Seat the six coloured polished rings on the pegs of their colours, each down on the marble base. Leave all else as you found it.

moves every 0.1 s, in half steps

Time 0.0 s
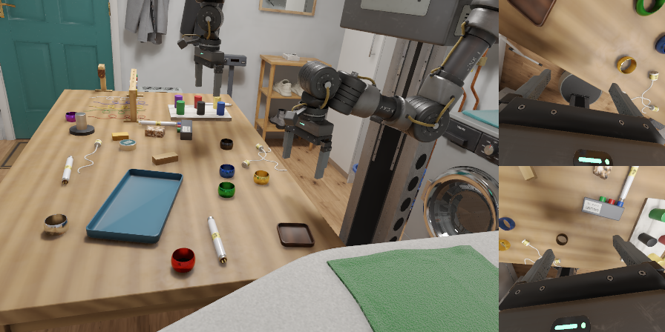C526 R471578536500600500444500583110e479483590 L540597451500600500444500583110e613563467

R500500500500500500460
R508512494496502505460
R524532485492502512460
R539552477490504520471
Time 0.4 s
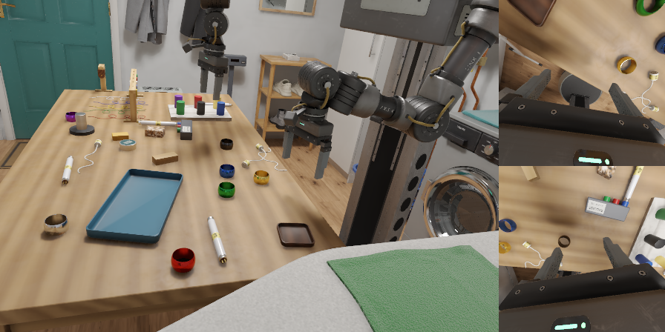C526 R475583534494600497445500584070e480485591 L540597451500600500444500583110e613563467

R547566471486506525500
R553574466483506526500
R553574466483506528500
R549570472483506526500e517568480
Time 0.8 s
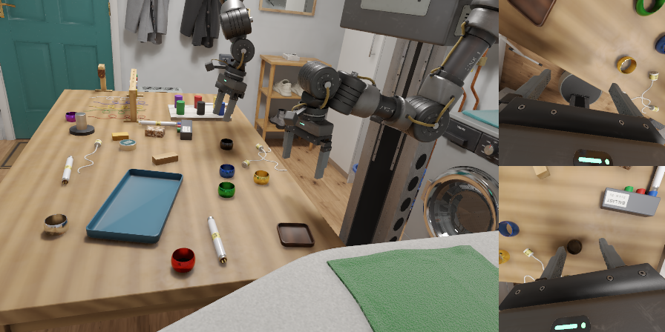C526 R485598527475596486449499586062e482499588 L540597451500600500444500583110e613563467

R541562477486504523500e519562481
R529548482488502517500e519550487
R519536487492502512500
R510522495496502507500
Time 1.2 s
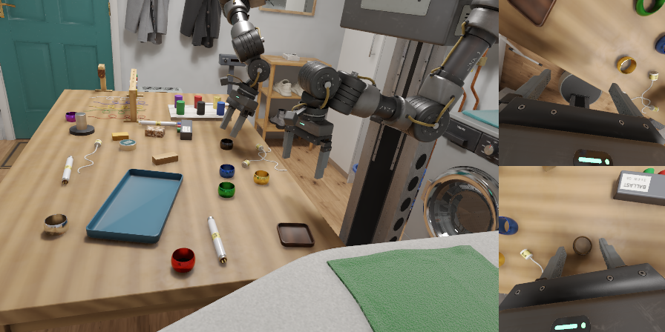C526 R491608524464591480452500587062e486510585 L540597451500600500444500583110e613563467

hold
hold
R500504500
R497518497
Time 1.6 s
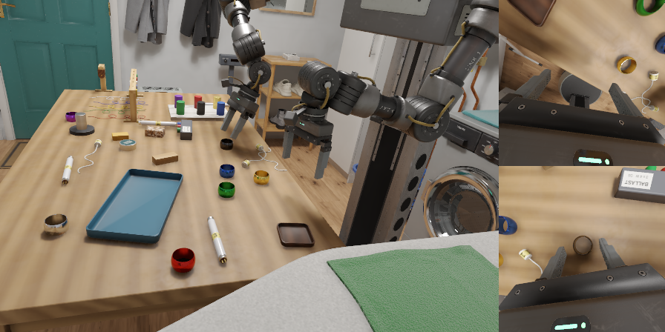C526 R491609524463591480452500588062e486511585 L540597451500600500444500583110e613563467

R495534496
R495540496
R497538497
R498530499
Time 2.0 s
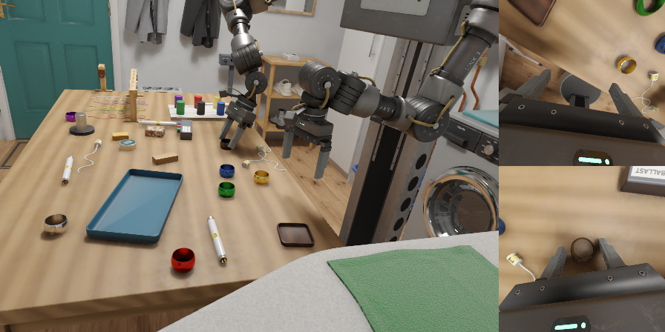C526 R490617523463591480452500588062e488516584 L540597451500600500444500583110e613563467

R500518500497500501500
R500508500
hold
R500500500
hold
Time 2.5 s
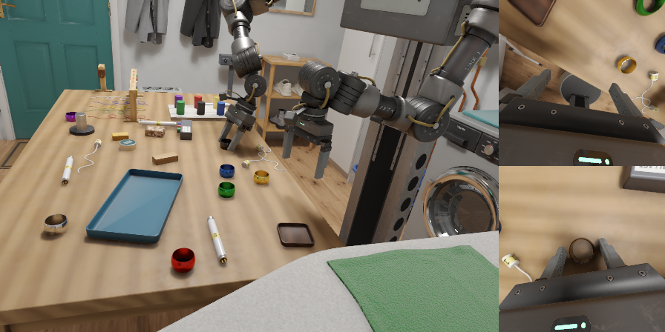C526 R490619523463590479452500588062e489517585 L540597451500600500444500583110e613563467

R502500501500500500460
R500500500500500500460
R500500500500500500460
hold
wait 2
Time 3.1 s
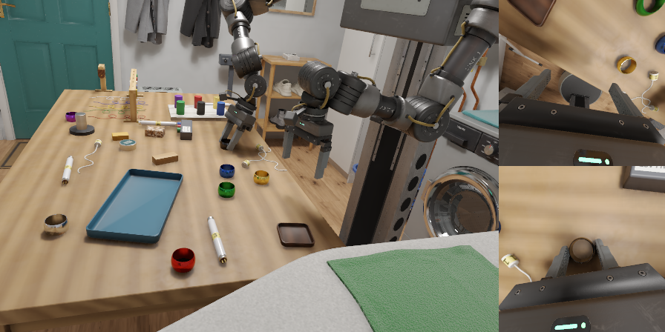C526 R490619523463590479452500588044e489517585 L540597451500600500444500583110e613563467

R500498500500500500460
R500498500500500500490e498496493
R500494500500500500490
R500470500500498500490
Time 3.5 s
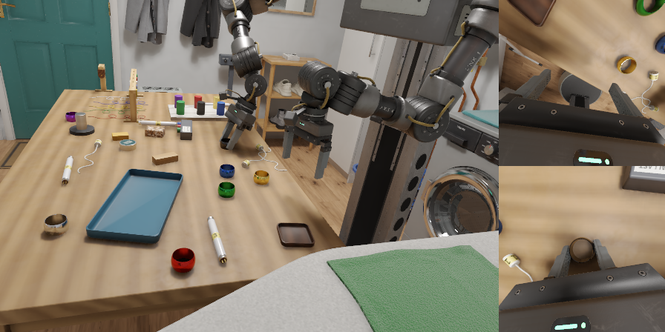C526 R490618523463591479451500587044e488516584 L540597451500600500444500583110e613563467

R498444506500500500500
R486438531500504500500e485460533
R474446561502508501500e484454558
R465456583500508500500e493454582
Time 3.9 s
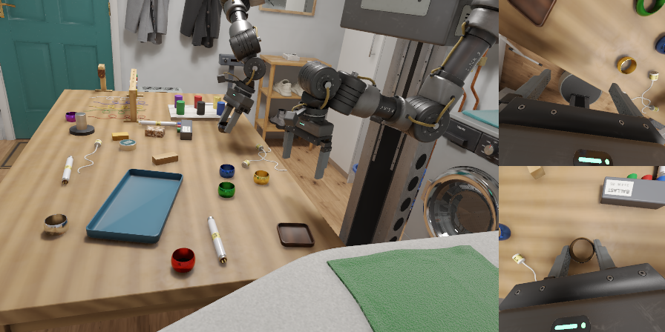C526 R486605532462590481454500589044e485509592 L540597451500600500444500583110e613563467

R461462595500510500500
R461468597500510500500
R459468596500510500500
R460470594500510500500e521458591
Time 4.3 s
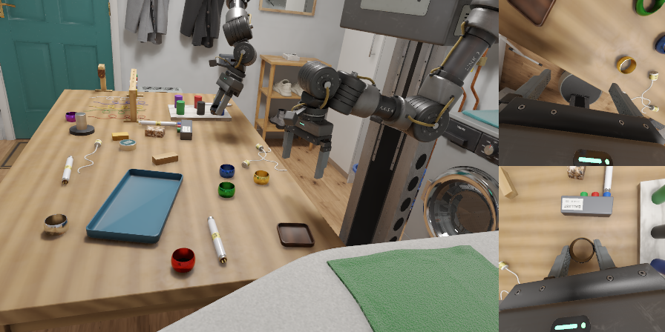C526 R477598553461591483461500592044e487500614 L540597451500600500444500583110e613563467

R461472595500510500500e526458588
R461476597500510500500e533462586
R458480600500510500500
R458486600500510500500
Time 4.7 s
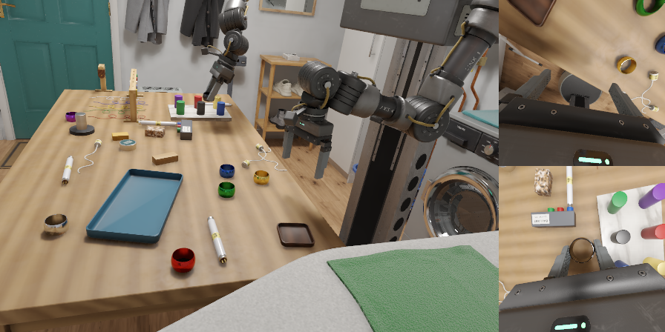C526 R468594574460591486468500595044e494491633 L540597451500600500444500583110e613563467

R461496597500510500500
R464510585500510500500
R470522568502508501500
R483530541502506501500
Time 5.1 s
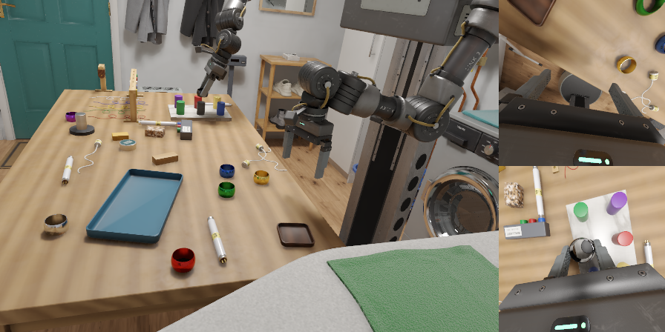C526 R461597591459591489474500597044e501489643 L540597451500600500444500583110e613563467

R491530520
R496518505499502502500
hold
hold
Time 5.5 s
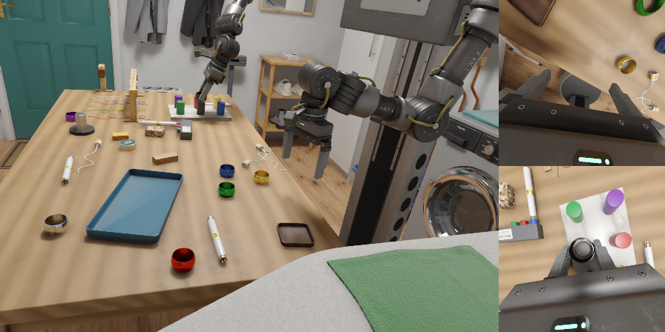C526 R460600592459590490476500597044e501491643 L540597451500600500444500583110e613563467

hold
hold
R503506499
R504514499
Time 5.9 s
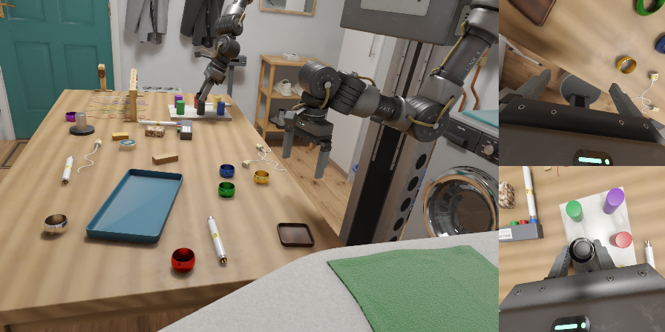C526 R461601592459590490476500597044e501491642 L540597451500600500444500583110e613563467

R503522499
R503528499e490510484
R502534501
R500538500
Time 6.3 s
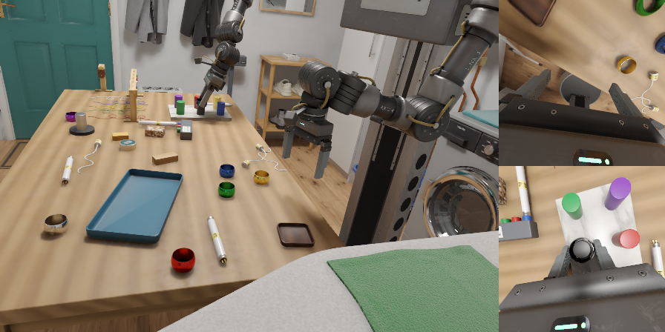C526 R461608592459590490476500597044e499494639 L540597451500600500444500583110e613563467

R500540500
R500536500
R503526499
R502514501
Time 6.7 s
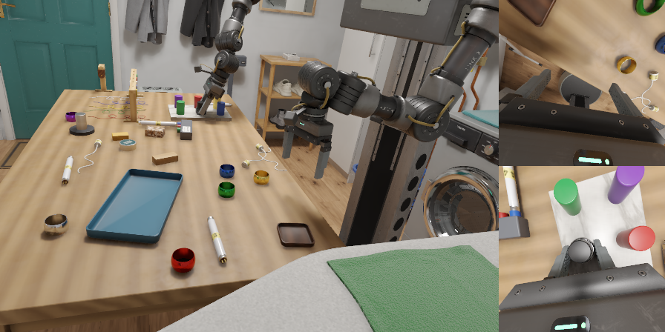C526 R461614592459590490476500597044e498499636 L540597451500600500444500583110e613563467

hold
R500500500
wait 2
R500500500500500500518 L500500500500500500460
L500500500500500500460
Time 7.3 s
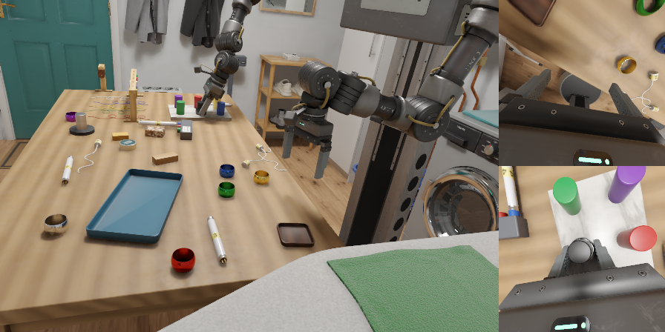C526 R461615592459590490476500597045e498499635 L540597451500600500444500583110e613563467

L500500500500500500460
L500500500500500500460
L502498501500500500472
hold
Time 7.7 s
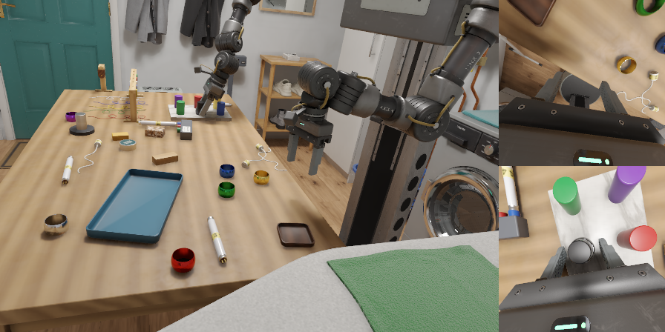C526 R461615592459590490476500597062e498499635 L540597451500600500444500583066e613563467

L501500498
hold
R500482500 L494496492499502502500
R500452500 L486488479498506508500e493500502
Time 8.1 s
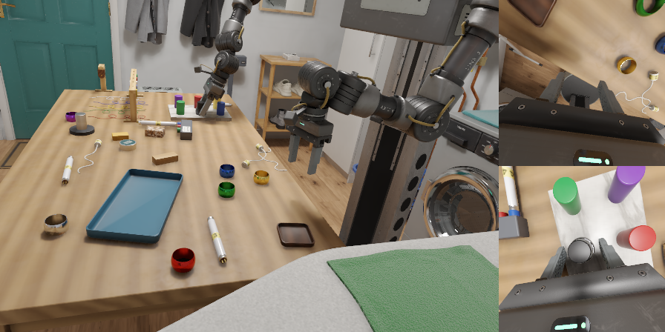C526 R461614592459590490476500597062e498498636 L539597450500600500445500583062e613563466

R506426489500498500500 L477480466496510513500e488498505
R513412473500494500500 L471472453495514515500e482494505
R523418448500492500500 L463468444494516519500e474488502
R535436423501492498500 L460468441494516519500e476488497
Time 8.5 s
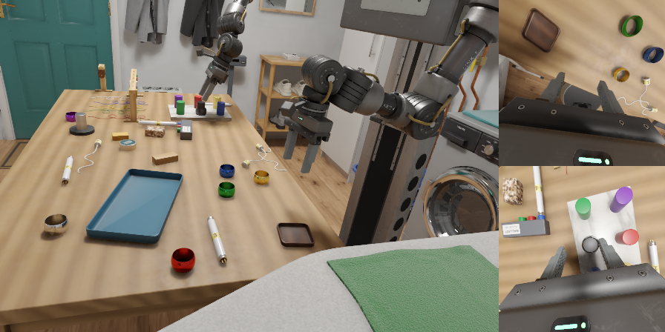C526 R464597587459590488472500596062e500490642 L533591441488599497453497588062e609561467

R542456406501490498500 L459470443494516519500e476488488
R543470398500490500500 L460468441492516518500e477488486
R546480395500490500500e452510420 L460466441491516520500
R547486398500490500500e451510405 L461466444493516521500
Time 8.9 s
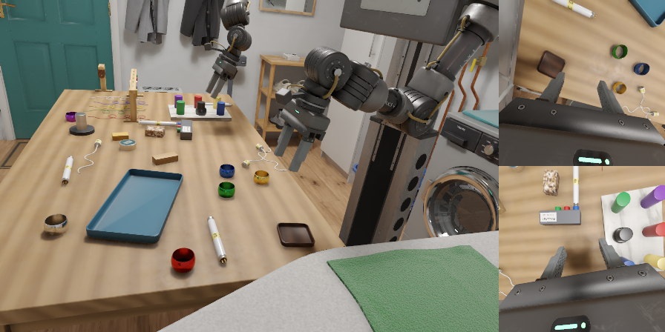C526 R473589566460590485465500594062e492490630 L524584428474596494465496593062e603558465

R550490396500490500500 L462466442493516521500
R549496398501490498500 L462466442493514521500
R548498396501490498500 L460464441493516521500
R548500396502492501500e471516361 L461466444492516518500
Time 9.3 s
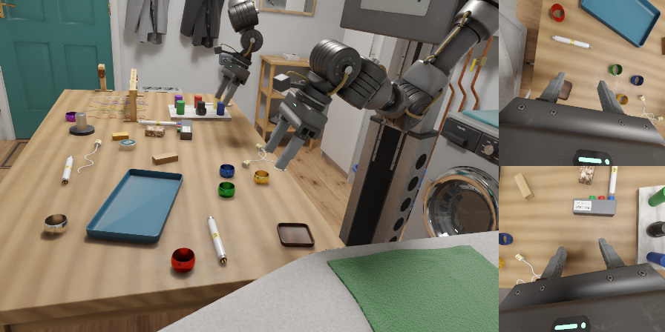C526 R484588544462591482458500591062e483494606 L516577416458591494477496597062e596554463

R546504403500492500500e485514369 L466468449493514517500
R541506412500492500500e498532401 L472472457495512515500
R538506422500492500500e521580440 L475476465496510513500
R541508417500492500500e543622451 L476478469494510513500
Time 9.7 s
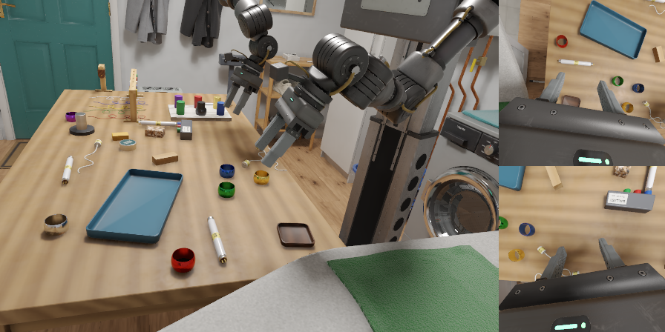C526 R493589524463591480453500588062e483503584 L509571406448585495487498599062e589549460

R543512411500492500500e547610433 L478478470494508511500
R546516403500490500500 L483482476497506510500
R548518396499490502500 L488490477498504508500
R550520396499490502500e529508396 L494494487499504504500
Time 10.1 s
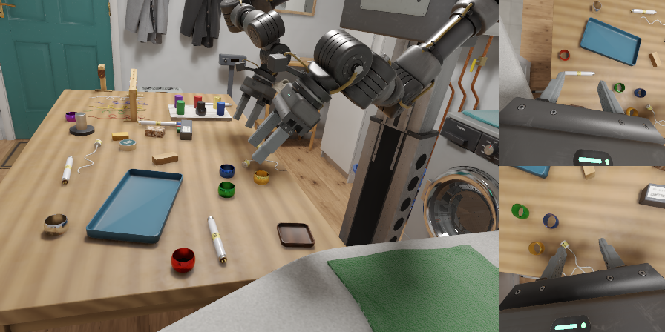C526 R502592503464591478447500585062e492519567 L505567401442581496493500600062e586545457

R551522401500490500500e533506402
R546526403500490500500e538512413
R544534407500490500500e545520426
R539540416498492499500e543518438 L500500500
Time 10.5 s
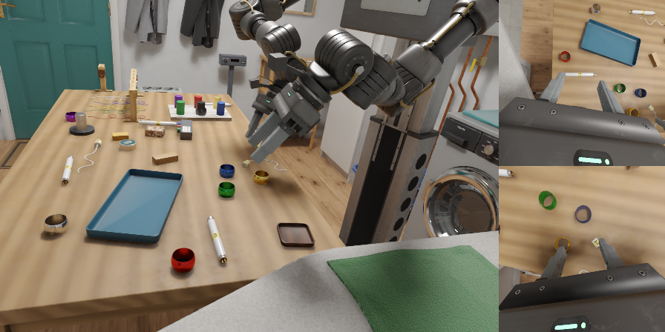C526 R513598482466591476441499581062e500522547 L505567400441581496494500600062e585545457

R535544431498492499500
R523542453
R512536476500496500500
R502522492 L499498502
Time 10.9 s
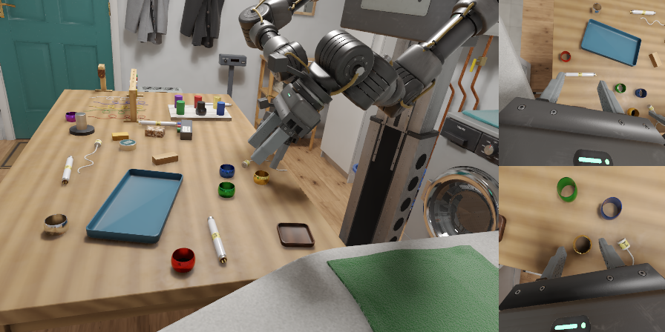C526 R518607471467591475438499578062e507525539 L505567400441581496493500600062e585545457

R500508500498498499500
hold
hold
R499518497
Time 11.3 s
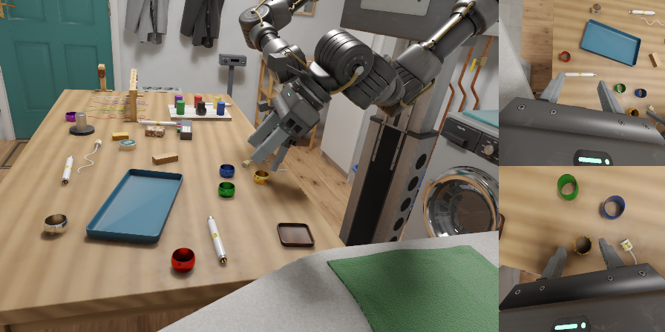C526 R518608471467591474437500578062e507526540 L505567400441581496493500600062e585545457

R495536496
R495542496
R494536498
R498528499
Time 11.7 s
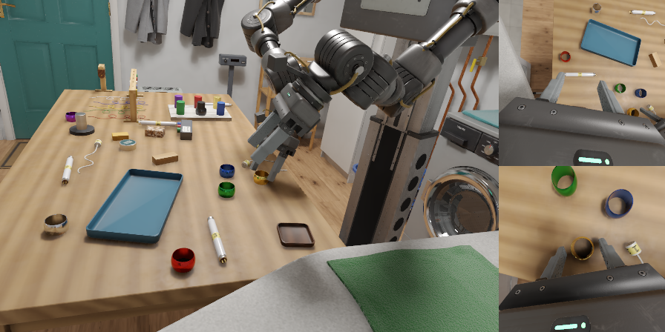C526 R517616470467591474437500578062e509528540 L505567400441581496493500600062e585545457

R500518500
R500508500
R500502500
hold
hold
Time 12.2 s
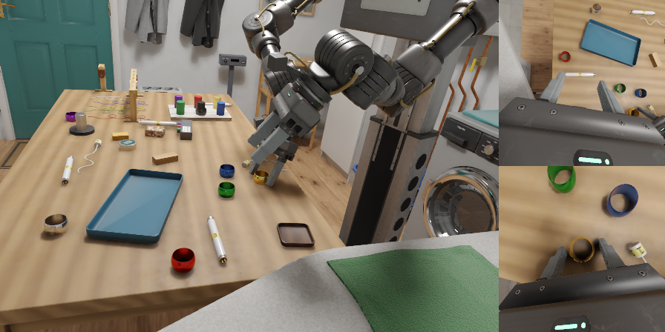C526 R517619470467591473437500578062e510529540 L505567400441581496493500600062e585545457

R500500500500500500460
R500500500500500500460e497494495
R500500500500500500460
R500498500500500500460
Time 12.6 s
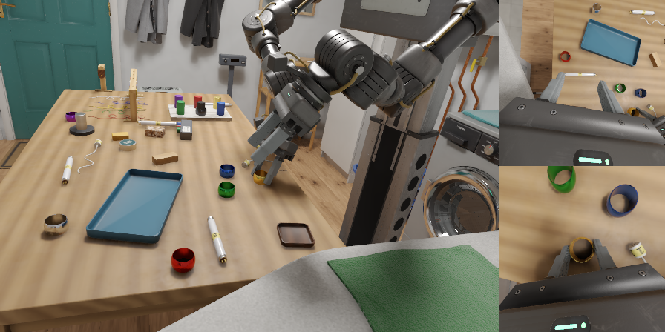C526 R517619470468591473437500578044e510529539 L505567400441581496493500600062e585545457

R500500500500500500460
R500500500500500500490
R502500501500500500490
R502500501500500500490e508524519
Re518546537
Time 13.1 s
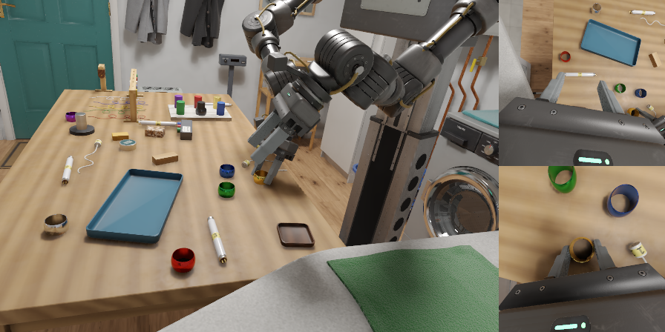C526 R517619470468591473437500578044e510531541 L505567400441581496493500600062e585545457

R499500502e524554543
Re529552541
Re532550539
Re534548538
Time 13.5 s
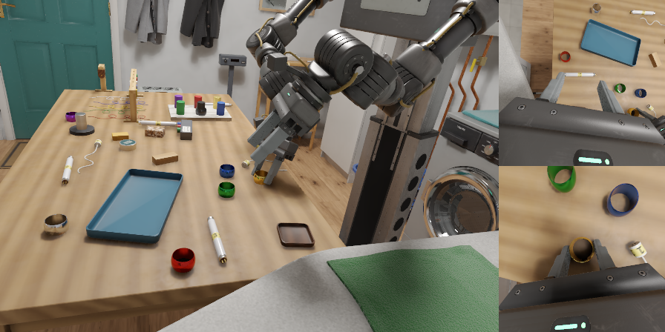C526 R517619470468591474437500578044e516542550 L505567400441581496493500600062e585545457

Re537546535
Re538542531
Re540536527
Re540534525
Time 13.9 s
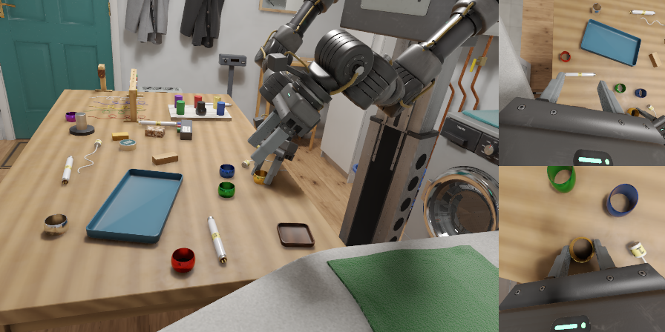C526 R517619470468591474437500578044e525551556 L505567400441581496493500600062e585545457

R500498500499500502500e539532521
Re540528519
Re539524515
Re538522512
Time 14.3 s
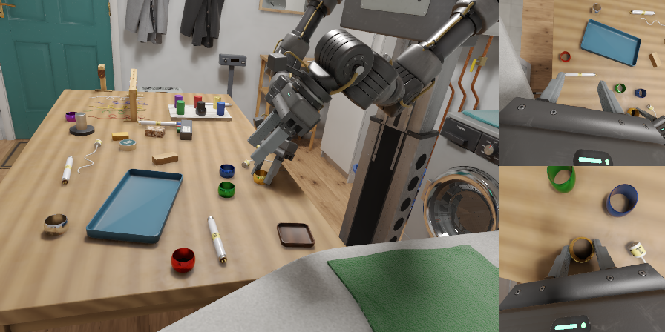C526 R517619470468591474437500578044e533557560 L505567400441581496493500600062e585545457

Re537520508
Re537518503
R499478502499502502500
R499450510
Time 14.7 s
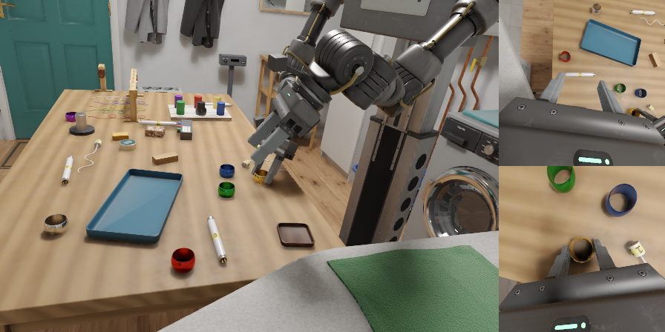C526 R517617470467591474437500578044e541561562 L505567400441581496493500600062e585545457

R490432532500506500500
R482432563500510500500
R475438586500510500500
R473450596500510500500
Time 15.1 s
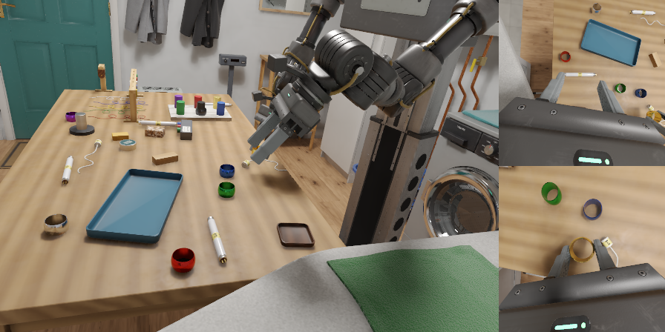C526 R513603482466591475442501581044e542563572 L505567400441581496493500600062e585545457

R472460602502510501500
R470468602502510501500
R469474605502512501500
R470478606501512503500
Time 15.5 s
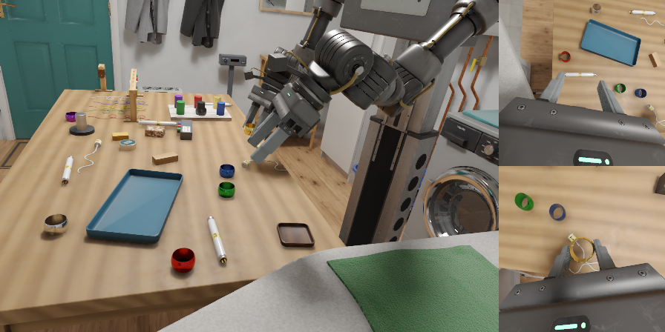C526 R507595504465591478448501585044e550567587 L505567400441581496493500600062e585545457

R470480608501512503500
R468482607500510500500
R468484607500510500500e566504536
R470486606502512501500e562502524
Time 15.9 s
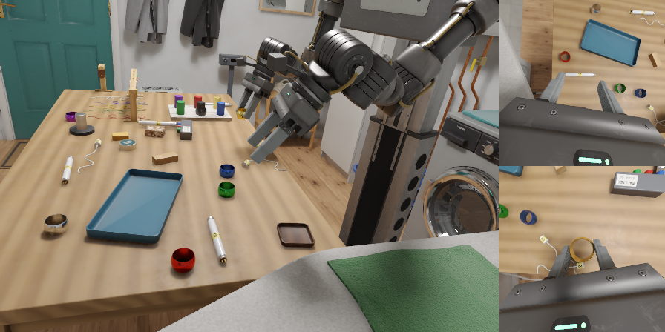C526 R500591527463591480455501589044e564568596 L505567400441581496494500600062e585545457

R468488607501512503500e563502505
R465492609501512503500e564504483
R465492611502512501500e553504465
R467494609502512501500e534502452
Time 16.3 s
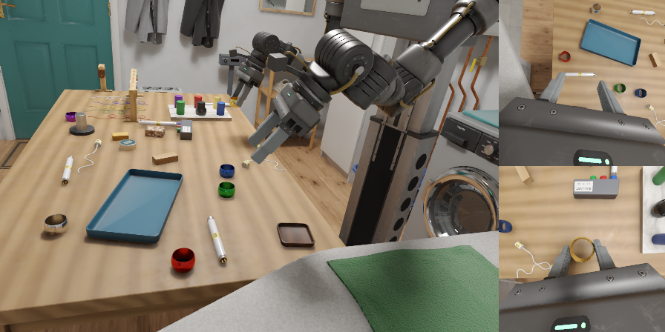C526 R494589550461591483462501592044e579569591 L505567400441581496493500600062e585545457

R467496609502512501500e514500448
R467500611502512501500e493500449
R466502613502510501500e474500456
R469504612502510501500e460500468
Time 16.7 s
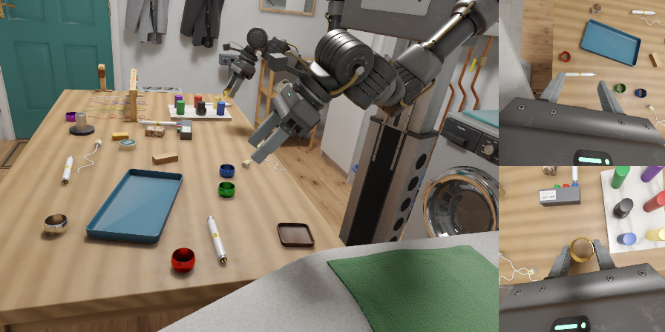C526 R487588574460590486469501595044e579569577 L505567400441581496493500600062e585545457

R468508614502512501500e448500477
R469512610503512499500e439498487
R467516609503512499500e433496493
R467520609502512501500e427494498
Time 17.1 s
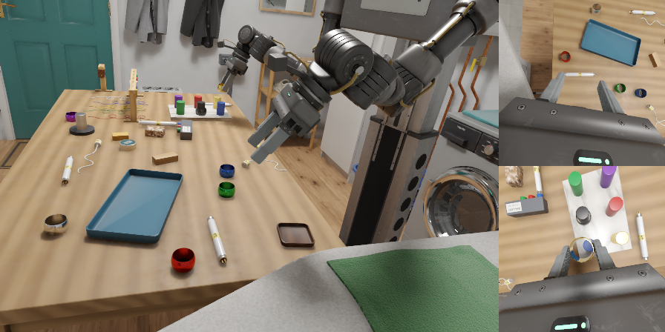C526 R480590597459591490476501597044e566568572 L505567400441581496493500600062e585545457

R471526598502510501500e431492499
R475532584503510499500e437488499
R484534558501508498500e454488492
R492534531e469490486
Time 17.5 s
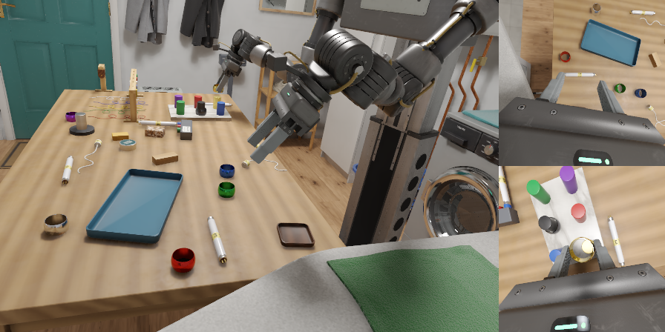C526 R475597615458591492483501599044e552566571 L505567400441581496493500600062e585545457

R496524513502502501500
R499510504
hold
hold
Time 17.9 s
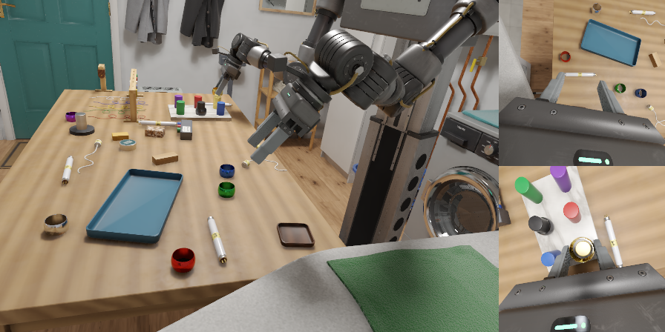C526 R475600617458591493484500599044e550565569 L505567400441581496493500600062e585545457

R501506498
R503512499
R501520498
R500528500
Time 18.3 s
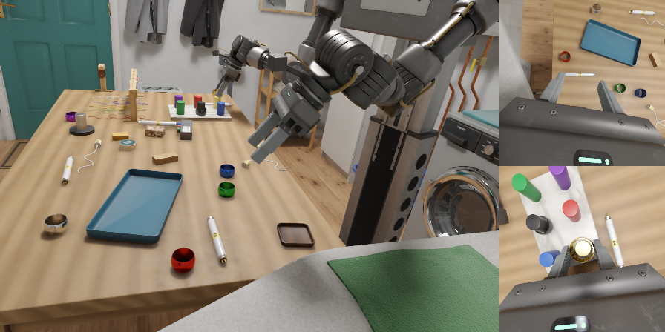C526 R475602617458591493484500599044e549564566 L505567400441581496493500600062e585545457

R500536500
R502540501
R500540500
R500534500
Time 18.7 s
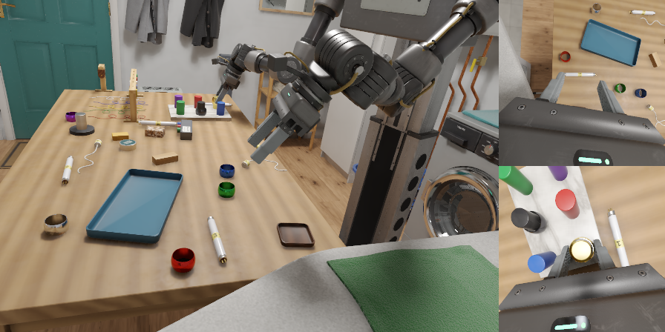C526 R475611617458590493484500599044e543561560 L505567400441581496493500600062e585545457

R500524500
R502514501
R500506500
R502502501
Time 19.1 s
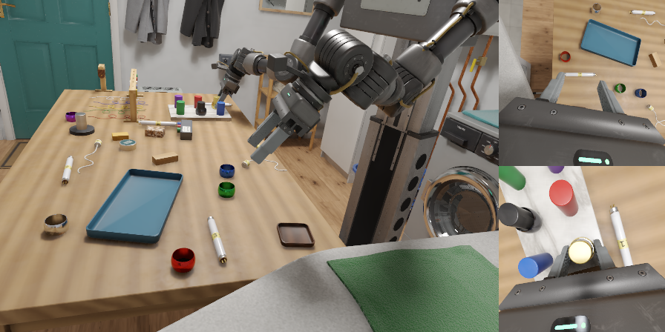C526 R475615617458591493484500599044e541560558 L505567400441581496493500600062e585545457

hold
hold
R500500500500500500518
hold
hold
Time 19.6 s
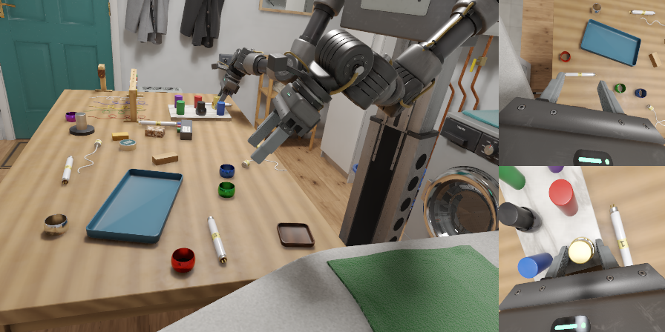C526 R475615617458591493484500599058e541560558 L505567400441581496493500600062e585545457

hold
R500494500
R499468502
R501440498
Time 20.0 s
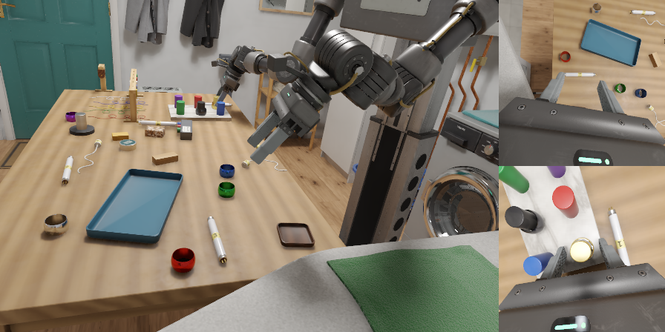C526 R475610617458591494484500599062e543561559 L505567400441581496493500600062e585545457

R504420482500498500500
R505414458500494500500
R508430429498492499500
R511450405498490499500
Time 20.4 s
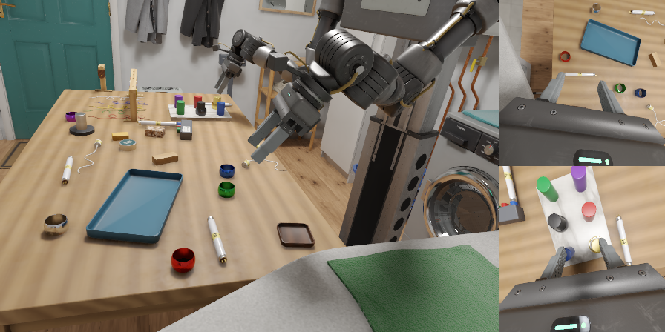C526 R476594606459591492480499598062e558567572 L505567400441581496493500600062e585545457

R511466392497490501500e559510525
R512474390497490501500e551508525
R512480389497490501500
R512484390498490499500
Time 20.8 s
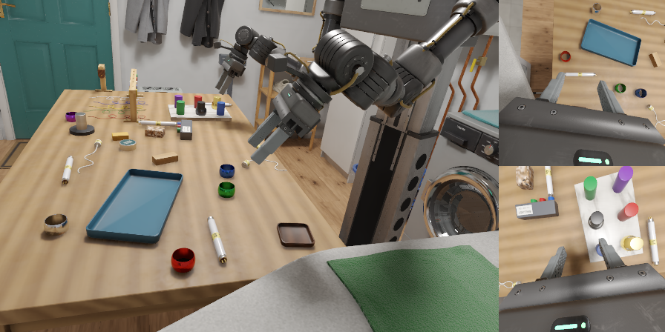C526 R479589582459591489473499596062e569569579 L505567400441581496493500600062e585545457

R513488387498488499500
R512492389497488501500
R511494386497490501500
R511496386498490499500
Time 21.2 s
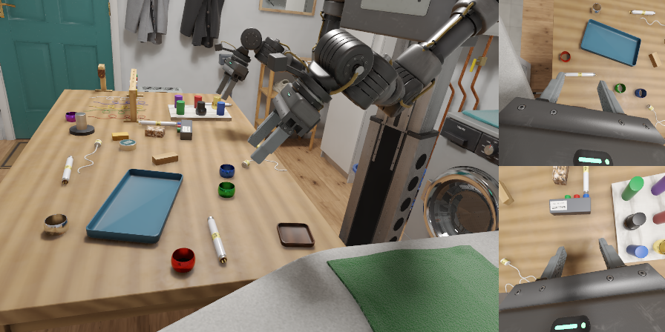C526 R482588559460591486467499594062e570569589 L505567400441581496493500600062e585545457

R514498385498490499500
R513500387497490501500
R512500389497490501500
R512502389498490499500
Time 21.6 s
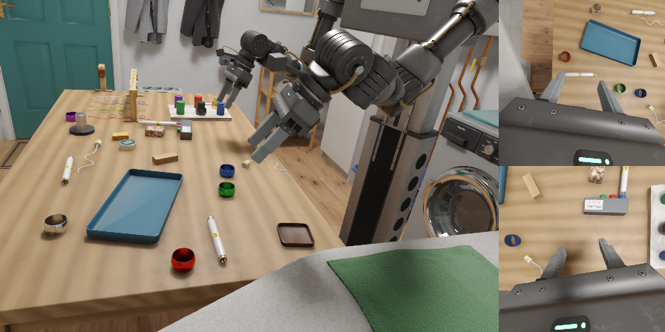C526 R485588535461591484460499592062e559568594 L505567400441581496493500600062e585545457

R511504386498488499500
R512506384498488499500
R514506385500490500500
R513508387500490500500
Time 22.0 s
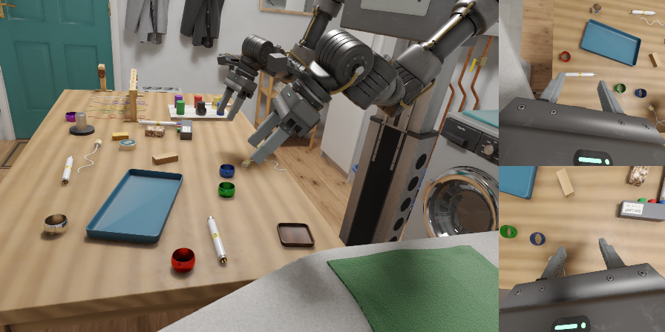C526 R487590511462591481454499589062e548566585 L505567400441581496493500600062e585545457

R511510388498490499500
R513512387498490499500
R513512387498490499500
R512514389498490499500
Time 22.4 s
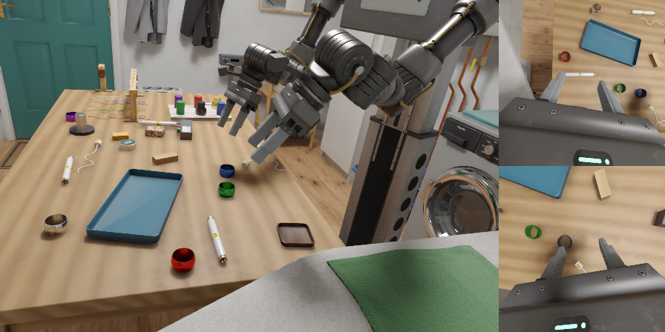C526 R490593487464591478447500585062e542563569 L505567400441581496493500600062e585545457

R512518389498490499500
R512522390499490502500
R511526392499490502500
R513530395498490499500
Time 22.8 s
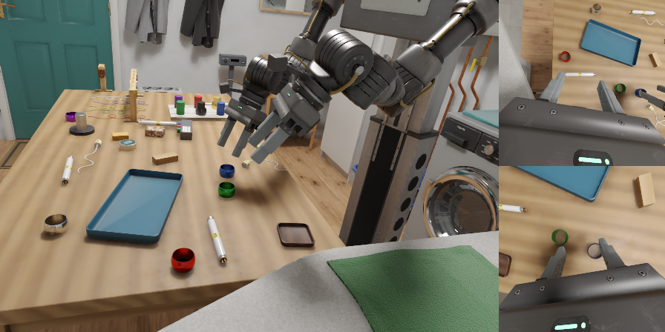C526 R493599464466591476442499581062e541557551 L505567400441581496493500600062e585545457

R512534409498490499500
R509536427498492499500
R505534451498494499500
R502530473
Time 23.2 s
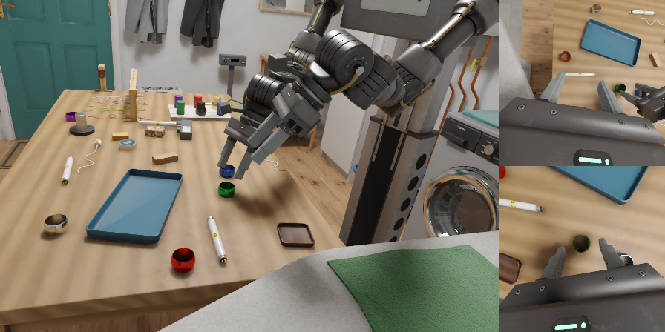C526 R495607451467591474437500578062e542551537 L505567400441581496493500600062e585545457

R499518489
hold
hold
hold
R496518499
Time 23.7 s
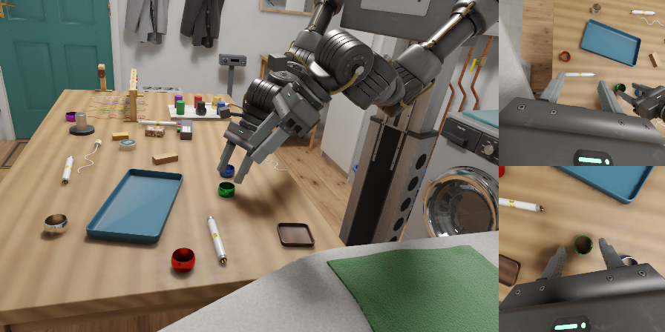C526 R495608450467591473437500578062e542550535 L505567400441581496493500600062e585545457

R495536496
R495542494
R495536496499498502500
R497528497
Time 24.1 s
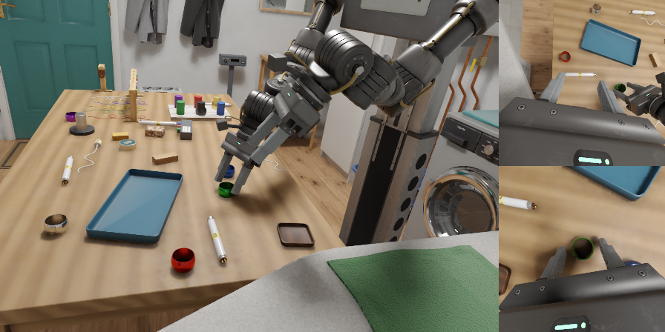C526 R493616449467591473437500578062e542548532 L505567400441581496493500600062e585545457

R500518500500500500500e491492495
R500508500e490494499
hold
hold
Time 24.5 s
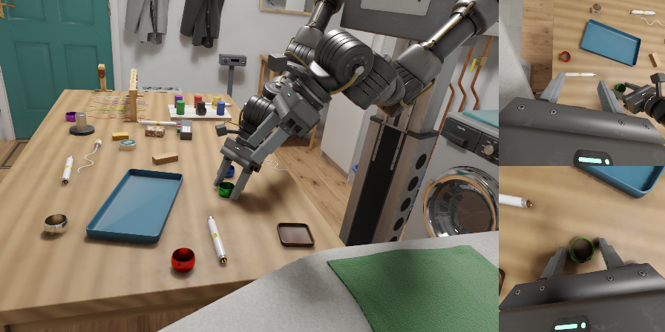C526 R493619449467591473437500578062e541547532 L505567400441581496493500600062e585545457

hold
R502500501500500500460
R500500500500500500460
R500500500500500500460
R500498500500500500460
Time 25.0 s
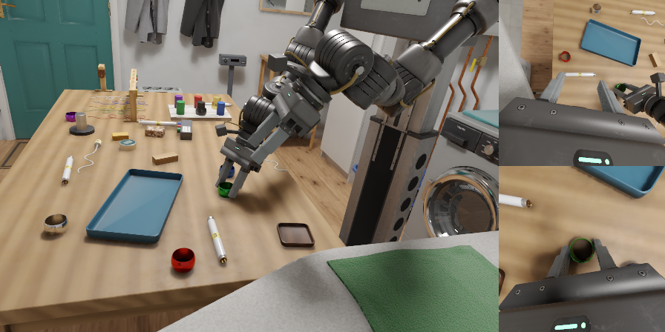C526 R493619449467591473437500578044e541547532 L505567400441581496493500600062e585545457

R500500500500500500490
R500500500500500500490
R499484504500500500490
R498456508500502500500
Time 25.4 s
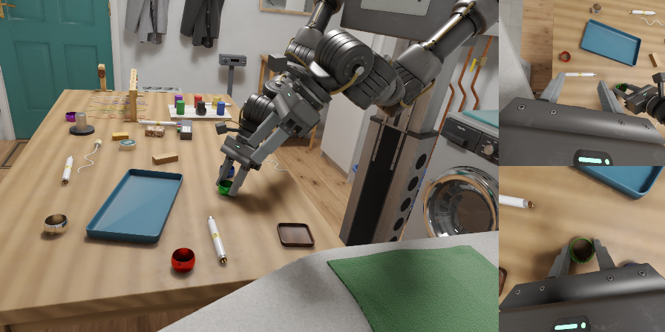C526 R493616449467591474437500578044e541547532 L505567400441581496493500600062e585545457

R490436526500504500500
R481428553500506500500
R473436578500506500500
R467448590500506500500
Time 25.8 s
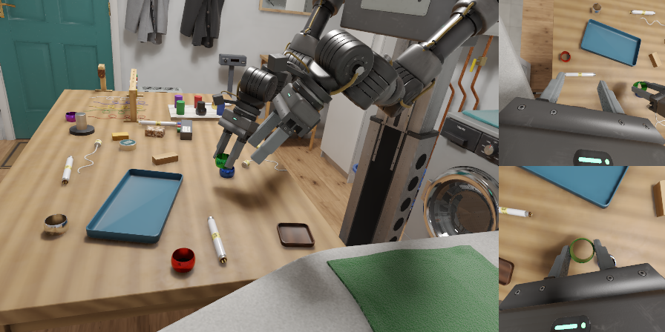C526 R489602461466590474440500580044e540554544 L505567400441581496493500600062e585545457

R463460597502508501500
R462466599502508501500
R462470599500508500500
R461476601500508500500
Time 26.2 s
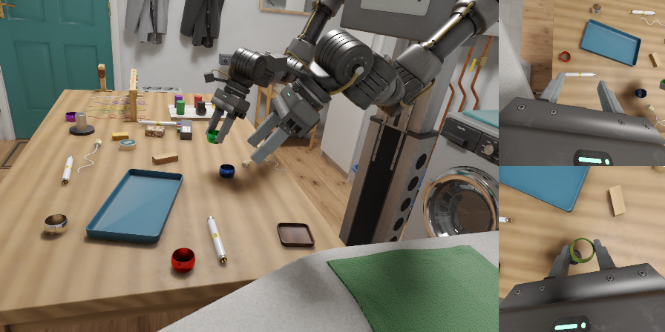C526 R481595482465590476445501583044e540560559 L505567400441581496493500600062e585545457

R461478603502508501500
R461482603502506501500
R460484605500508500500
R461488603500508500500
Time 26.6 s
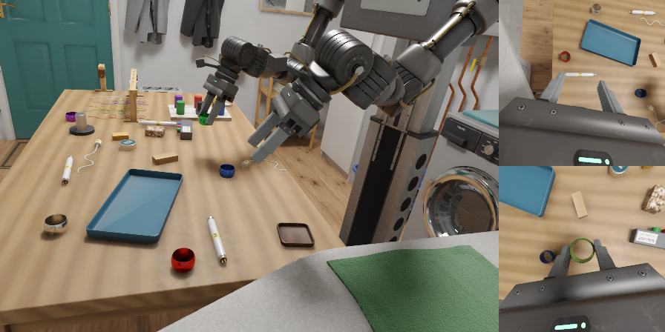C526 R472591504464590478449501586044e544563568 L505567400441581496493500600062e585545457

R461490603502508501500
R461490603502508501500
R460492605502508501500
R462494605502508501500
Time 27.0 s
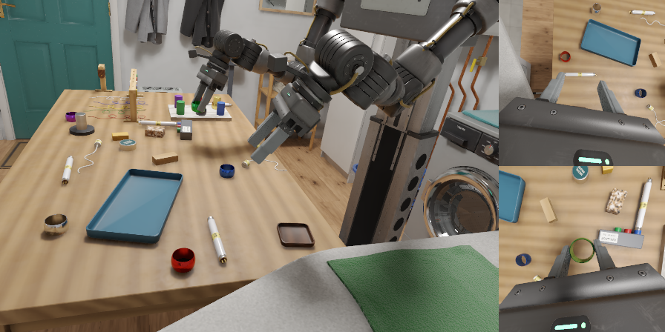C526 R464589526462591480454500589044e549565571 L505567400441581496493500600062e585545457

R463496604500508500500
R460498605500508500500
R461500603502506501500
R460502605502508501500
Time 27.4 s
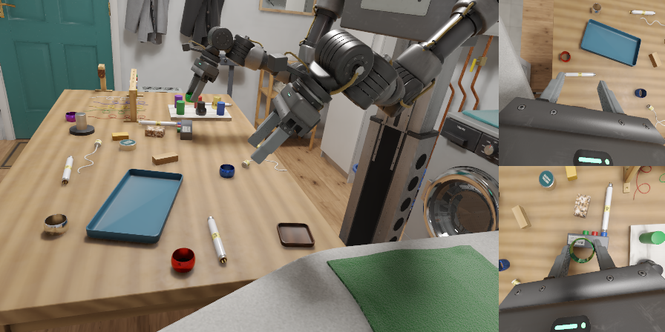C526 R456588548461590482458500591044e550565568 L505567400441581496493500600062e585545457

R460506605500508500500
R460508605500508500500
R463514604502508501500
R463518604503508499500
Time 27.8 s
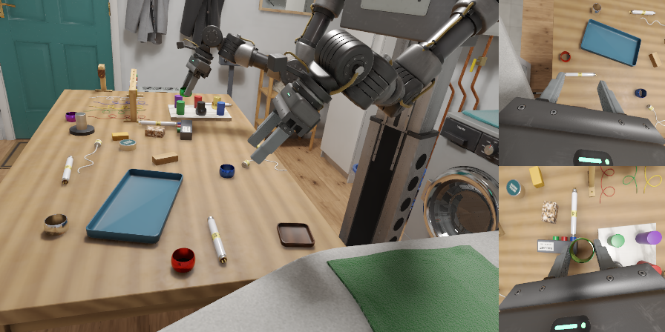C526 R448591571461591484463500593044e544563567 L505567400441581496493500600062e585545457

R464524593500506500500
R470530581500506500500
R480534557502506501500
R487532534
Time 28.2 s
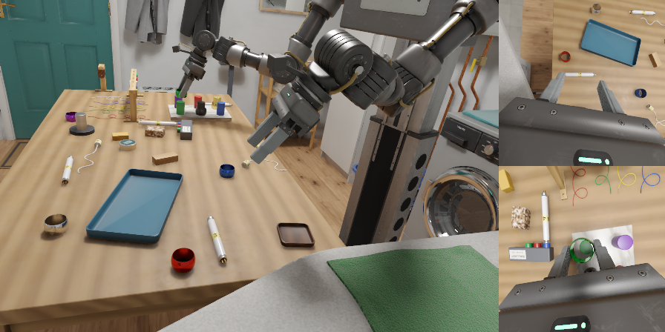C526 R442598586460591486467500594044e537561571 L505567400441581496493500600062e585545457

R496522513
R501510504
R502502501
hold
hold
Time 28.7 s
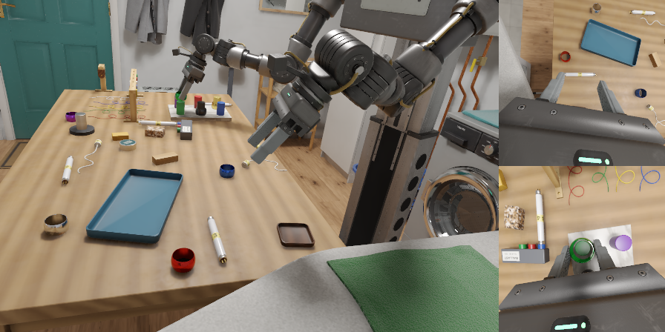C526 R441600587460591486467500594044e537561572 L505567400441581496493500600062e585545457

R501504498
R499512497
R500520500
R500526500
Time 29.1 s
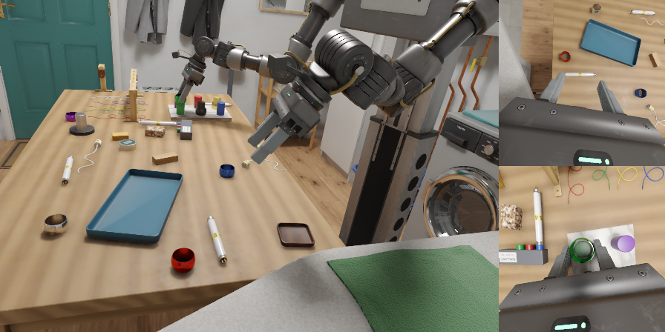C526 R441603587460591486467500594044e537561573 L505567400441581496493500600062e585545457

R500536500
R500540500
R502540501
R502536501
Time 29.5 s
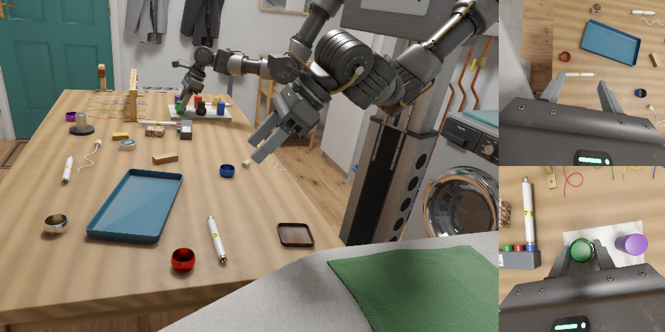C526 R441611587460591486467500594044e538562574 L505567400441581496493500600062e585545457

R500524500
R501514498
hold
hold
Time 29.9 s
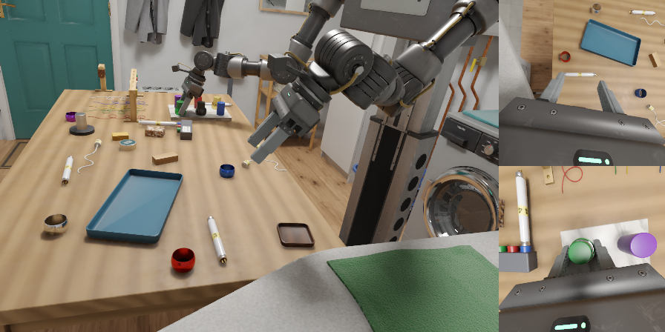C526 R441614587460591486467500594044e538562575 L505567400441581496493500600062e585545457

hold
R500500500500500500518
hold
hold
hold
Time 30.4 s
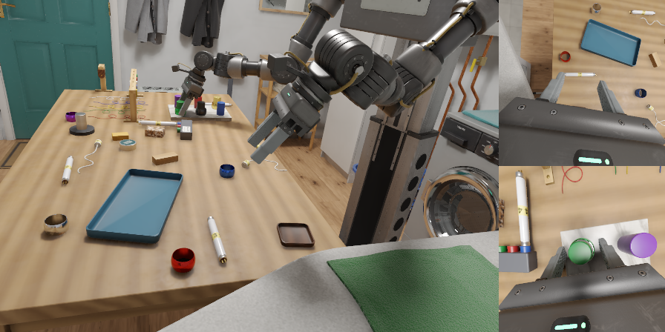C526 R441615587460591486467500594062e538562575 L505567400441581496493500600062e585545457

hold
hold
R500484500
R500454500
R505426491
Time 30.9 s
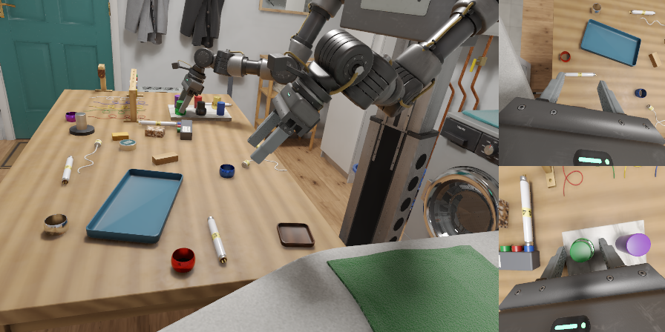C526 R441610587460591486467500594062e538562574 L505567400441581496493500600062e585545457

R513410473500498500500
R525418449500494500500
R534440425500494500500
R542462406501494498500
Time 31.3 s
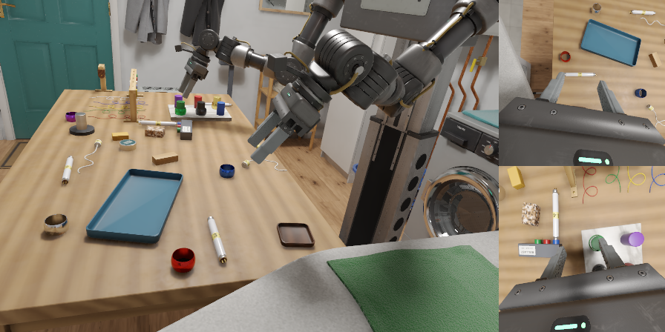C526 R446594577460590485464499593062e542563569 L505567400441581496493500600062e585545457

R546476401499494497500
R549486398498492499500
R548494396500492500500
R547498398500494500500
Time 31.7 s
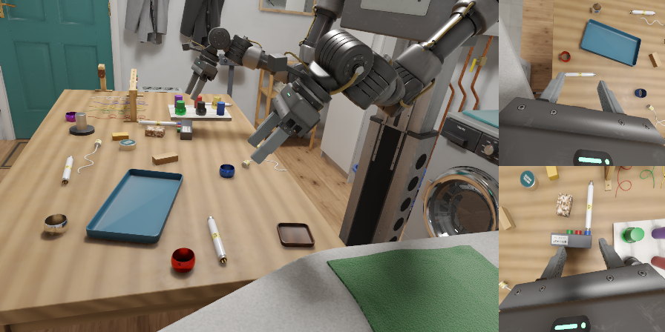C526 R456590555461591484460499592062e551565569 L505567400441581496493500600062e585545457

R547502398498494499500
R547506398498492499500
R547508398498492499500
R550510396498492499500
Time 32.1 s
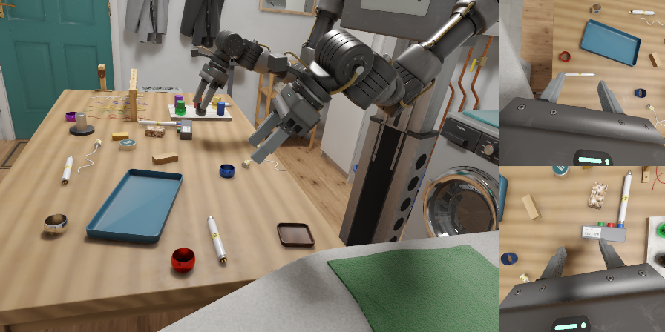C526 R466590533462591482456500590062e554567574 L505567400441581496493500600062e585545457

R550514396500494500500
R547516398500494500500
R547520399498492499500
R547522398498492499500
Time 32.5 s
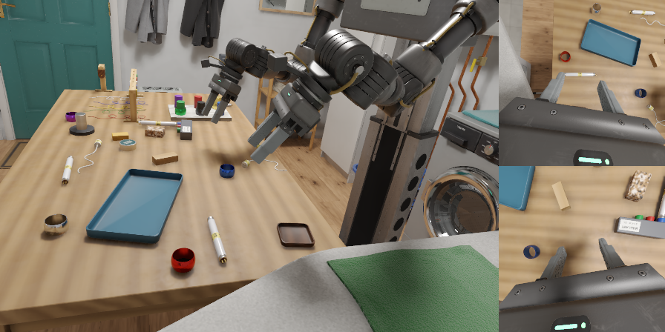C526 R477594511463591480452499587062e549566576 L505567400441581496493500600062e585545457

R547522398498492499500
R547526399498492499500
R546530401498494499500
R544532409500494500500
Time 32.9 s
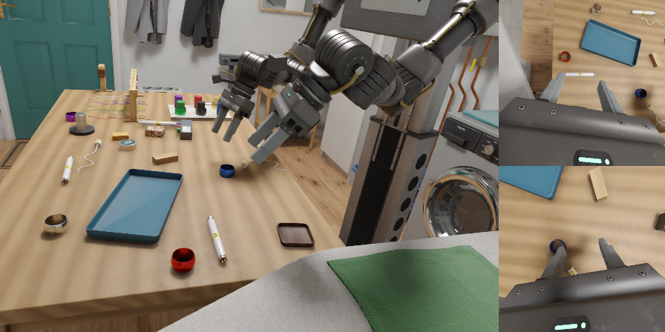C526 R487599490464591478447500585062e543563569 L505567400441581496493500600062e585545457

R538534420500494500500
R527534441498496499500
R518532464498496499500
R510522482
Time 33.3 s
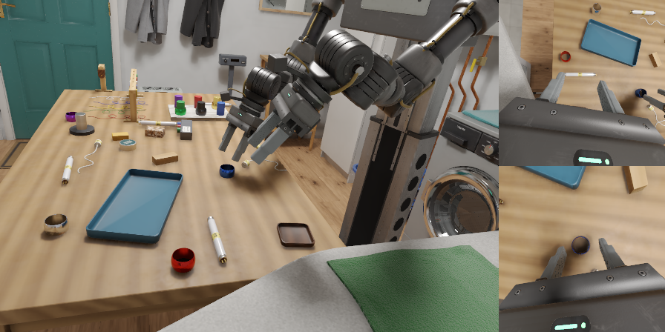C526 R493607476465591477445500583062e542561561 L505567400441581496493500600062e585545457

R504510495
hold
hold
hold
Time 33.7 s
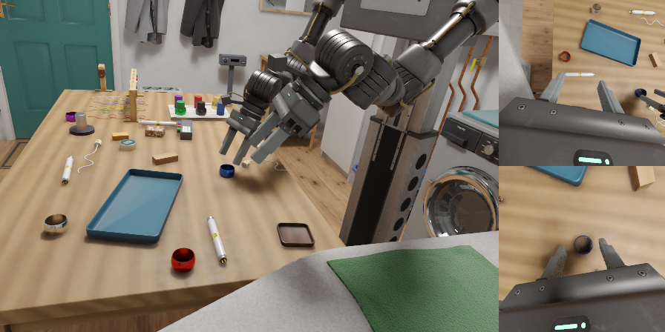C526 R494608476465591476444500583062e543561561 L505567400441581496493500600062e585545457

R496518499
R493536496
R493540496
R495536496
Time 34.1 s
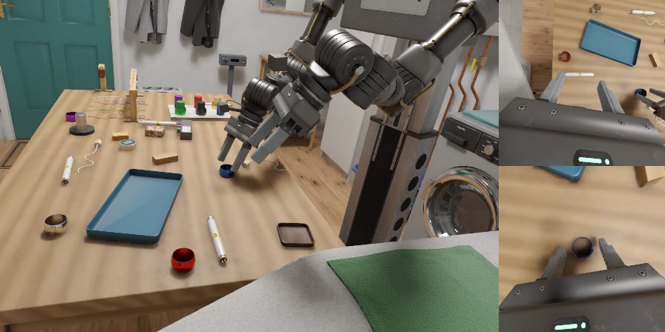C526 R493614475465591476444500583062e543561559 L505567400441581496493500600062e585545457

R498528499
R500518500
hold
R500502500
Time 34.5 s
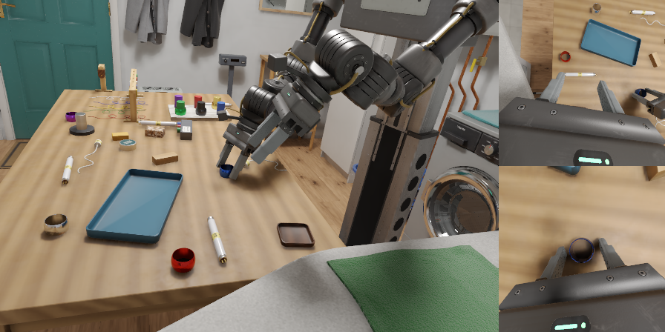C526 R492618475465591476444500583062e543561558 L505567400441581496493500600062e585545457

R500500500
hold
R500500500500500500460
R500500500500500500460
R500500500500500500460
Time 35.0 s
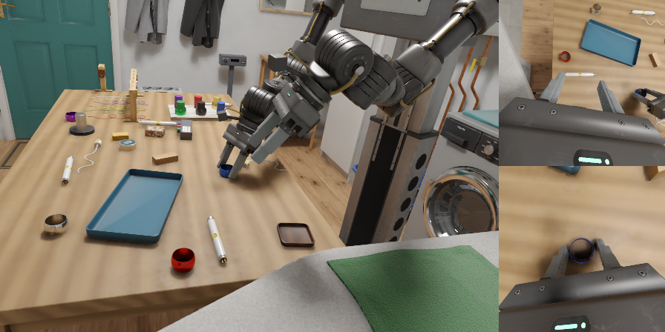C526 R492619475465591476444500583046e543561558 L505567400441581496493500600062e585545457

R500498500500500500460
R500500500500500500490
R500500500500500500490
R500498500500500500490
Re508502496
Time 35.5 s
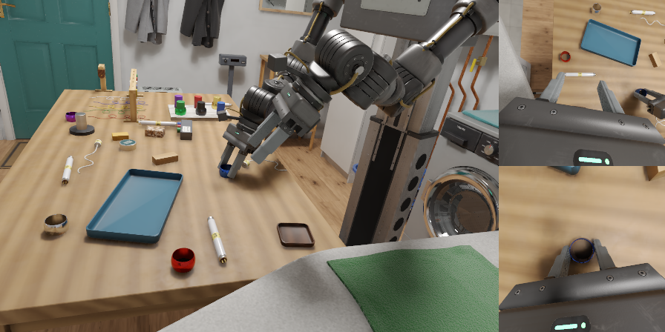C526 R492619475465591476444500583044e543561558 L505567400441581496493500600062e585545457

Re520504490
Re526504483
R502496501e524502485
R502470501e510500495
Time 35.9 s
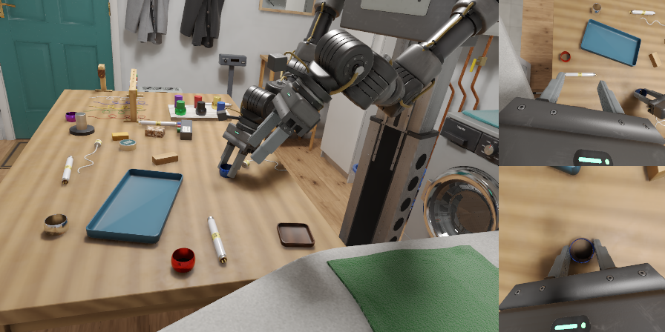C526 R492618475465591476444500583044e548562556 L505567400441581496493500600062e585545457

R500444506
R495438534500502500500
R492446565500506500500
R490456589500508500500
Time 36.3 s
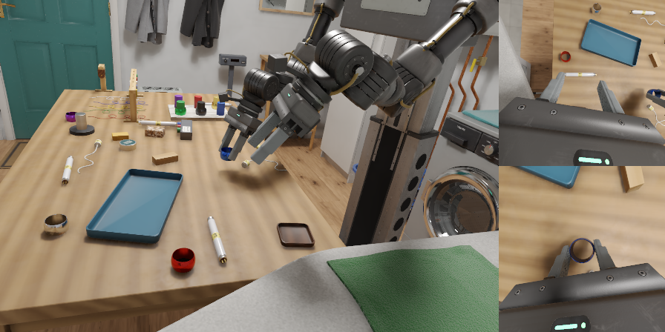C526 R492606482464590477446500584044e547563563 L505567400441581496493500600062e585545457

R491468602500508500500
R491476608503508499500
R489480608503510499500
R489482608502510501500
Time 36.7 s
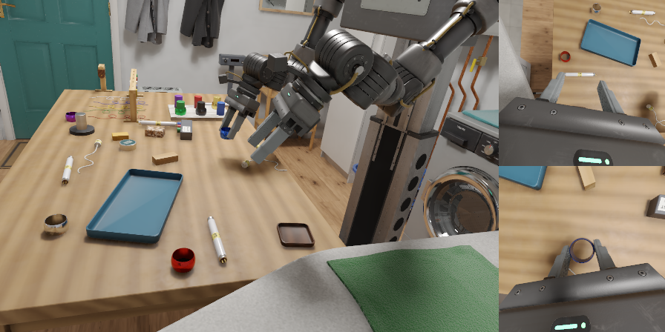C526 R489600504463591479451500587044e549566579 L505567400441581496493500600062e585545457

R489482608500508500500
R488482610500508500500
R490484610502510501500
R490486610502510501500
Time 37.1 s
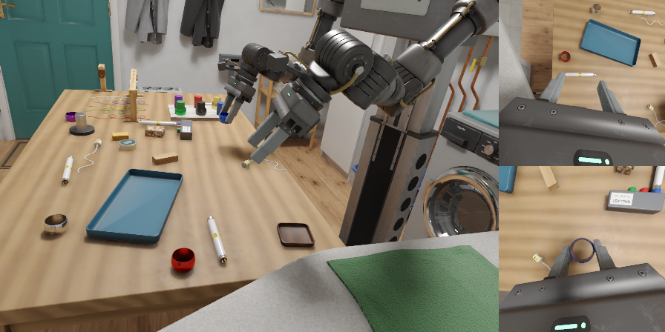C526 R487596527462591481457501590044e559568591 L505567400441581496493500600062e585545457

R487486607502510501500
R488488610502510501500
R488490610502510501500
R487492613500510500500
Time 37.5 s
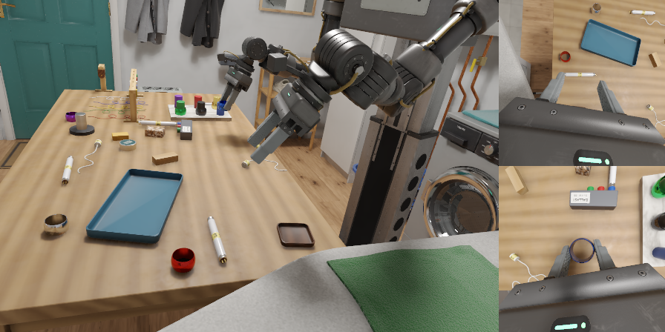C526 R485593550461591484462501593044e572569589 L505567400441581496493500600062e585545457

R488494611502510501500
R488496611502510501500e507500458
R487500613502510501500e489500461
R489506612503510499500e475498465
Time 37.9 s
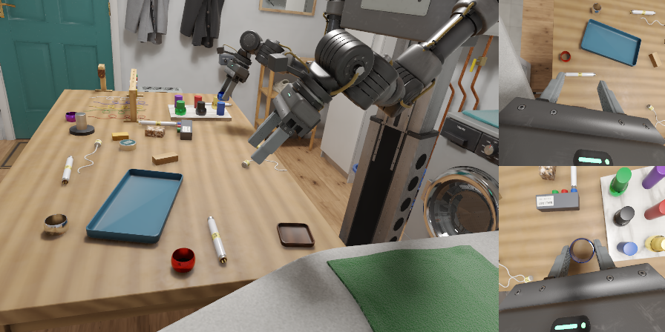C526 R482592574460590486468501595044e575569575 L505567400441581496493500600062e585545457

R488512610503510499500e466496475
R490520598502508501500e459494472
R493528575502508501500e461494471
R497534549503506499500e471494472
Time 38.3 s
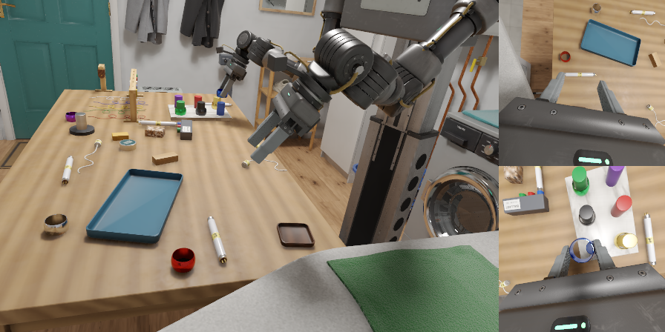C526 R480595594458590488474501597044e567568567 L505567400441581496493500600062e585545457

R500532527503504499500
R501520511
hold
hold
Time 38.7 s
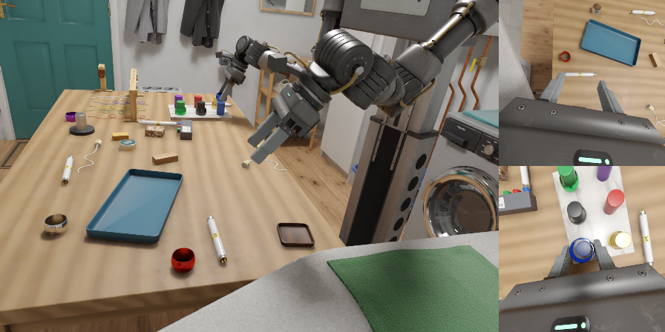C526 R480600597459591490476500597044e564567563 L505567400441581496493500600062e585545457

hold
R500500500
Re498502512
Re498504527
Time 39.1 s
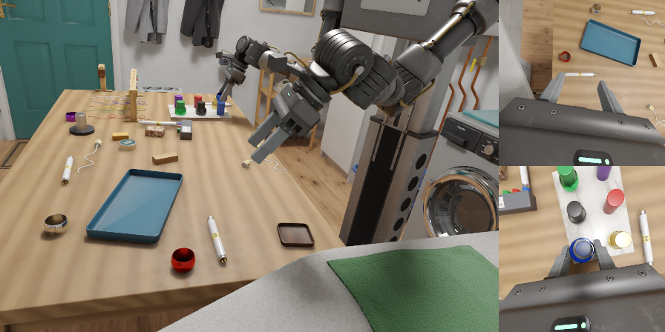C526 R480600597459591490476500597044e564567564 L505567400441581496493500600062e585545457

Re496506532
Re495506536
Re494506538
Re494506540
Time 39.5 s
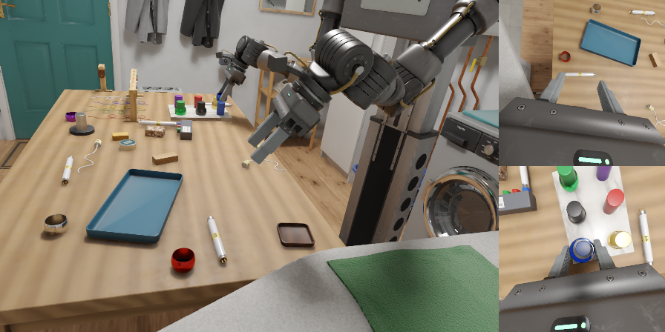C526 R480600597459591490476499597044e563568571 L505567400441581496493500600062e585545457

R500500500e491504535
R500506500e491500508
R500512500e490496474
R500520500
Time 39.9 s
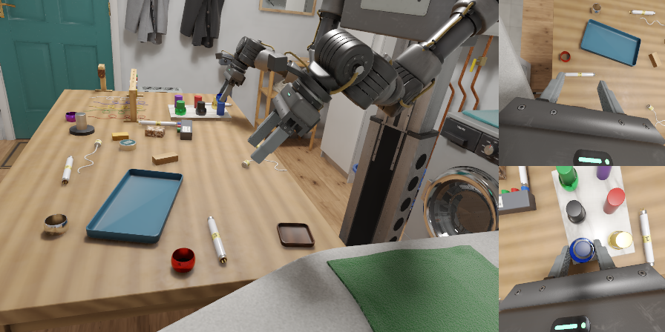C526 R480601597459591490476500597044e561568572 L505567400441581496493500600062e585545457

R499526502
R499536502
R500542500
R501542498
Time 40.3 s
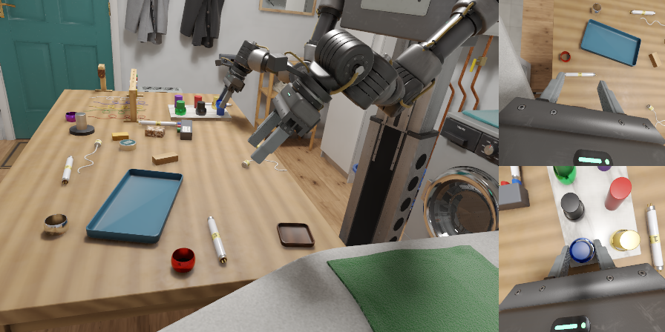C526 R480608598459590489475500597044e551562554 L505567400441581496493500600062e585545457

R503538499e442456433
R503526499e458468459
R501514498e479482481
R502506501e495494494
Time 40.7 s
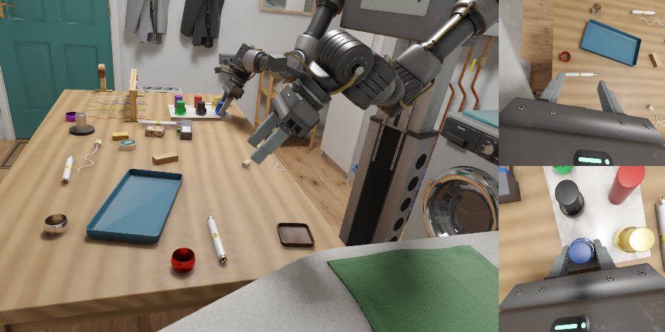C526 R480614597459591490475500597044e542555544 L505567400441581496493500600062e585545457

hold
hold
R500500500
hold
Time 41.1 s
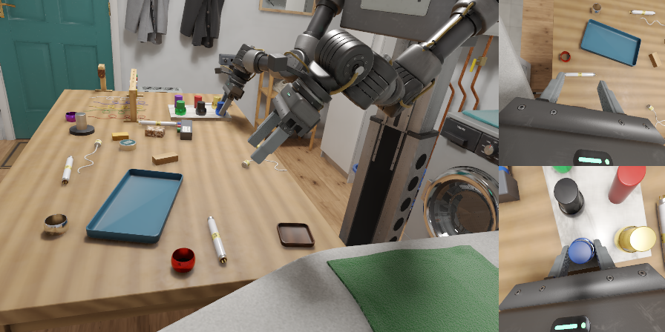C526 R480615597459591490476500597044e542555544 L505567400441581496493500600062e585545457

hold
R500500500498500499518
hold
R501500503500500500500
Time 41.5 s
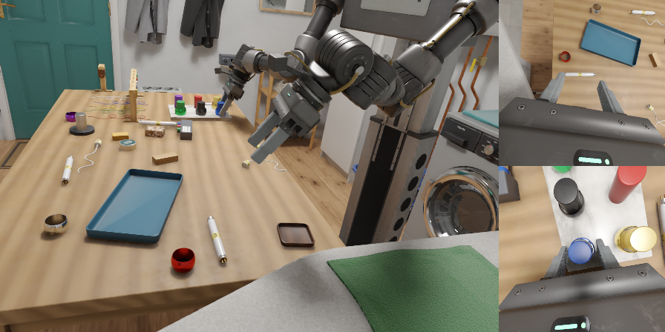C526 R480615597459591489476500597059e542555544 L505567400441581496493500600062e585545457

hold
R500494500
R499474502
R499452504
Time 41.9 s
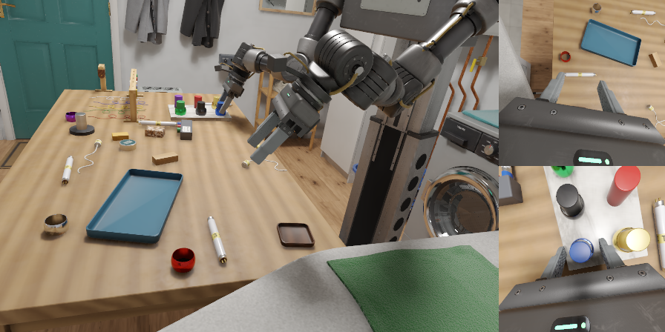C526 R480611597459591490476500597062e545557547 L505567400441581496493500600062e585545457

R499444504
R500444500499500502500e580550643
R503446497e564530628
R504452495498498499500e543514596
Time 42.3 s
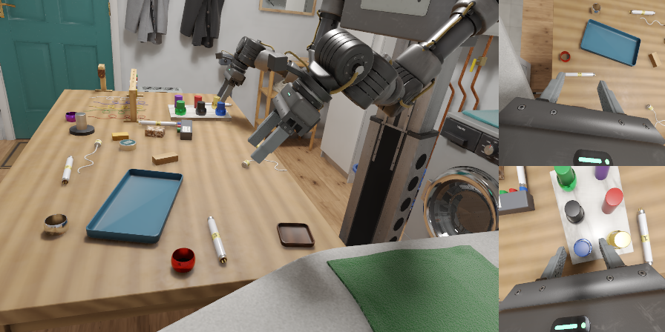C526 R480599598459591491476499597062e562569576 L505567400441581496494500600062e585545457

R501464496e520504561
R501480498e505500529
R501492498497500501500
hold
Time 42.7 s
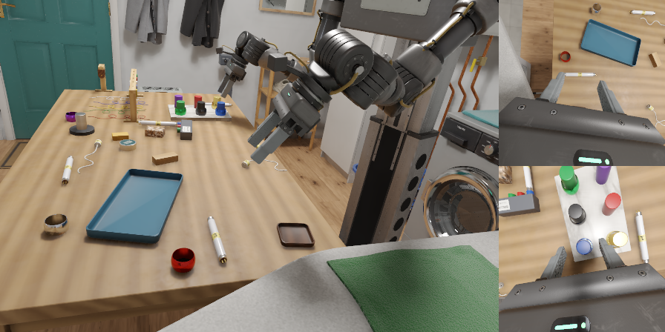C526 R480596597459591490476500597062e564569585 L505567400441581496493500600062e585545457

hold
B501500501
B508500506
B519500514
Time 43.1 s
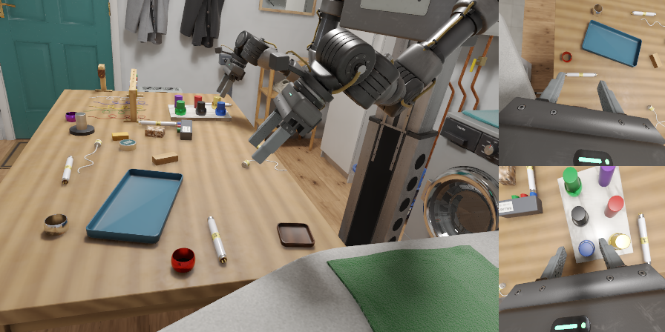C526 R478595595459590489475500597062e563569583 L505566398441581495492500600062e585545456

B532501524
R492504493 L494508492 B544501533
R492502491 B553502539
B558502543
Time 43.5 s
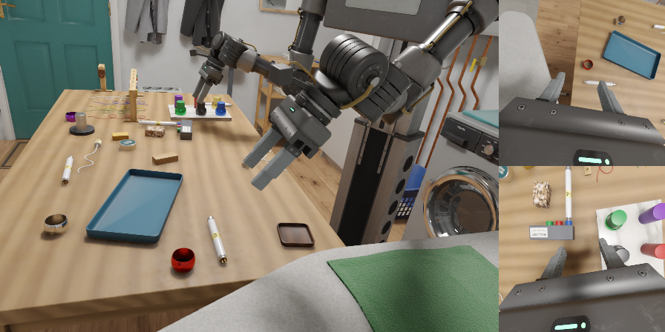C526 R456596566461591485464500593062e544569567 L504567373442581489482500598062e578545442

B562503546
L503498499 B561503545
B560503544
B554502539
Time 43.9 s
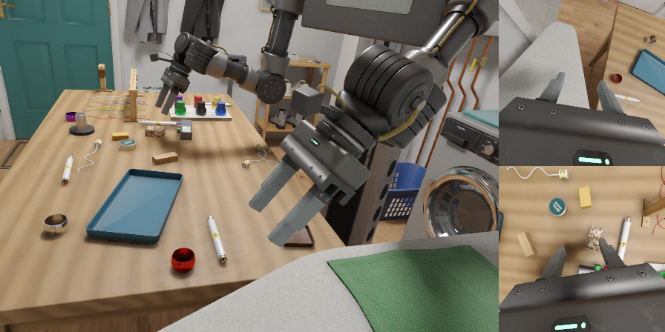C526 R433596526463591480452500588062e520569539 L507567341444581481468500595062e571544420

B546502533
L503496505 B536501526
B524501516
R504498508 L501494509 B511500507
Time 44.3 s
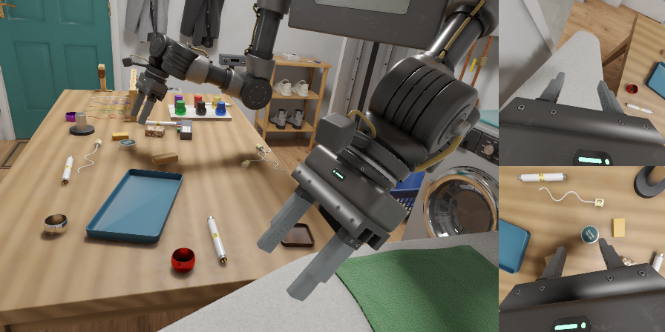C526 R423596504465591477446500584062e507569520 L510568325446581478462500592062e568544406

R504498508
hold
hold
hold
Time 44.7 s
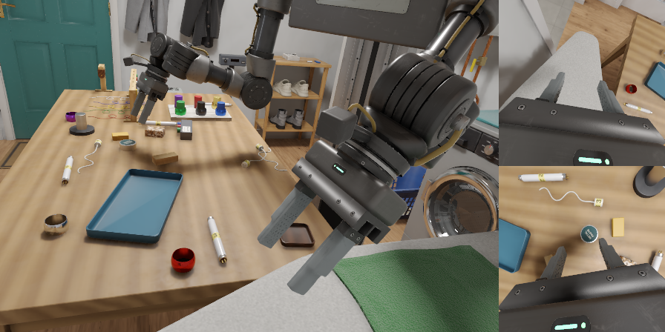C526 R423596505464591477446500584062e507569520 L510567326446581477462500592062e568545405

hold
hold
hold
hold
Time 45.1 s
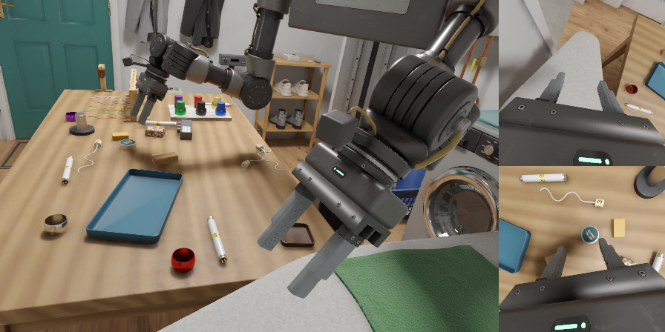C526 R423596505464591477446500584062e507569520 L510567326446581477462500592062e568545405

hold
hold
R515498473
R530496445
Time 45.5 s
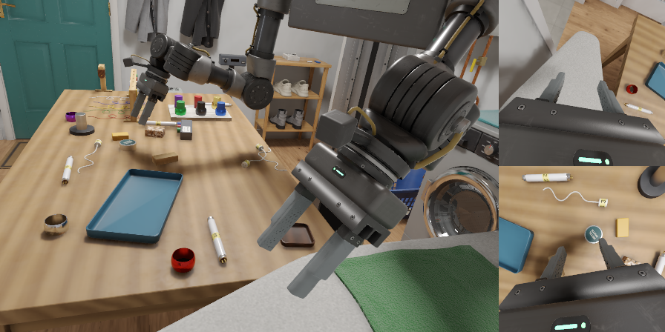C526 R425596501465591477446500584062e508569520 L510567326446581478462500592062e568545405

R543496424500502500500
R549494411
R552494403
R550494403498500499500
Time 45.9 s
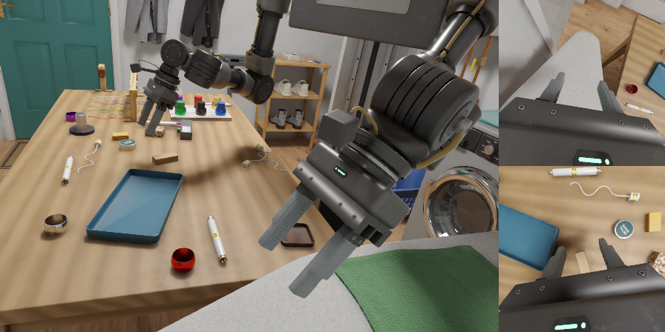C526 R436595482464591478447499585062e508568533 L510567326446581478462500592062e568545405

R551494399e404474564
R551496399498500499500e382468534
R551496401498502499500
R551496399
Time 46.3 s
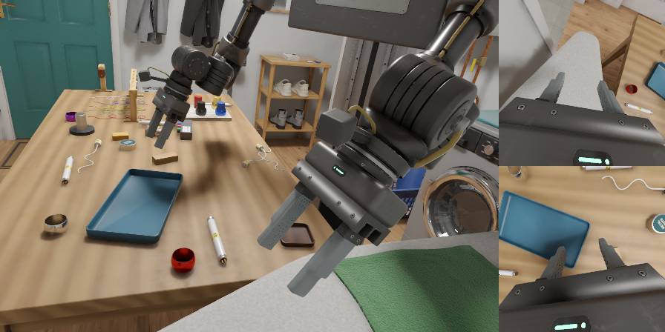C526 R446595461463590479449499586062e483561542 L510567326446581477462500592062e568545405

R549496398
R547496398499500497500
R545496397
R545498397
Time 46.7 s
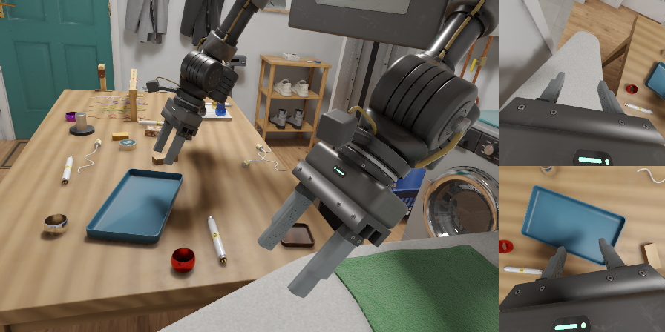C526 R456595439463591479449499586062e471558526 L510567326446581477462500592062e568545405

R544500394498500499500
R542502396498502499500
R542504396
R540506400
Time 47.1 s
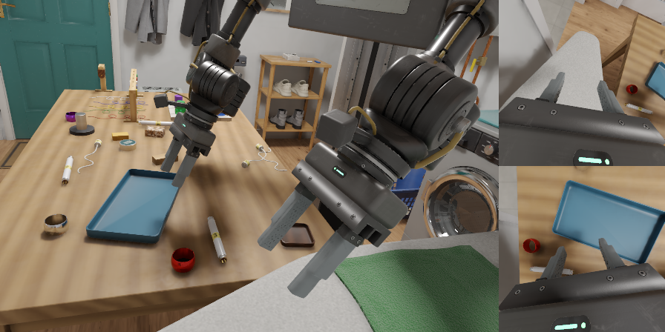C526 R465596417463591479450500587062e474558504 L510567326446581477462500592062e568545405

R539508397
R537512398500502500500
R534518400
R532522401498502499500
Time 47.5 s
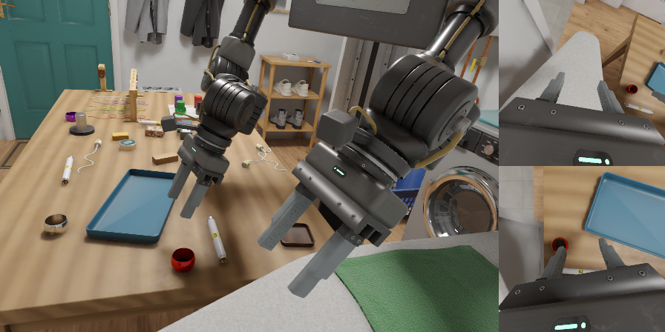C526 R473599395463591480451499587062e487556483 L510567326446581477462500592062e568545405

R528528412
R524532432
R513532458
R507530479
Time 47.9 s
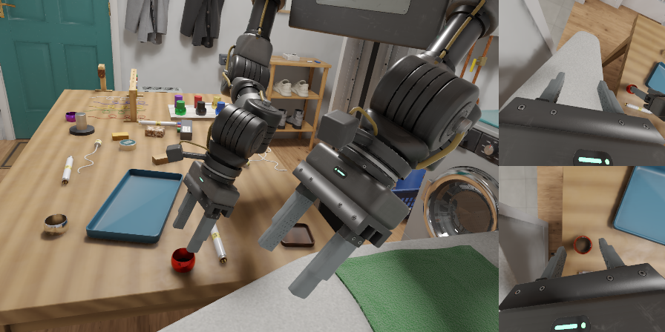C526 R478606382463591480451500587062e499551469 L510567326446581478462500592062e568545405

R500518494
R500506500
hold
hold
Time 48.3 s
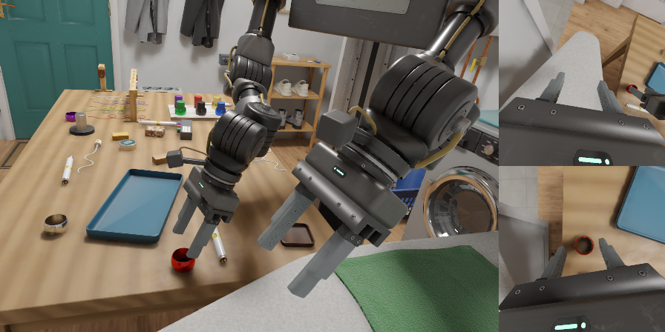C526 R478608382463591479451500587062e501551468 L510567326446581478462500592062e568545405

R496518499
R492536499
R494544500
R496538501
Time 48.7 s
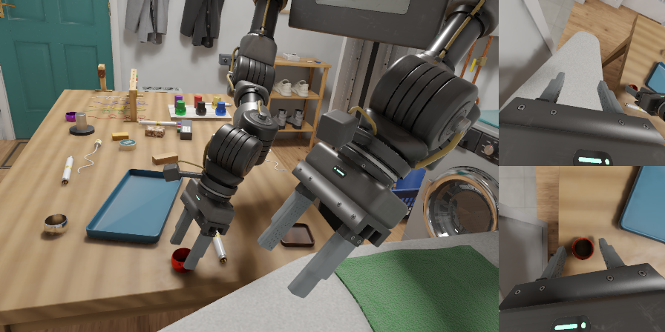C526 R476615381463591479451500587062e503551467 L510567326446581478462500592062e568545405

R498528499
R500518500
R500510500
hold
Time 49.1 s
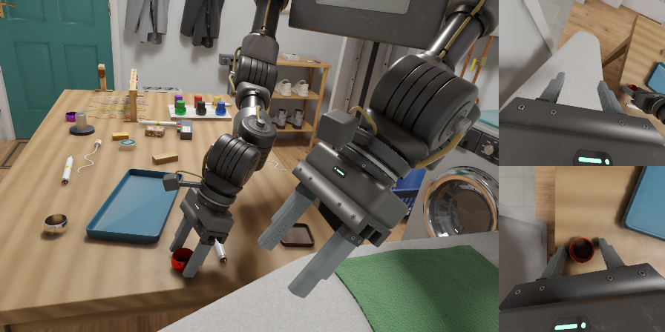C526 R476619381463591479451500587062e504550466 L510567326446581478462500592062e568545405

hold
hold
R499498502500500500460
R499500502500500500460
R500500500500500500460
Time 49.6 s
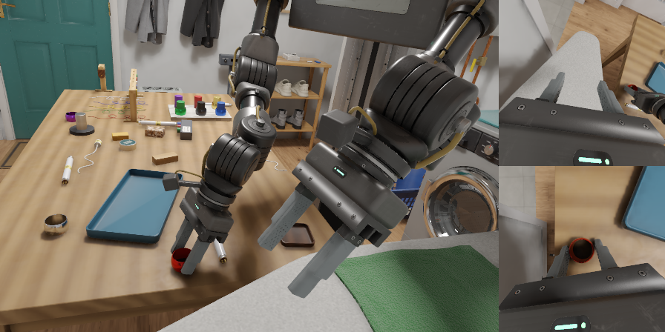C526 R476619381463591479451500587044e504550466 L510567326446581478462500592062e568545405

R500500500500502500460
R500500500500500500490
R500500500500500500490
R500484500500500500490
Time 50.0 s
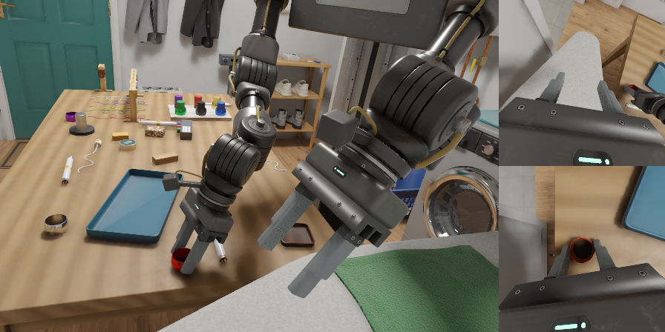C526 R476618381463591479452500588044e504550466 L510567326446581478462500592062e568545405

R500454500
R489436515500504500500
R472436541500508500500
R459450569500512500500
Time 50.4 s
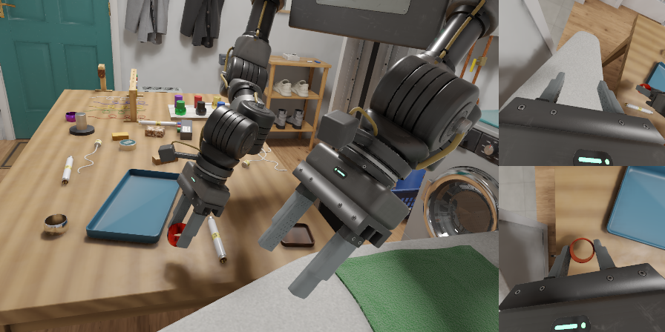C526 R473606387462591480455501589044e498553471 L510567326446581478462500592062e568545405

R449464587502516501500
R447474594502518501500
R446480596502518501500
R450482597500518500500
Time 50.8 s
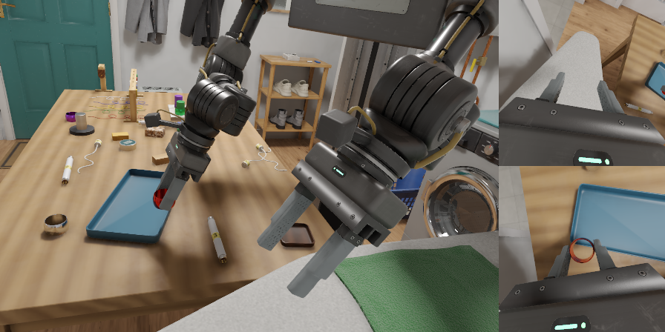C526 R461600407460590485466500594044e483556486 L510567326446581478462500592062e568545405

R451482600500518500500
R453482602503518499500
R455482603503518499500
R456484604502518501500
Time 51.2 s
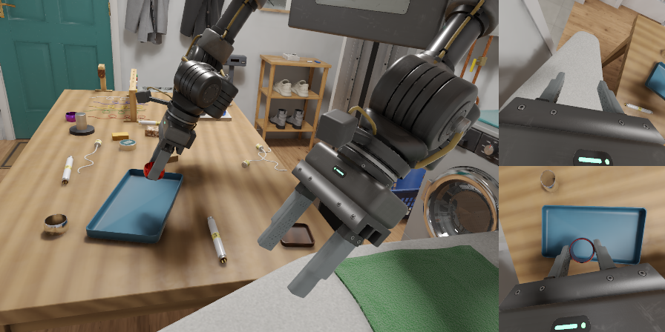C526 R452596428459591490478501598044e468554503 L510567326446581478462500592062e568545405

R458484604500518500500
R462484605500518500500
R466486607502518501500
R468486607502516501500
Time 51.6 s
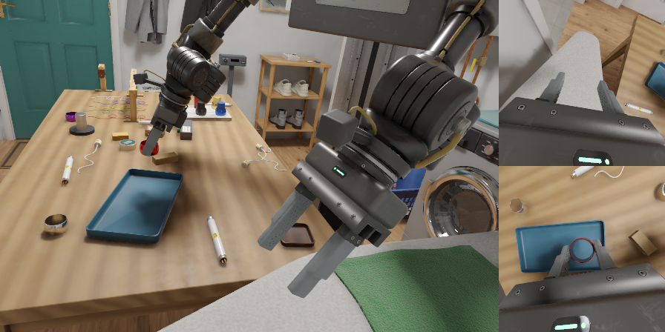C526 R444593451458591496491500600044e458549521 L510567326446581478462500592062e568545405

R470486606500516500500
R472488607500518500500
R476488608502518501500
R479488611502518501500
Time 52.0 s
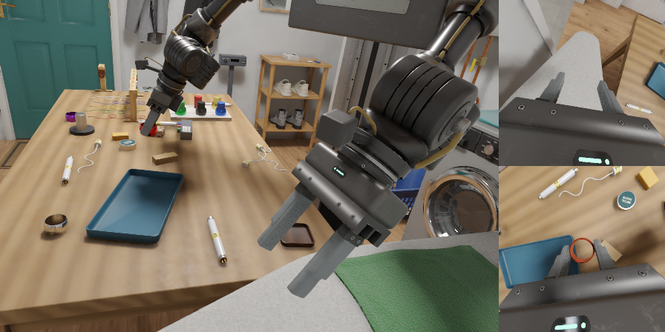C526 R438590474458591501503501600044e454543541 L510567326446581478462500592062e568545405

R482488608500518500500
R486490609500516500500
R488490610502516501500
R490492610502518501500e516464583
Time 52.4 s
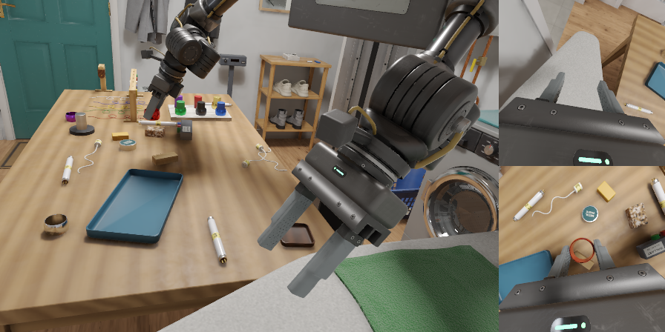C526 R435588497458591506516501599044e453534560 L510567326446581478462500592062e568545405

R494492611502518501500e537474587
R498492611502516501500e554480588
R501494609502516501500e566486582
R503496610501518503500e581496576
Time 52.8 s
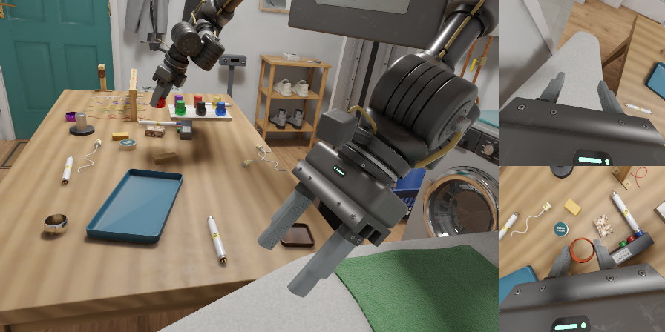C526 R435586521460591511528501596044e464530578 L510567326446581478462500592062e568544405

R506496613501518503500e600506570
R508496612502518501500e618520557
R511498611502518501500e636536535
R512502613502518501500e646550511
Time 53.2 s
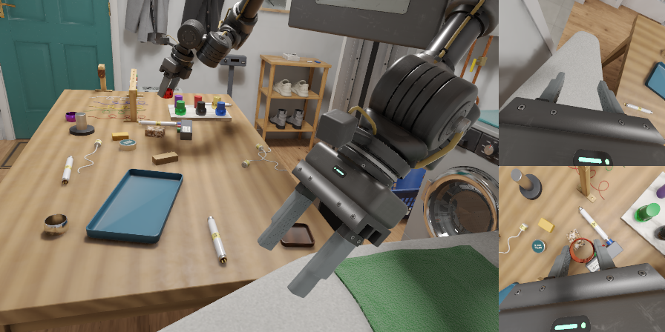C526 R437585544462591515539501592044e489535590 L510567326446581478462500592062e568544405

R516502614504518501500e646558484
R520504614504518501500e635564457
R523506612504518501500e614566431
R527508612502518501500e589566413
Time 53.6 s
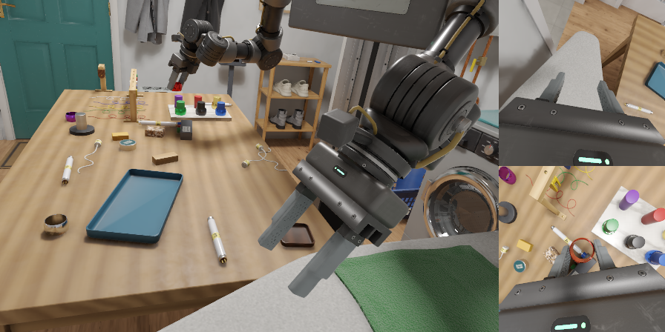C526 R441585568463591521551501586044e517549581 L510567326446581478462500592062e568545405

R530510610502518501500e559562399
R533514607503518499500e530558394
R536518606503518499500e500554393
R538524604503518499500e470548396
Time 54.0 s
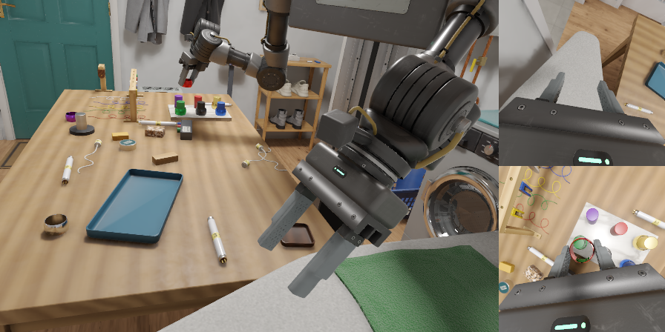C526 R447587592466590525561501579044e524561559 L510567326446581478462500592062e568545405

R539530603503518499500e440538399
R538536592501518498500e417526404
R535544574501516498500
R526548550501512498500
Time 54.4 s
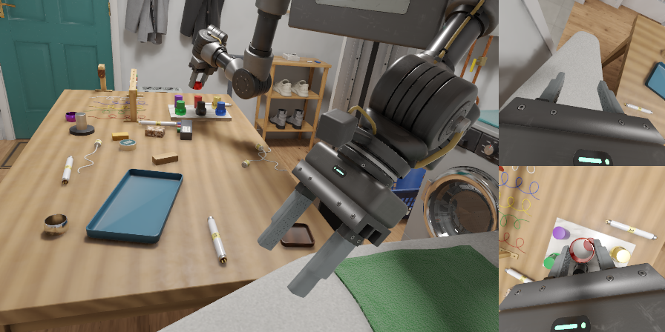C526 R455594610468590529570501572044e507567540 L510567326446581477462500592062e568545405

R515546526501510498500
R508534509
R504518499
R501508496
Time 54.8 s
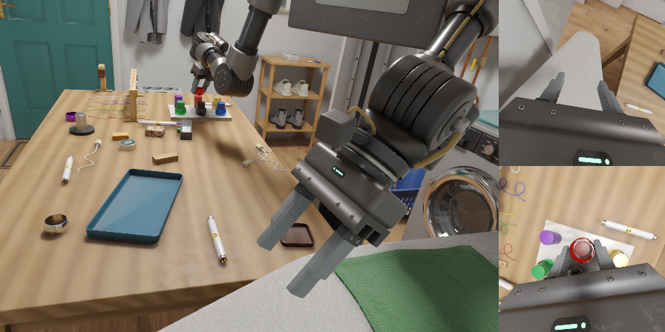C526 R456600613470590531572500569044e492566532 L510567326446581478462500592062e568545405

hold
hold
hold
hold
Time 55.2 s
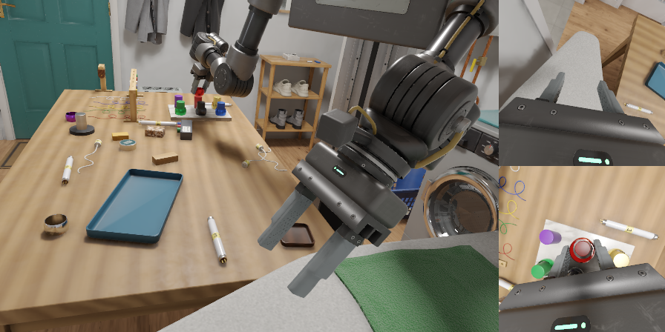C526 R456600613470590531572500570044e492566531 L510567326446581477462500592062e568545405

R499500496
hold
hold
R500500500
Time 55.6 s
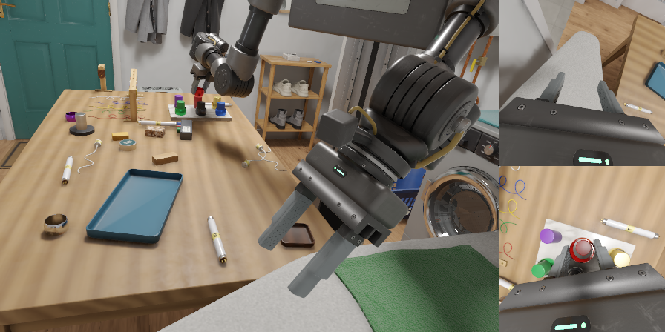C526 R456600612470591530572500570044e492566531 L510567326446581477462500592062e568545405

hold
hold
R499504504
R498512506
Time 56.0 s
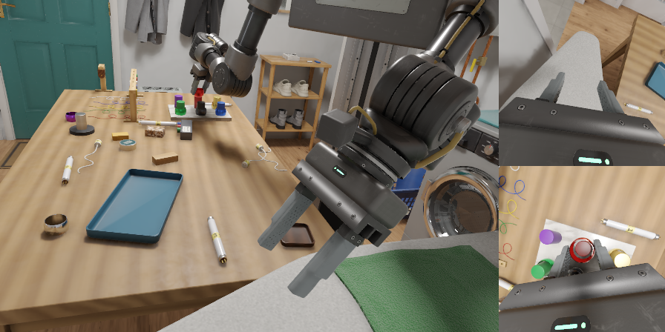C526 R456601612470591530572500570044e491566531 L510567326446581477462500592062e568545405

R499520504
R500528500
R501536498
R501540498
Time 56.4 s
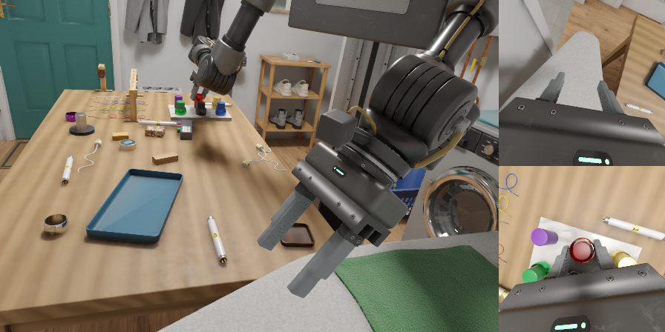C526 R455608613470591530572501570044e479562525 L510567326446581478462500592062e568545405

R500538500501502498500
R500536500
R500526500
R503514499
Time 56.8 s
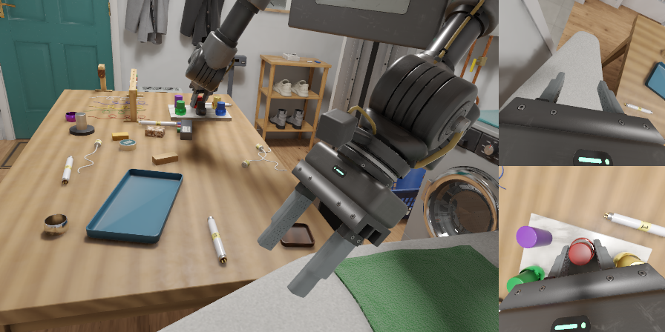C526 R455614613471591530572500569044e471558522 L510567326446581477462500592062e568545405

R501506498
hold
hold
hold
R500500500
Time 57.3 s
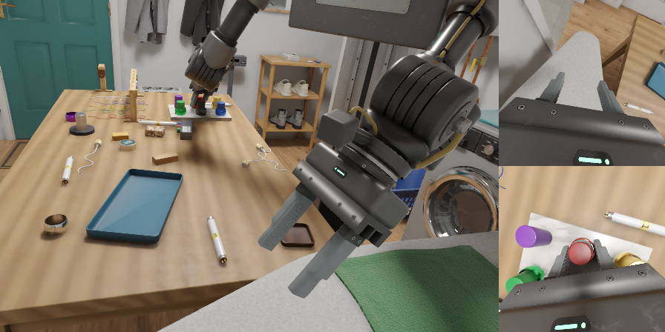C526 R455614613471591531572500569044e471558522 L510567326446581478462500592062e568545405

hold
hold
hold
R499500502500500500518
hold
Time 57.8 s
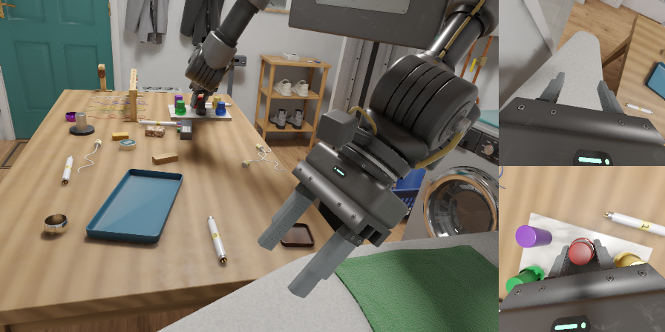C526 R455615613471591530572500569046e471558522 L510567326446581478462500592062e568545405

hold
R500500500
R500498500
R502476501
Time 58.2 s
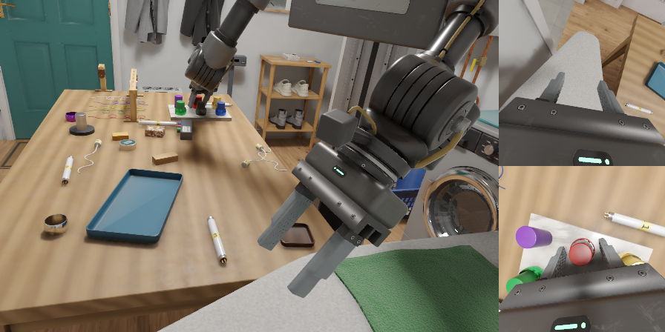C526 R455614613471591530572500569062e471558522 L510567326446581477462500592062e568545405

R502448501
R494422498500496500500
R485406495501492503500
R468408481499488504500e663528607
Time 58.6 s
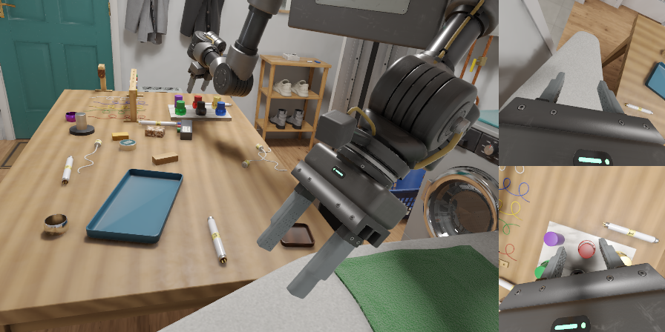C526 R453596612469590531570499571062e492566532 L510567326446581478462500592062e568545405

R448420467497486503500e625502607
R432434455497484501500e566486590
R418446449499484502500e514480569
R409460444499484504500e481482546
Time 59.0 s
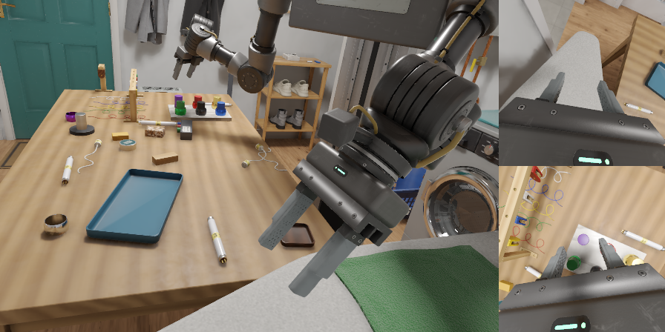C526 R438584603466590527562500578062e510564553 L510567326446581477462500592062e568544405

R406470445499486504500
R402476444501486504500
R402482444501484503500
R404490444499484502500
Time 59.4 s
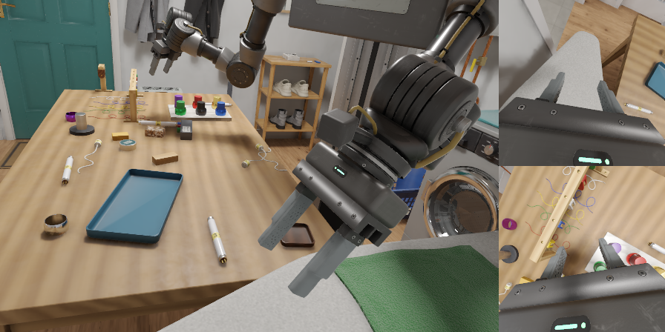C526 R418580591462589524553500585062e499561557 L510567326446581477462500592062e568545405

R402496444499486504500
R402502444501486504500
R402504444501486503500
R404508444501486503500
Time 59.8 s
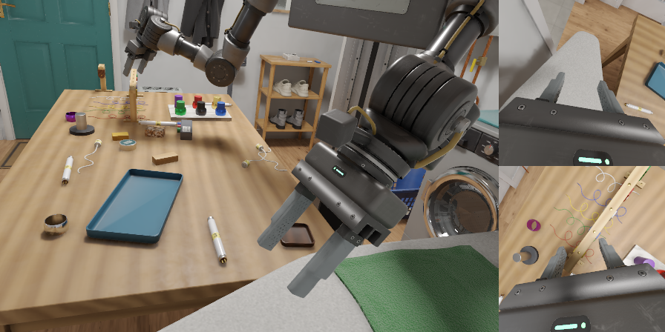C526 R397580579458589520545501589062e483560547 L510567326446581477462500592062e568545405

R406514445501486503500
R406520445501486503500
R408524447501486503500
R408532447501486503500
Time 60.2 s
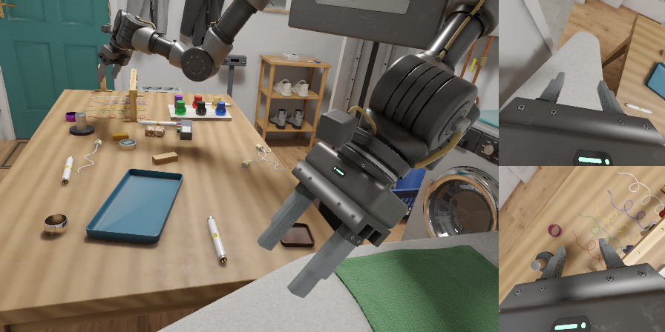C526 R377585567456588516535500594062e466555529 L510567326446581477462500592062e568545405

R411540449501486503500e436458425
R417548450501486504500
R423556452501486504500
R437562461501488503500
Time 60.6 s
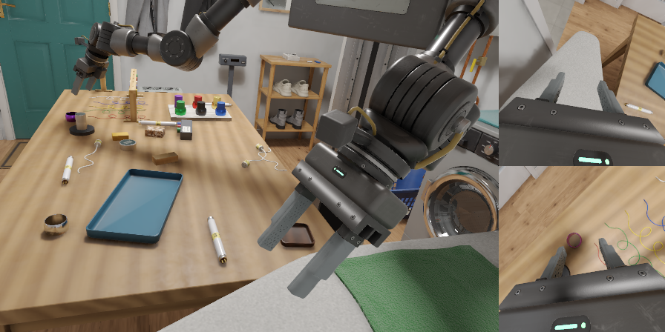C526 R359597557453587512525500597062e454546517 L510567326446581478462500592062e568545405

R453564470501488503500
R472556483501490503500
R487544489499494502500
R495526494
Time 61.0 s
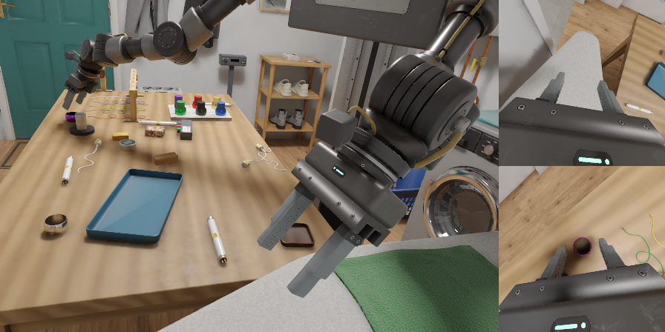C526 R354608553452587510520500598062e449541519 L510567326446581478462500592062e568545405

R501510498499498502500
hold
hold
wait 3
R501498503
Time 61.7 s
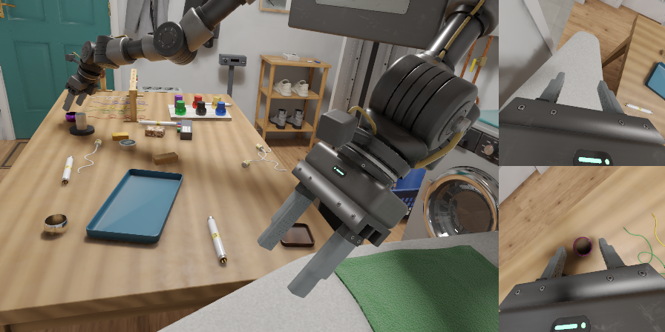C526 R354608553451587509519500598062e449541519 L510567326446581477462500592062e568545405

hold
hold
R497518501
R493536502
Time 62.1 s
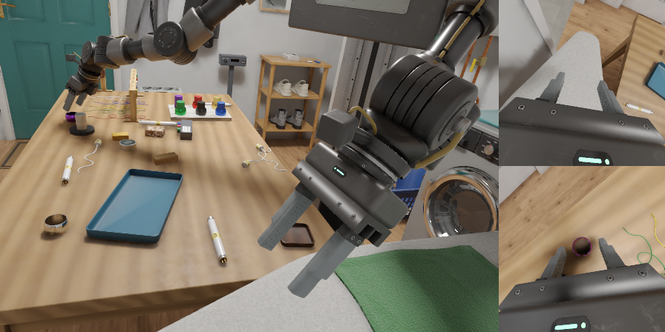C526 R354609554451587509519500598062e449541520 L510567326446581478462500592062e568545405

R491540501
R493536502
R497528501
R500518500
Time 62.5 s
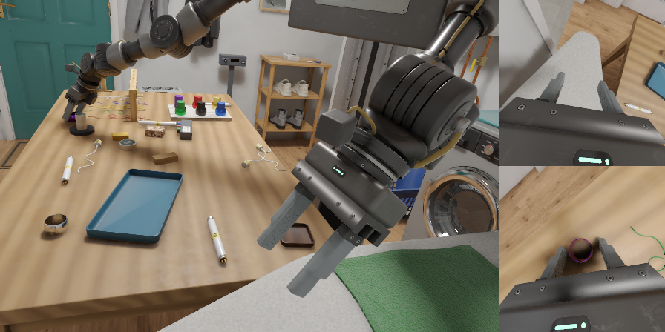C526 R352618554451587509519500598062e445537526 L510567326446581478462500592062e568545405

hold
R501502498
hold
hold
R500498500500500500460
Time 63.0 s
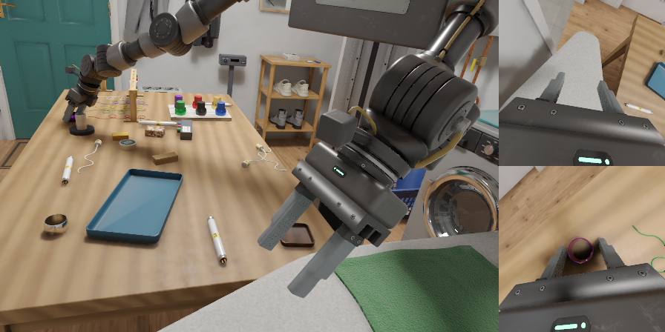C526 R352619554451587509519500598062e445536527 L510567326446581477462500592062e568545405

R500498500500500500460
R500500500500500500460
R500500500500500500460
R500500500500500500460
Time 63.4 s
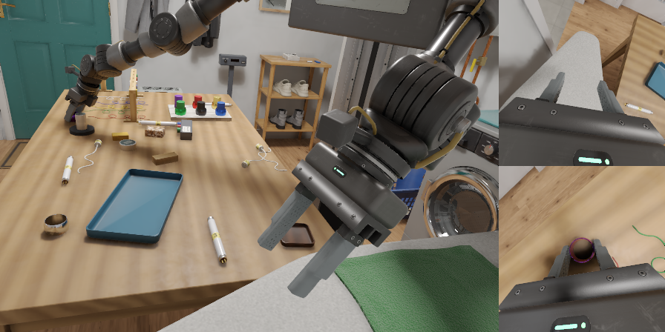C526 R352619554451587509519500598044e444536527 L510567326446581478462500592062e568545405

R500498500500500500490
R500494500500500500490
R500468500500502500490
R503438503
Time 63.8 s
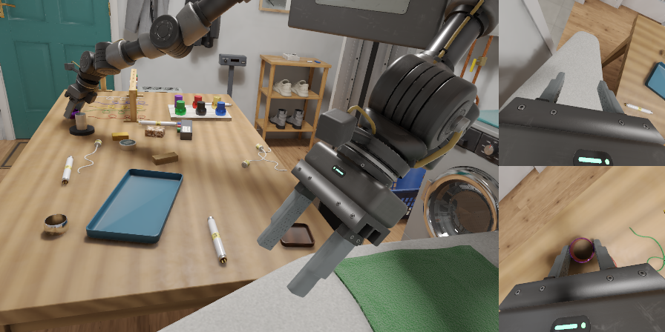C526 R352614554451587509520500598044e445538525 L510567326446581477462500592062e568545405

R516414509500506500500
R530404518500510500500e527526462
R547406530500512500500e533528477
R563416541500512500500
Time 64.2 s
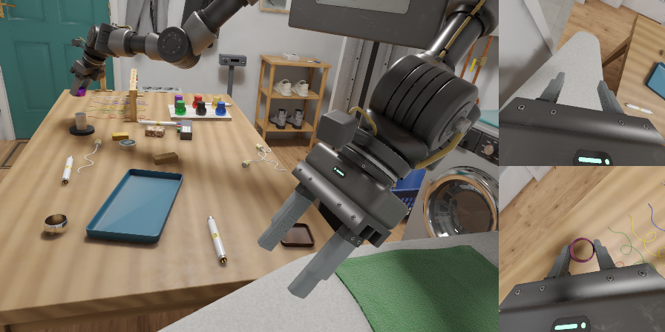C526 R360594559451586513526500596044e452544517 L510567326446581478462500592062e568544405

R575432547501512498500
R582446551501512498500
R587454555500512500500
R591464558500510500500
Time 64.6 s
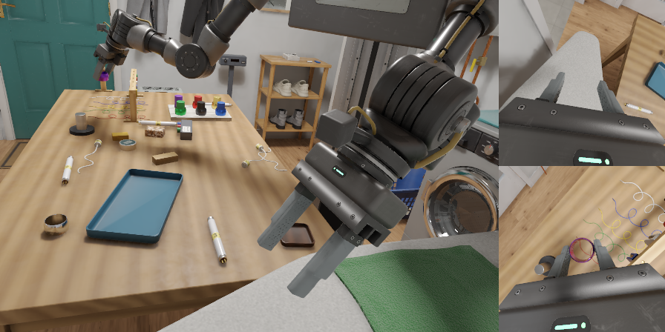C526 R377583570452586517535501594044e463553524 L510567326446581478462500592062e568544405

R594472559501510498500
R594480561501512498500
R596488562501512498500
R599494565499512497500
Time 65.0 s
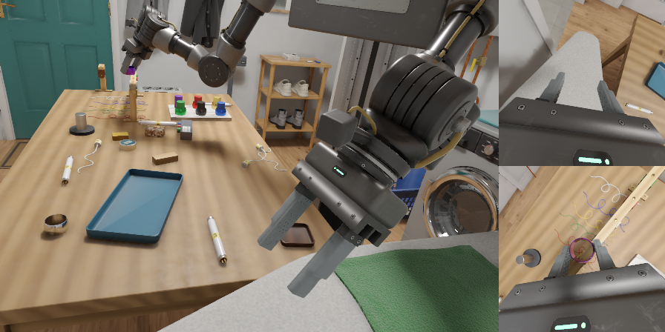C526 R398579582454586521542500591044e478560539 L510567326446581478462500592062e568544405

R598500563498512499500
R598506563500512500500e561516526
R596516562503512499500e554516509
R596526562501514498500
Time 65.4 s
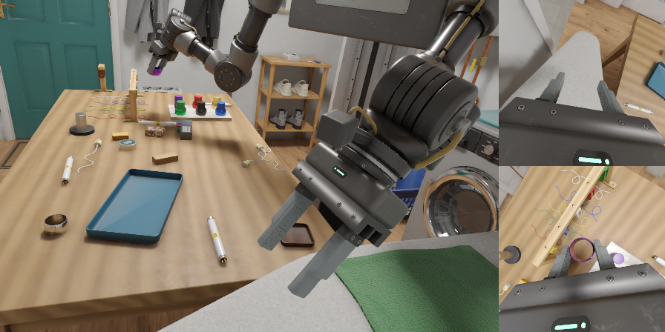C526 R418580595456586524549501587044e491563544 L510567326446581478462500592062e568545405

R590540560501514498500
R581550555503512499500
R566562544503512499500
R547568530501510498500
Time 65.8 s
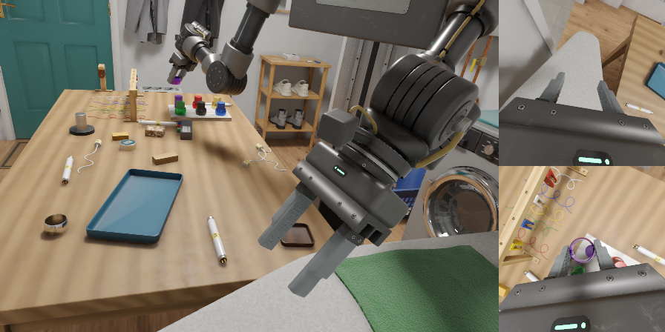C526 R434591606458586528556501583044e486564529 L510567326446581477462500592062e568545405

R529562515501508498500
R515546507501506498500
R508526502501504498500
R504510501
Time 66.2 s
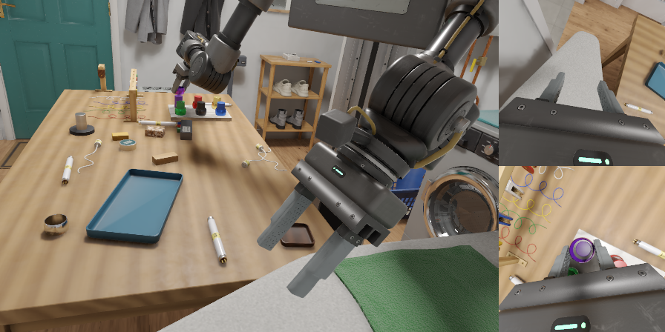C526 R436600607459587529559500581044e474560519 L510567326446581477462500592062e568545405

hold
hold
R497506501
R497512501
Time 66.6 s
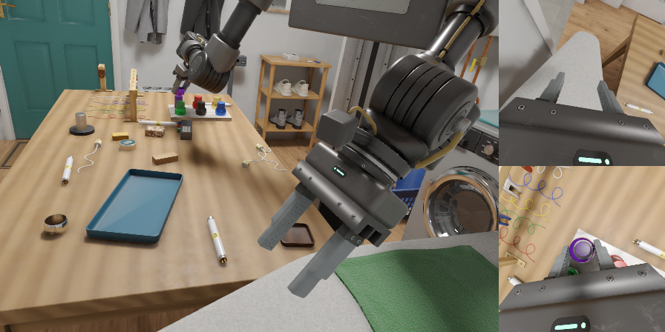C526 R436601607459587529559500581044e474559519 L510567326446581478462500592062e568545405

R500520500
R501528498
R500534500
R500540500e467478492
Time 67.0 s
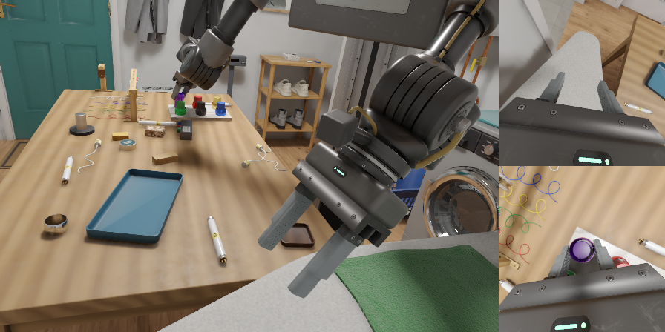C526 R436607607459587529559500581044e468556517 L510567326446581478462500592062e568545405

R501540498e470482495
R501536498e480486498
R502526501e490494499
R502514501e494496500
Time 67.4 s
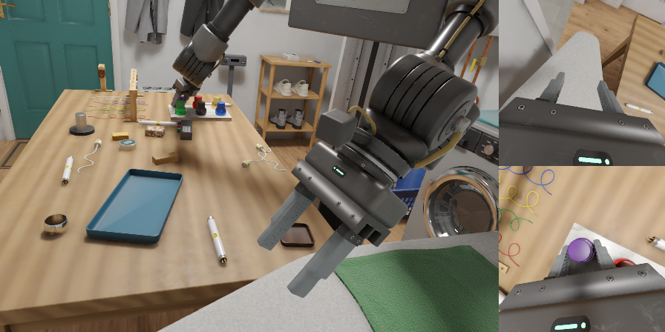C526 R436614607459587529559500581044e463553516 L510567326446581478462500592062e568545405

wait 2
R500500500
hold
R500500500500500500518
hold
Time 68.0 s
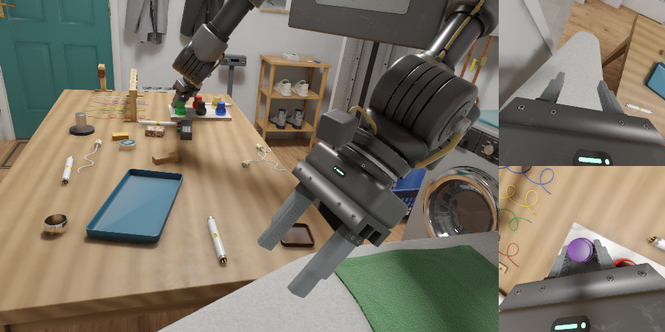C526 R436615607459587529559500581044e463553516 L510567326446581478462500592062e568545405

hold
hold
R503496499500502500500
R507474498500508500500
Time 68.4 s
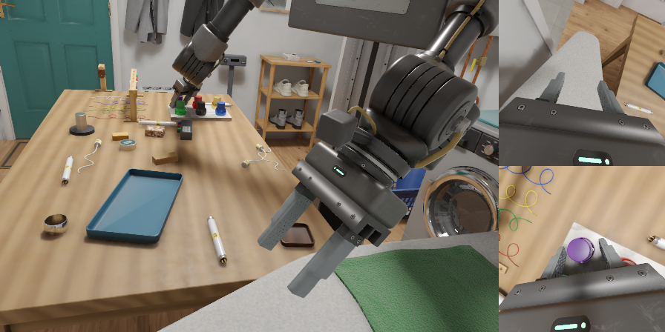C526 R437614607460587530560500580062e463553516 L510567326446581477462500592062e568545405

R513448498500514500500
R529428495501520498500e547528496
R542422488500522500500e591550516
R540440486499518502500e613556534
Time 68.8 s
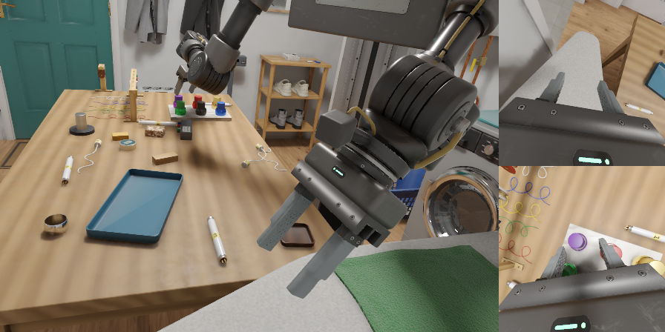C526 R443599605465586536571500570062e474559516 L510567326446581478462500592062e568545405

R533462489500512500500e609546554
R525470493500510500500e618536584
R523470495499510502500e647526618
R528474490497510501500e673504648
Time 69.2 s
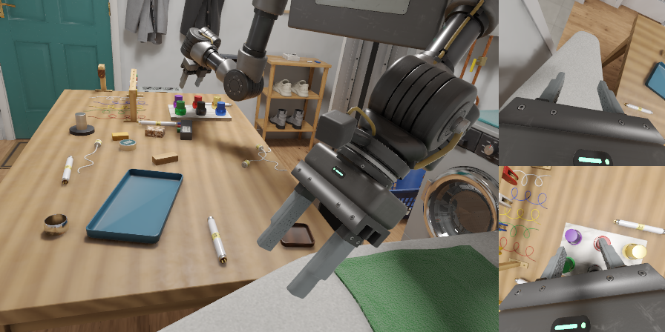C526 R448592604467586540577499564062e500568532 L510567326446581478462500592062e568545405

R542474486496512499500e679472658
R552472483496512499500e654450637
R547478484498512499500e607456587
R532490485497508501500e562474536
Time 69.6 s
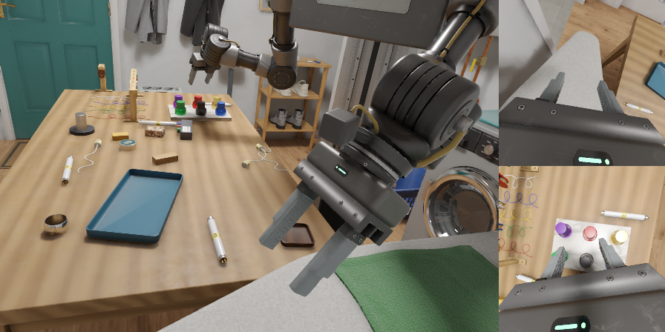C526 R458587601472586542582500557062e532560561 L511567326446581477462500592062e568544405

R516496490497504501500e528490511
Re508498501
R500500500500500500500
hold
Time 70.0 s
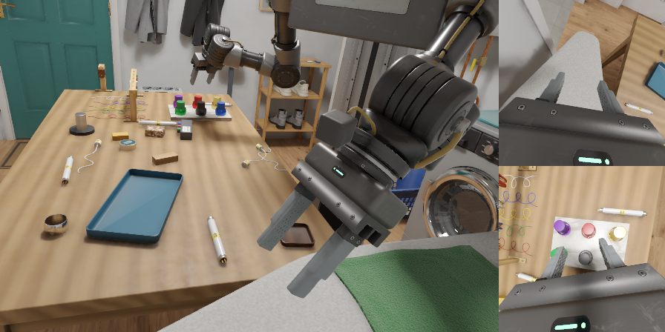C526 R459587600472587541583500556062e536559562 L510567326446581478462500592062e568545405

hold
hold
hold
hold
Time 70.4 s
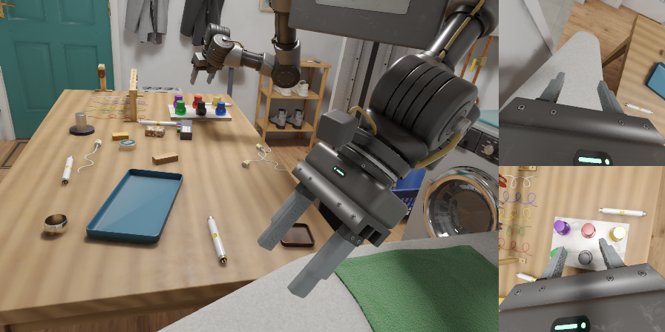C526 R459587600472587541583500556062e536559562 L510567326446581478462500592062e568545405

hold
hold
hold
hold
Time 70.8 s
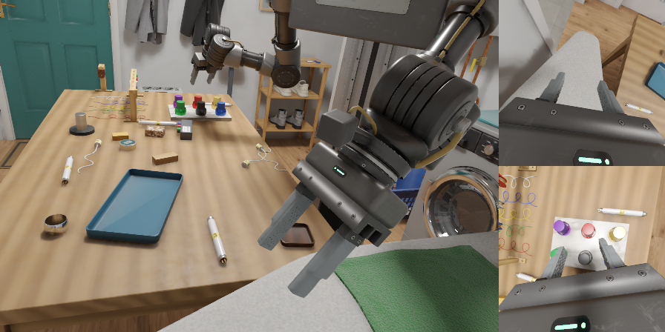C526 R459587600472587541583500556062e536559562 L510567326446581478462500592062e568545405

hold
hold
hold
hold
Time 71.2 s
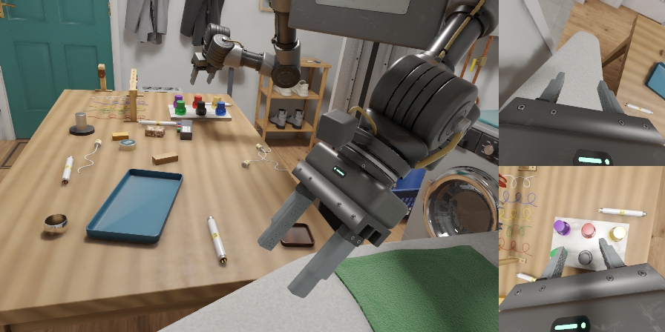C526 R459587600472587541583500556062e536559562 L510567326446581478462500592062e568545405

done
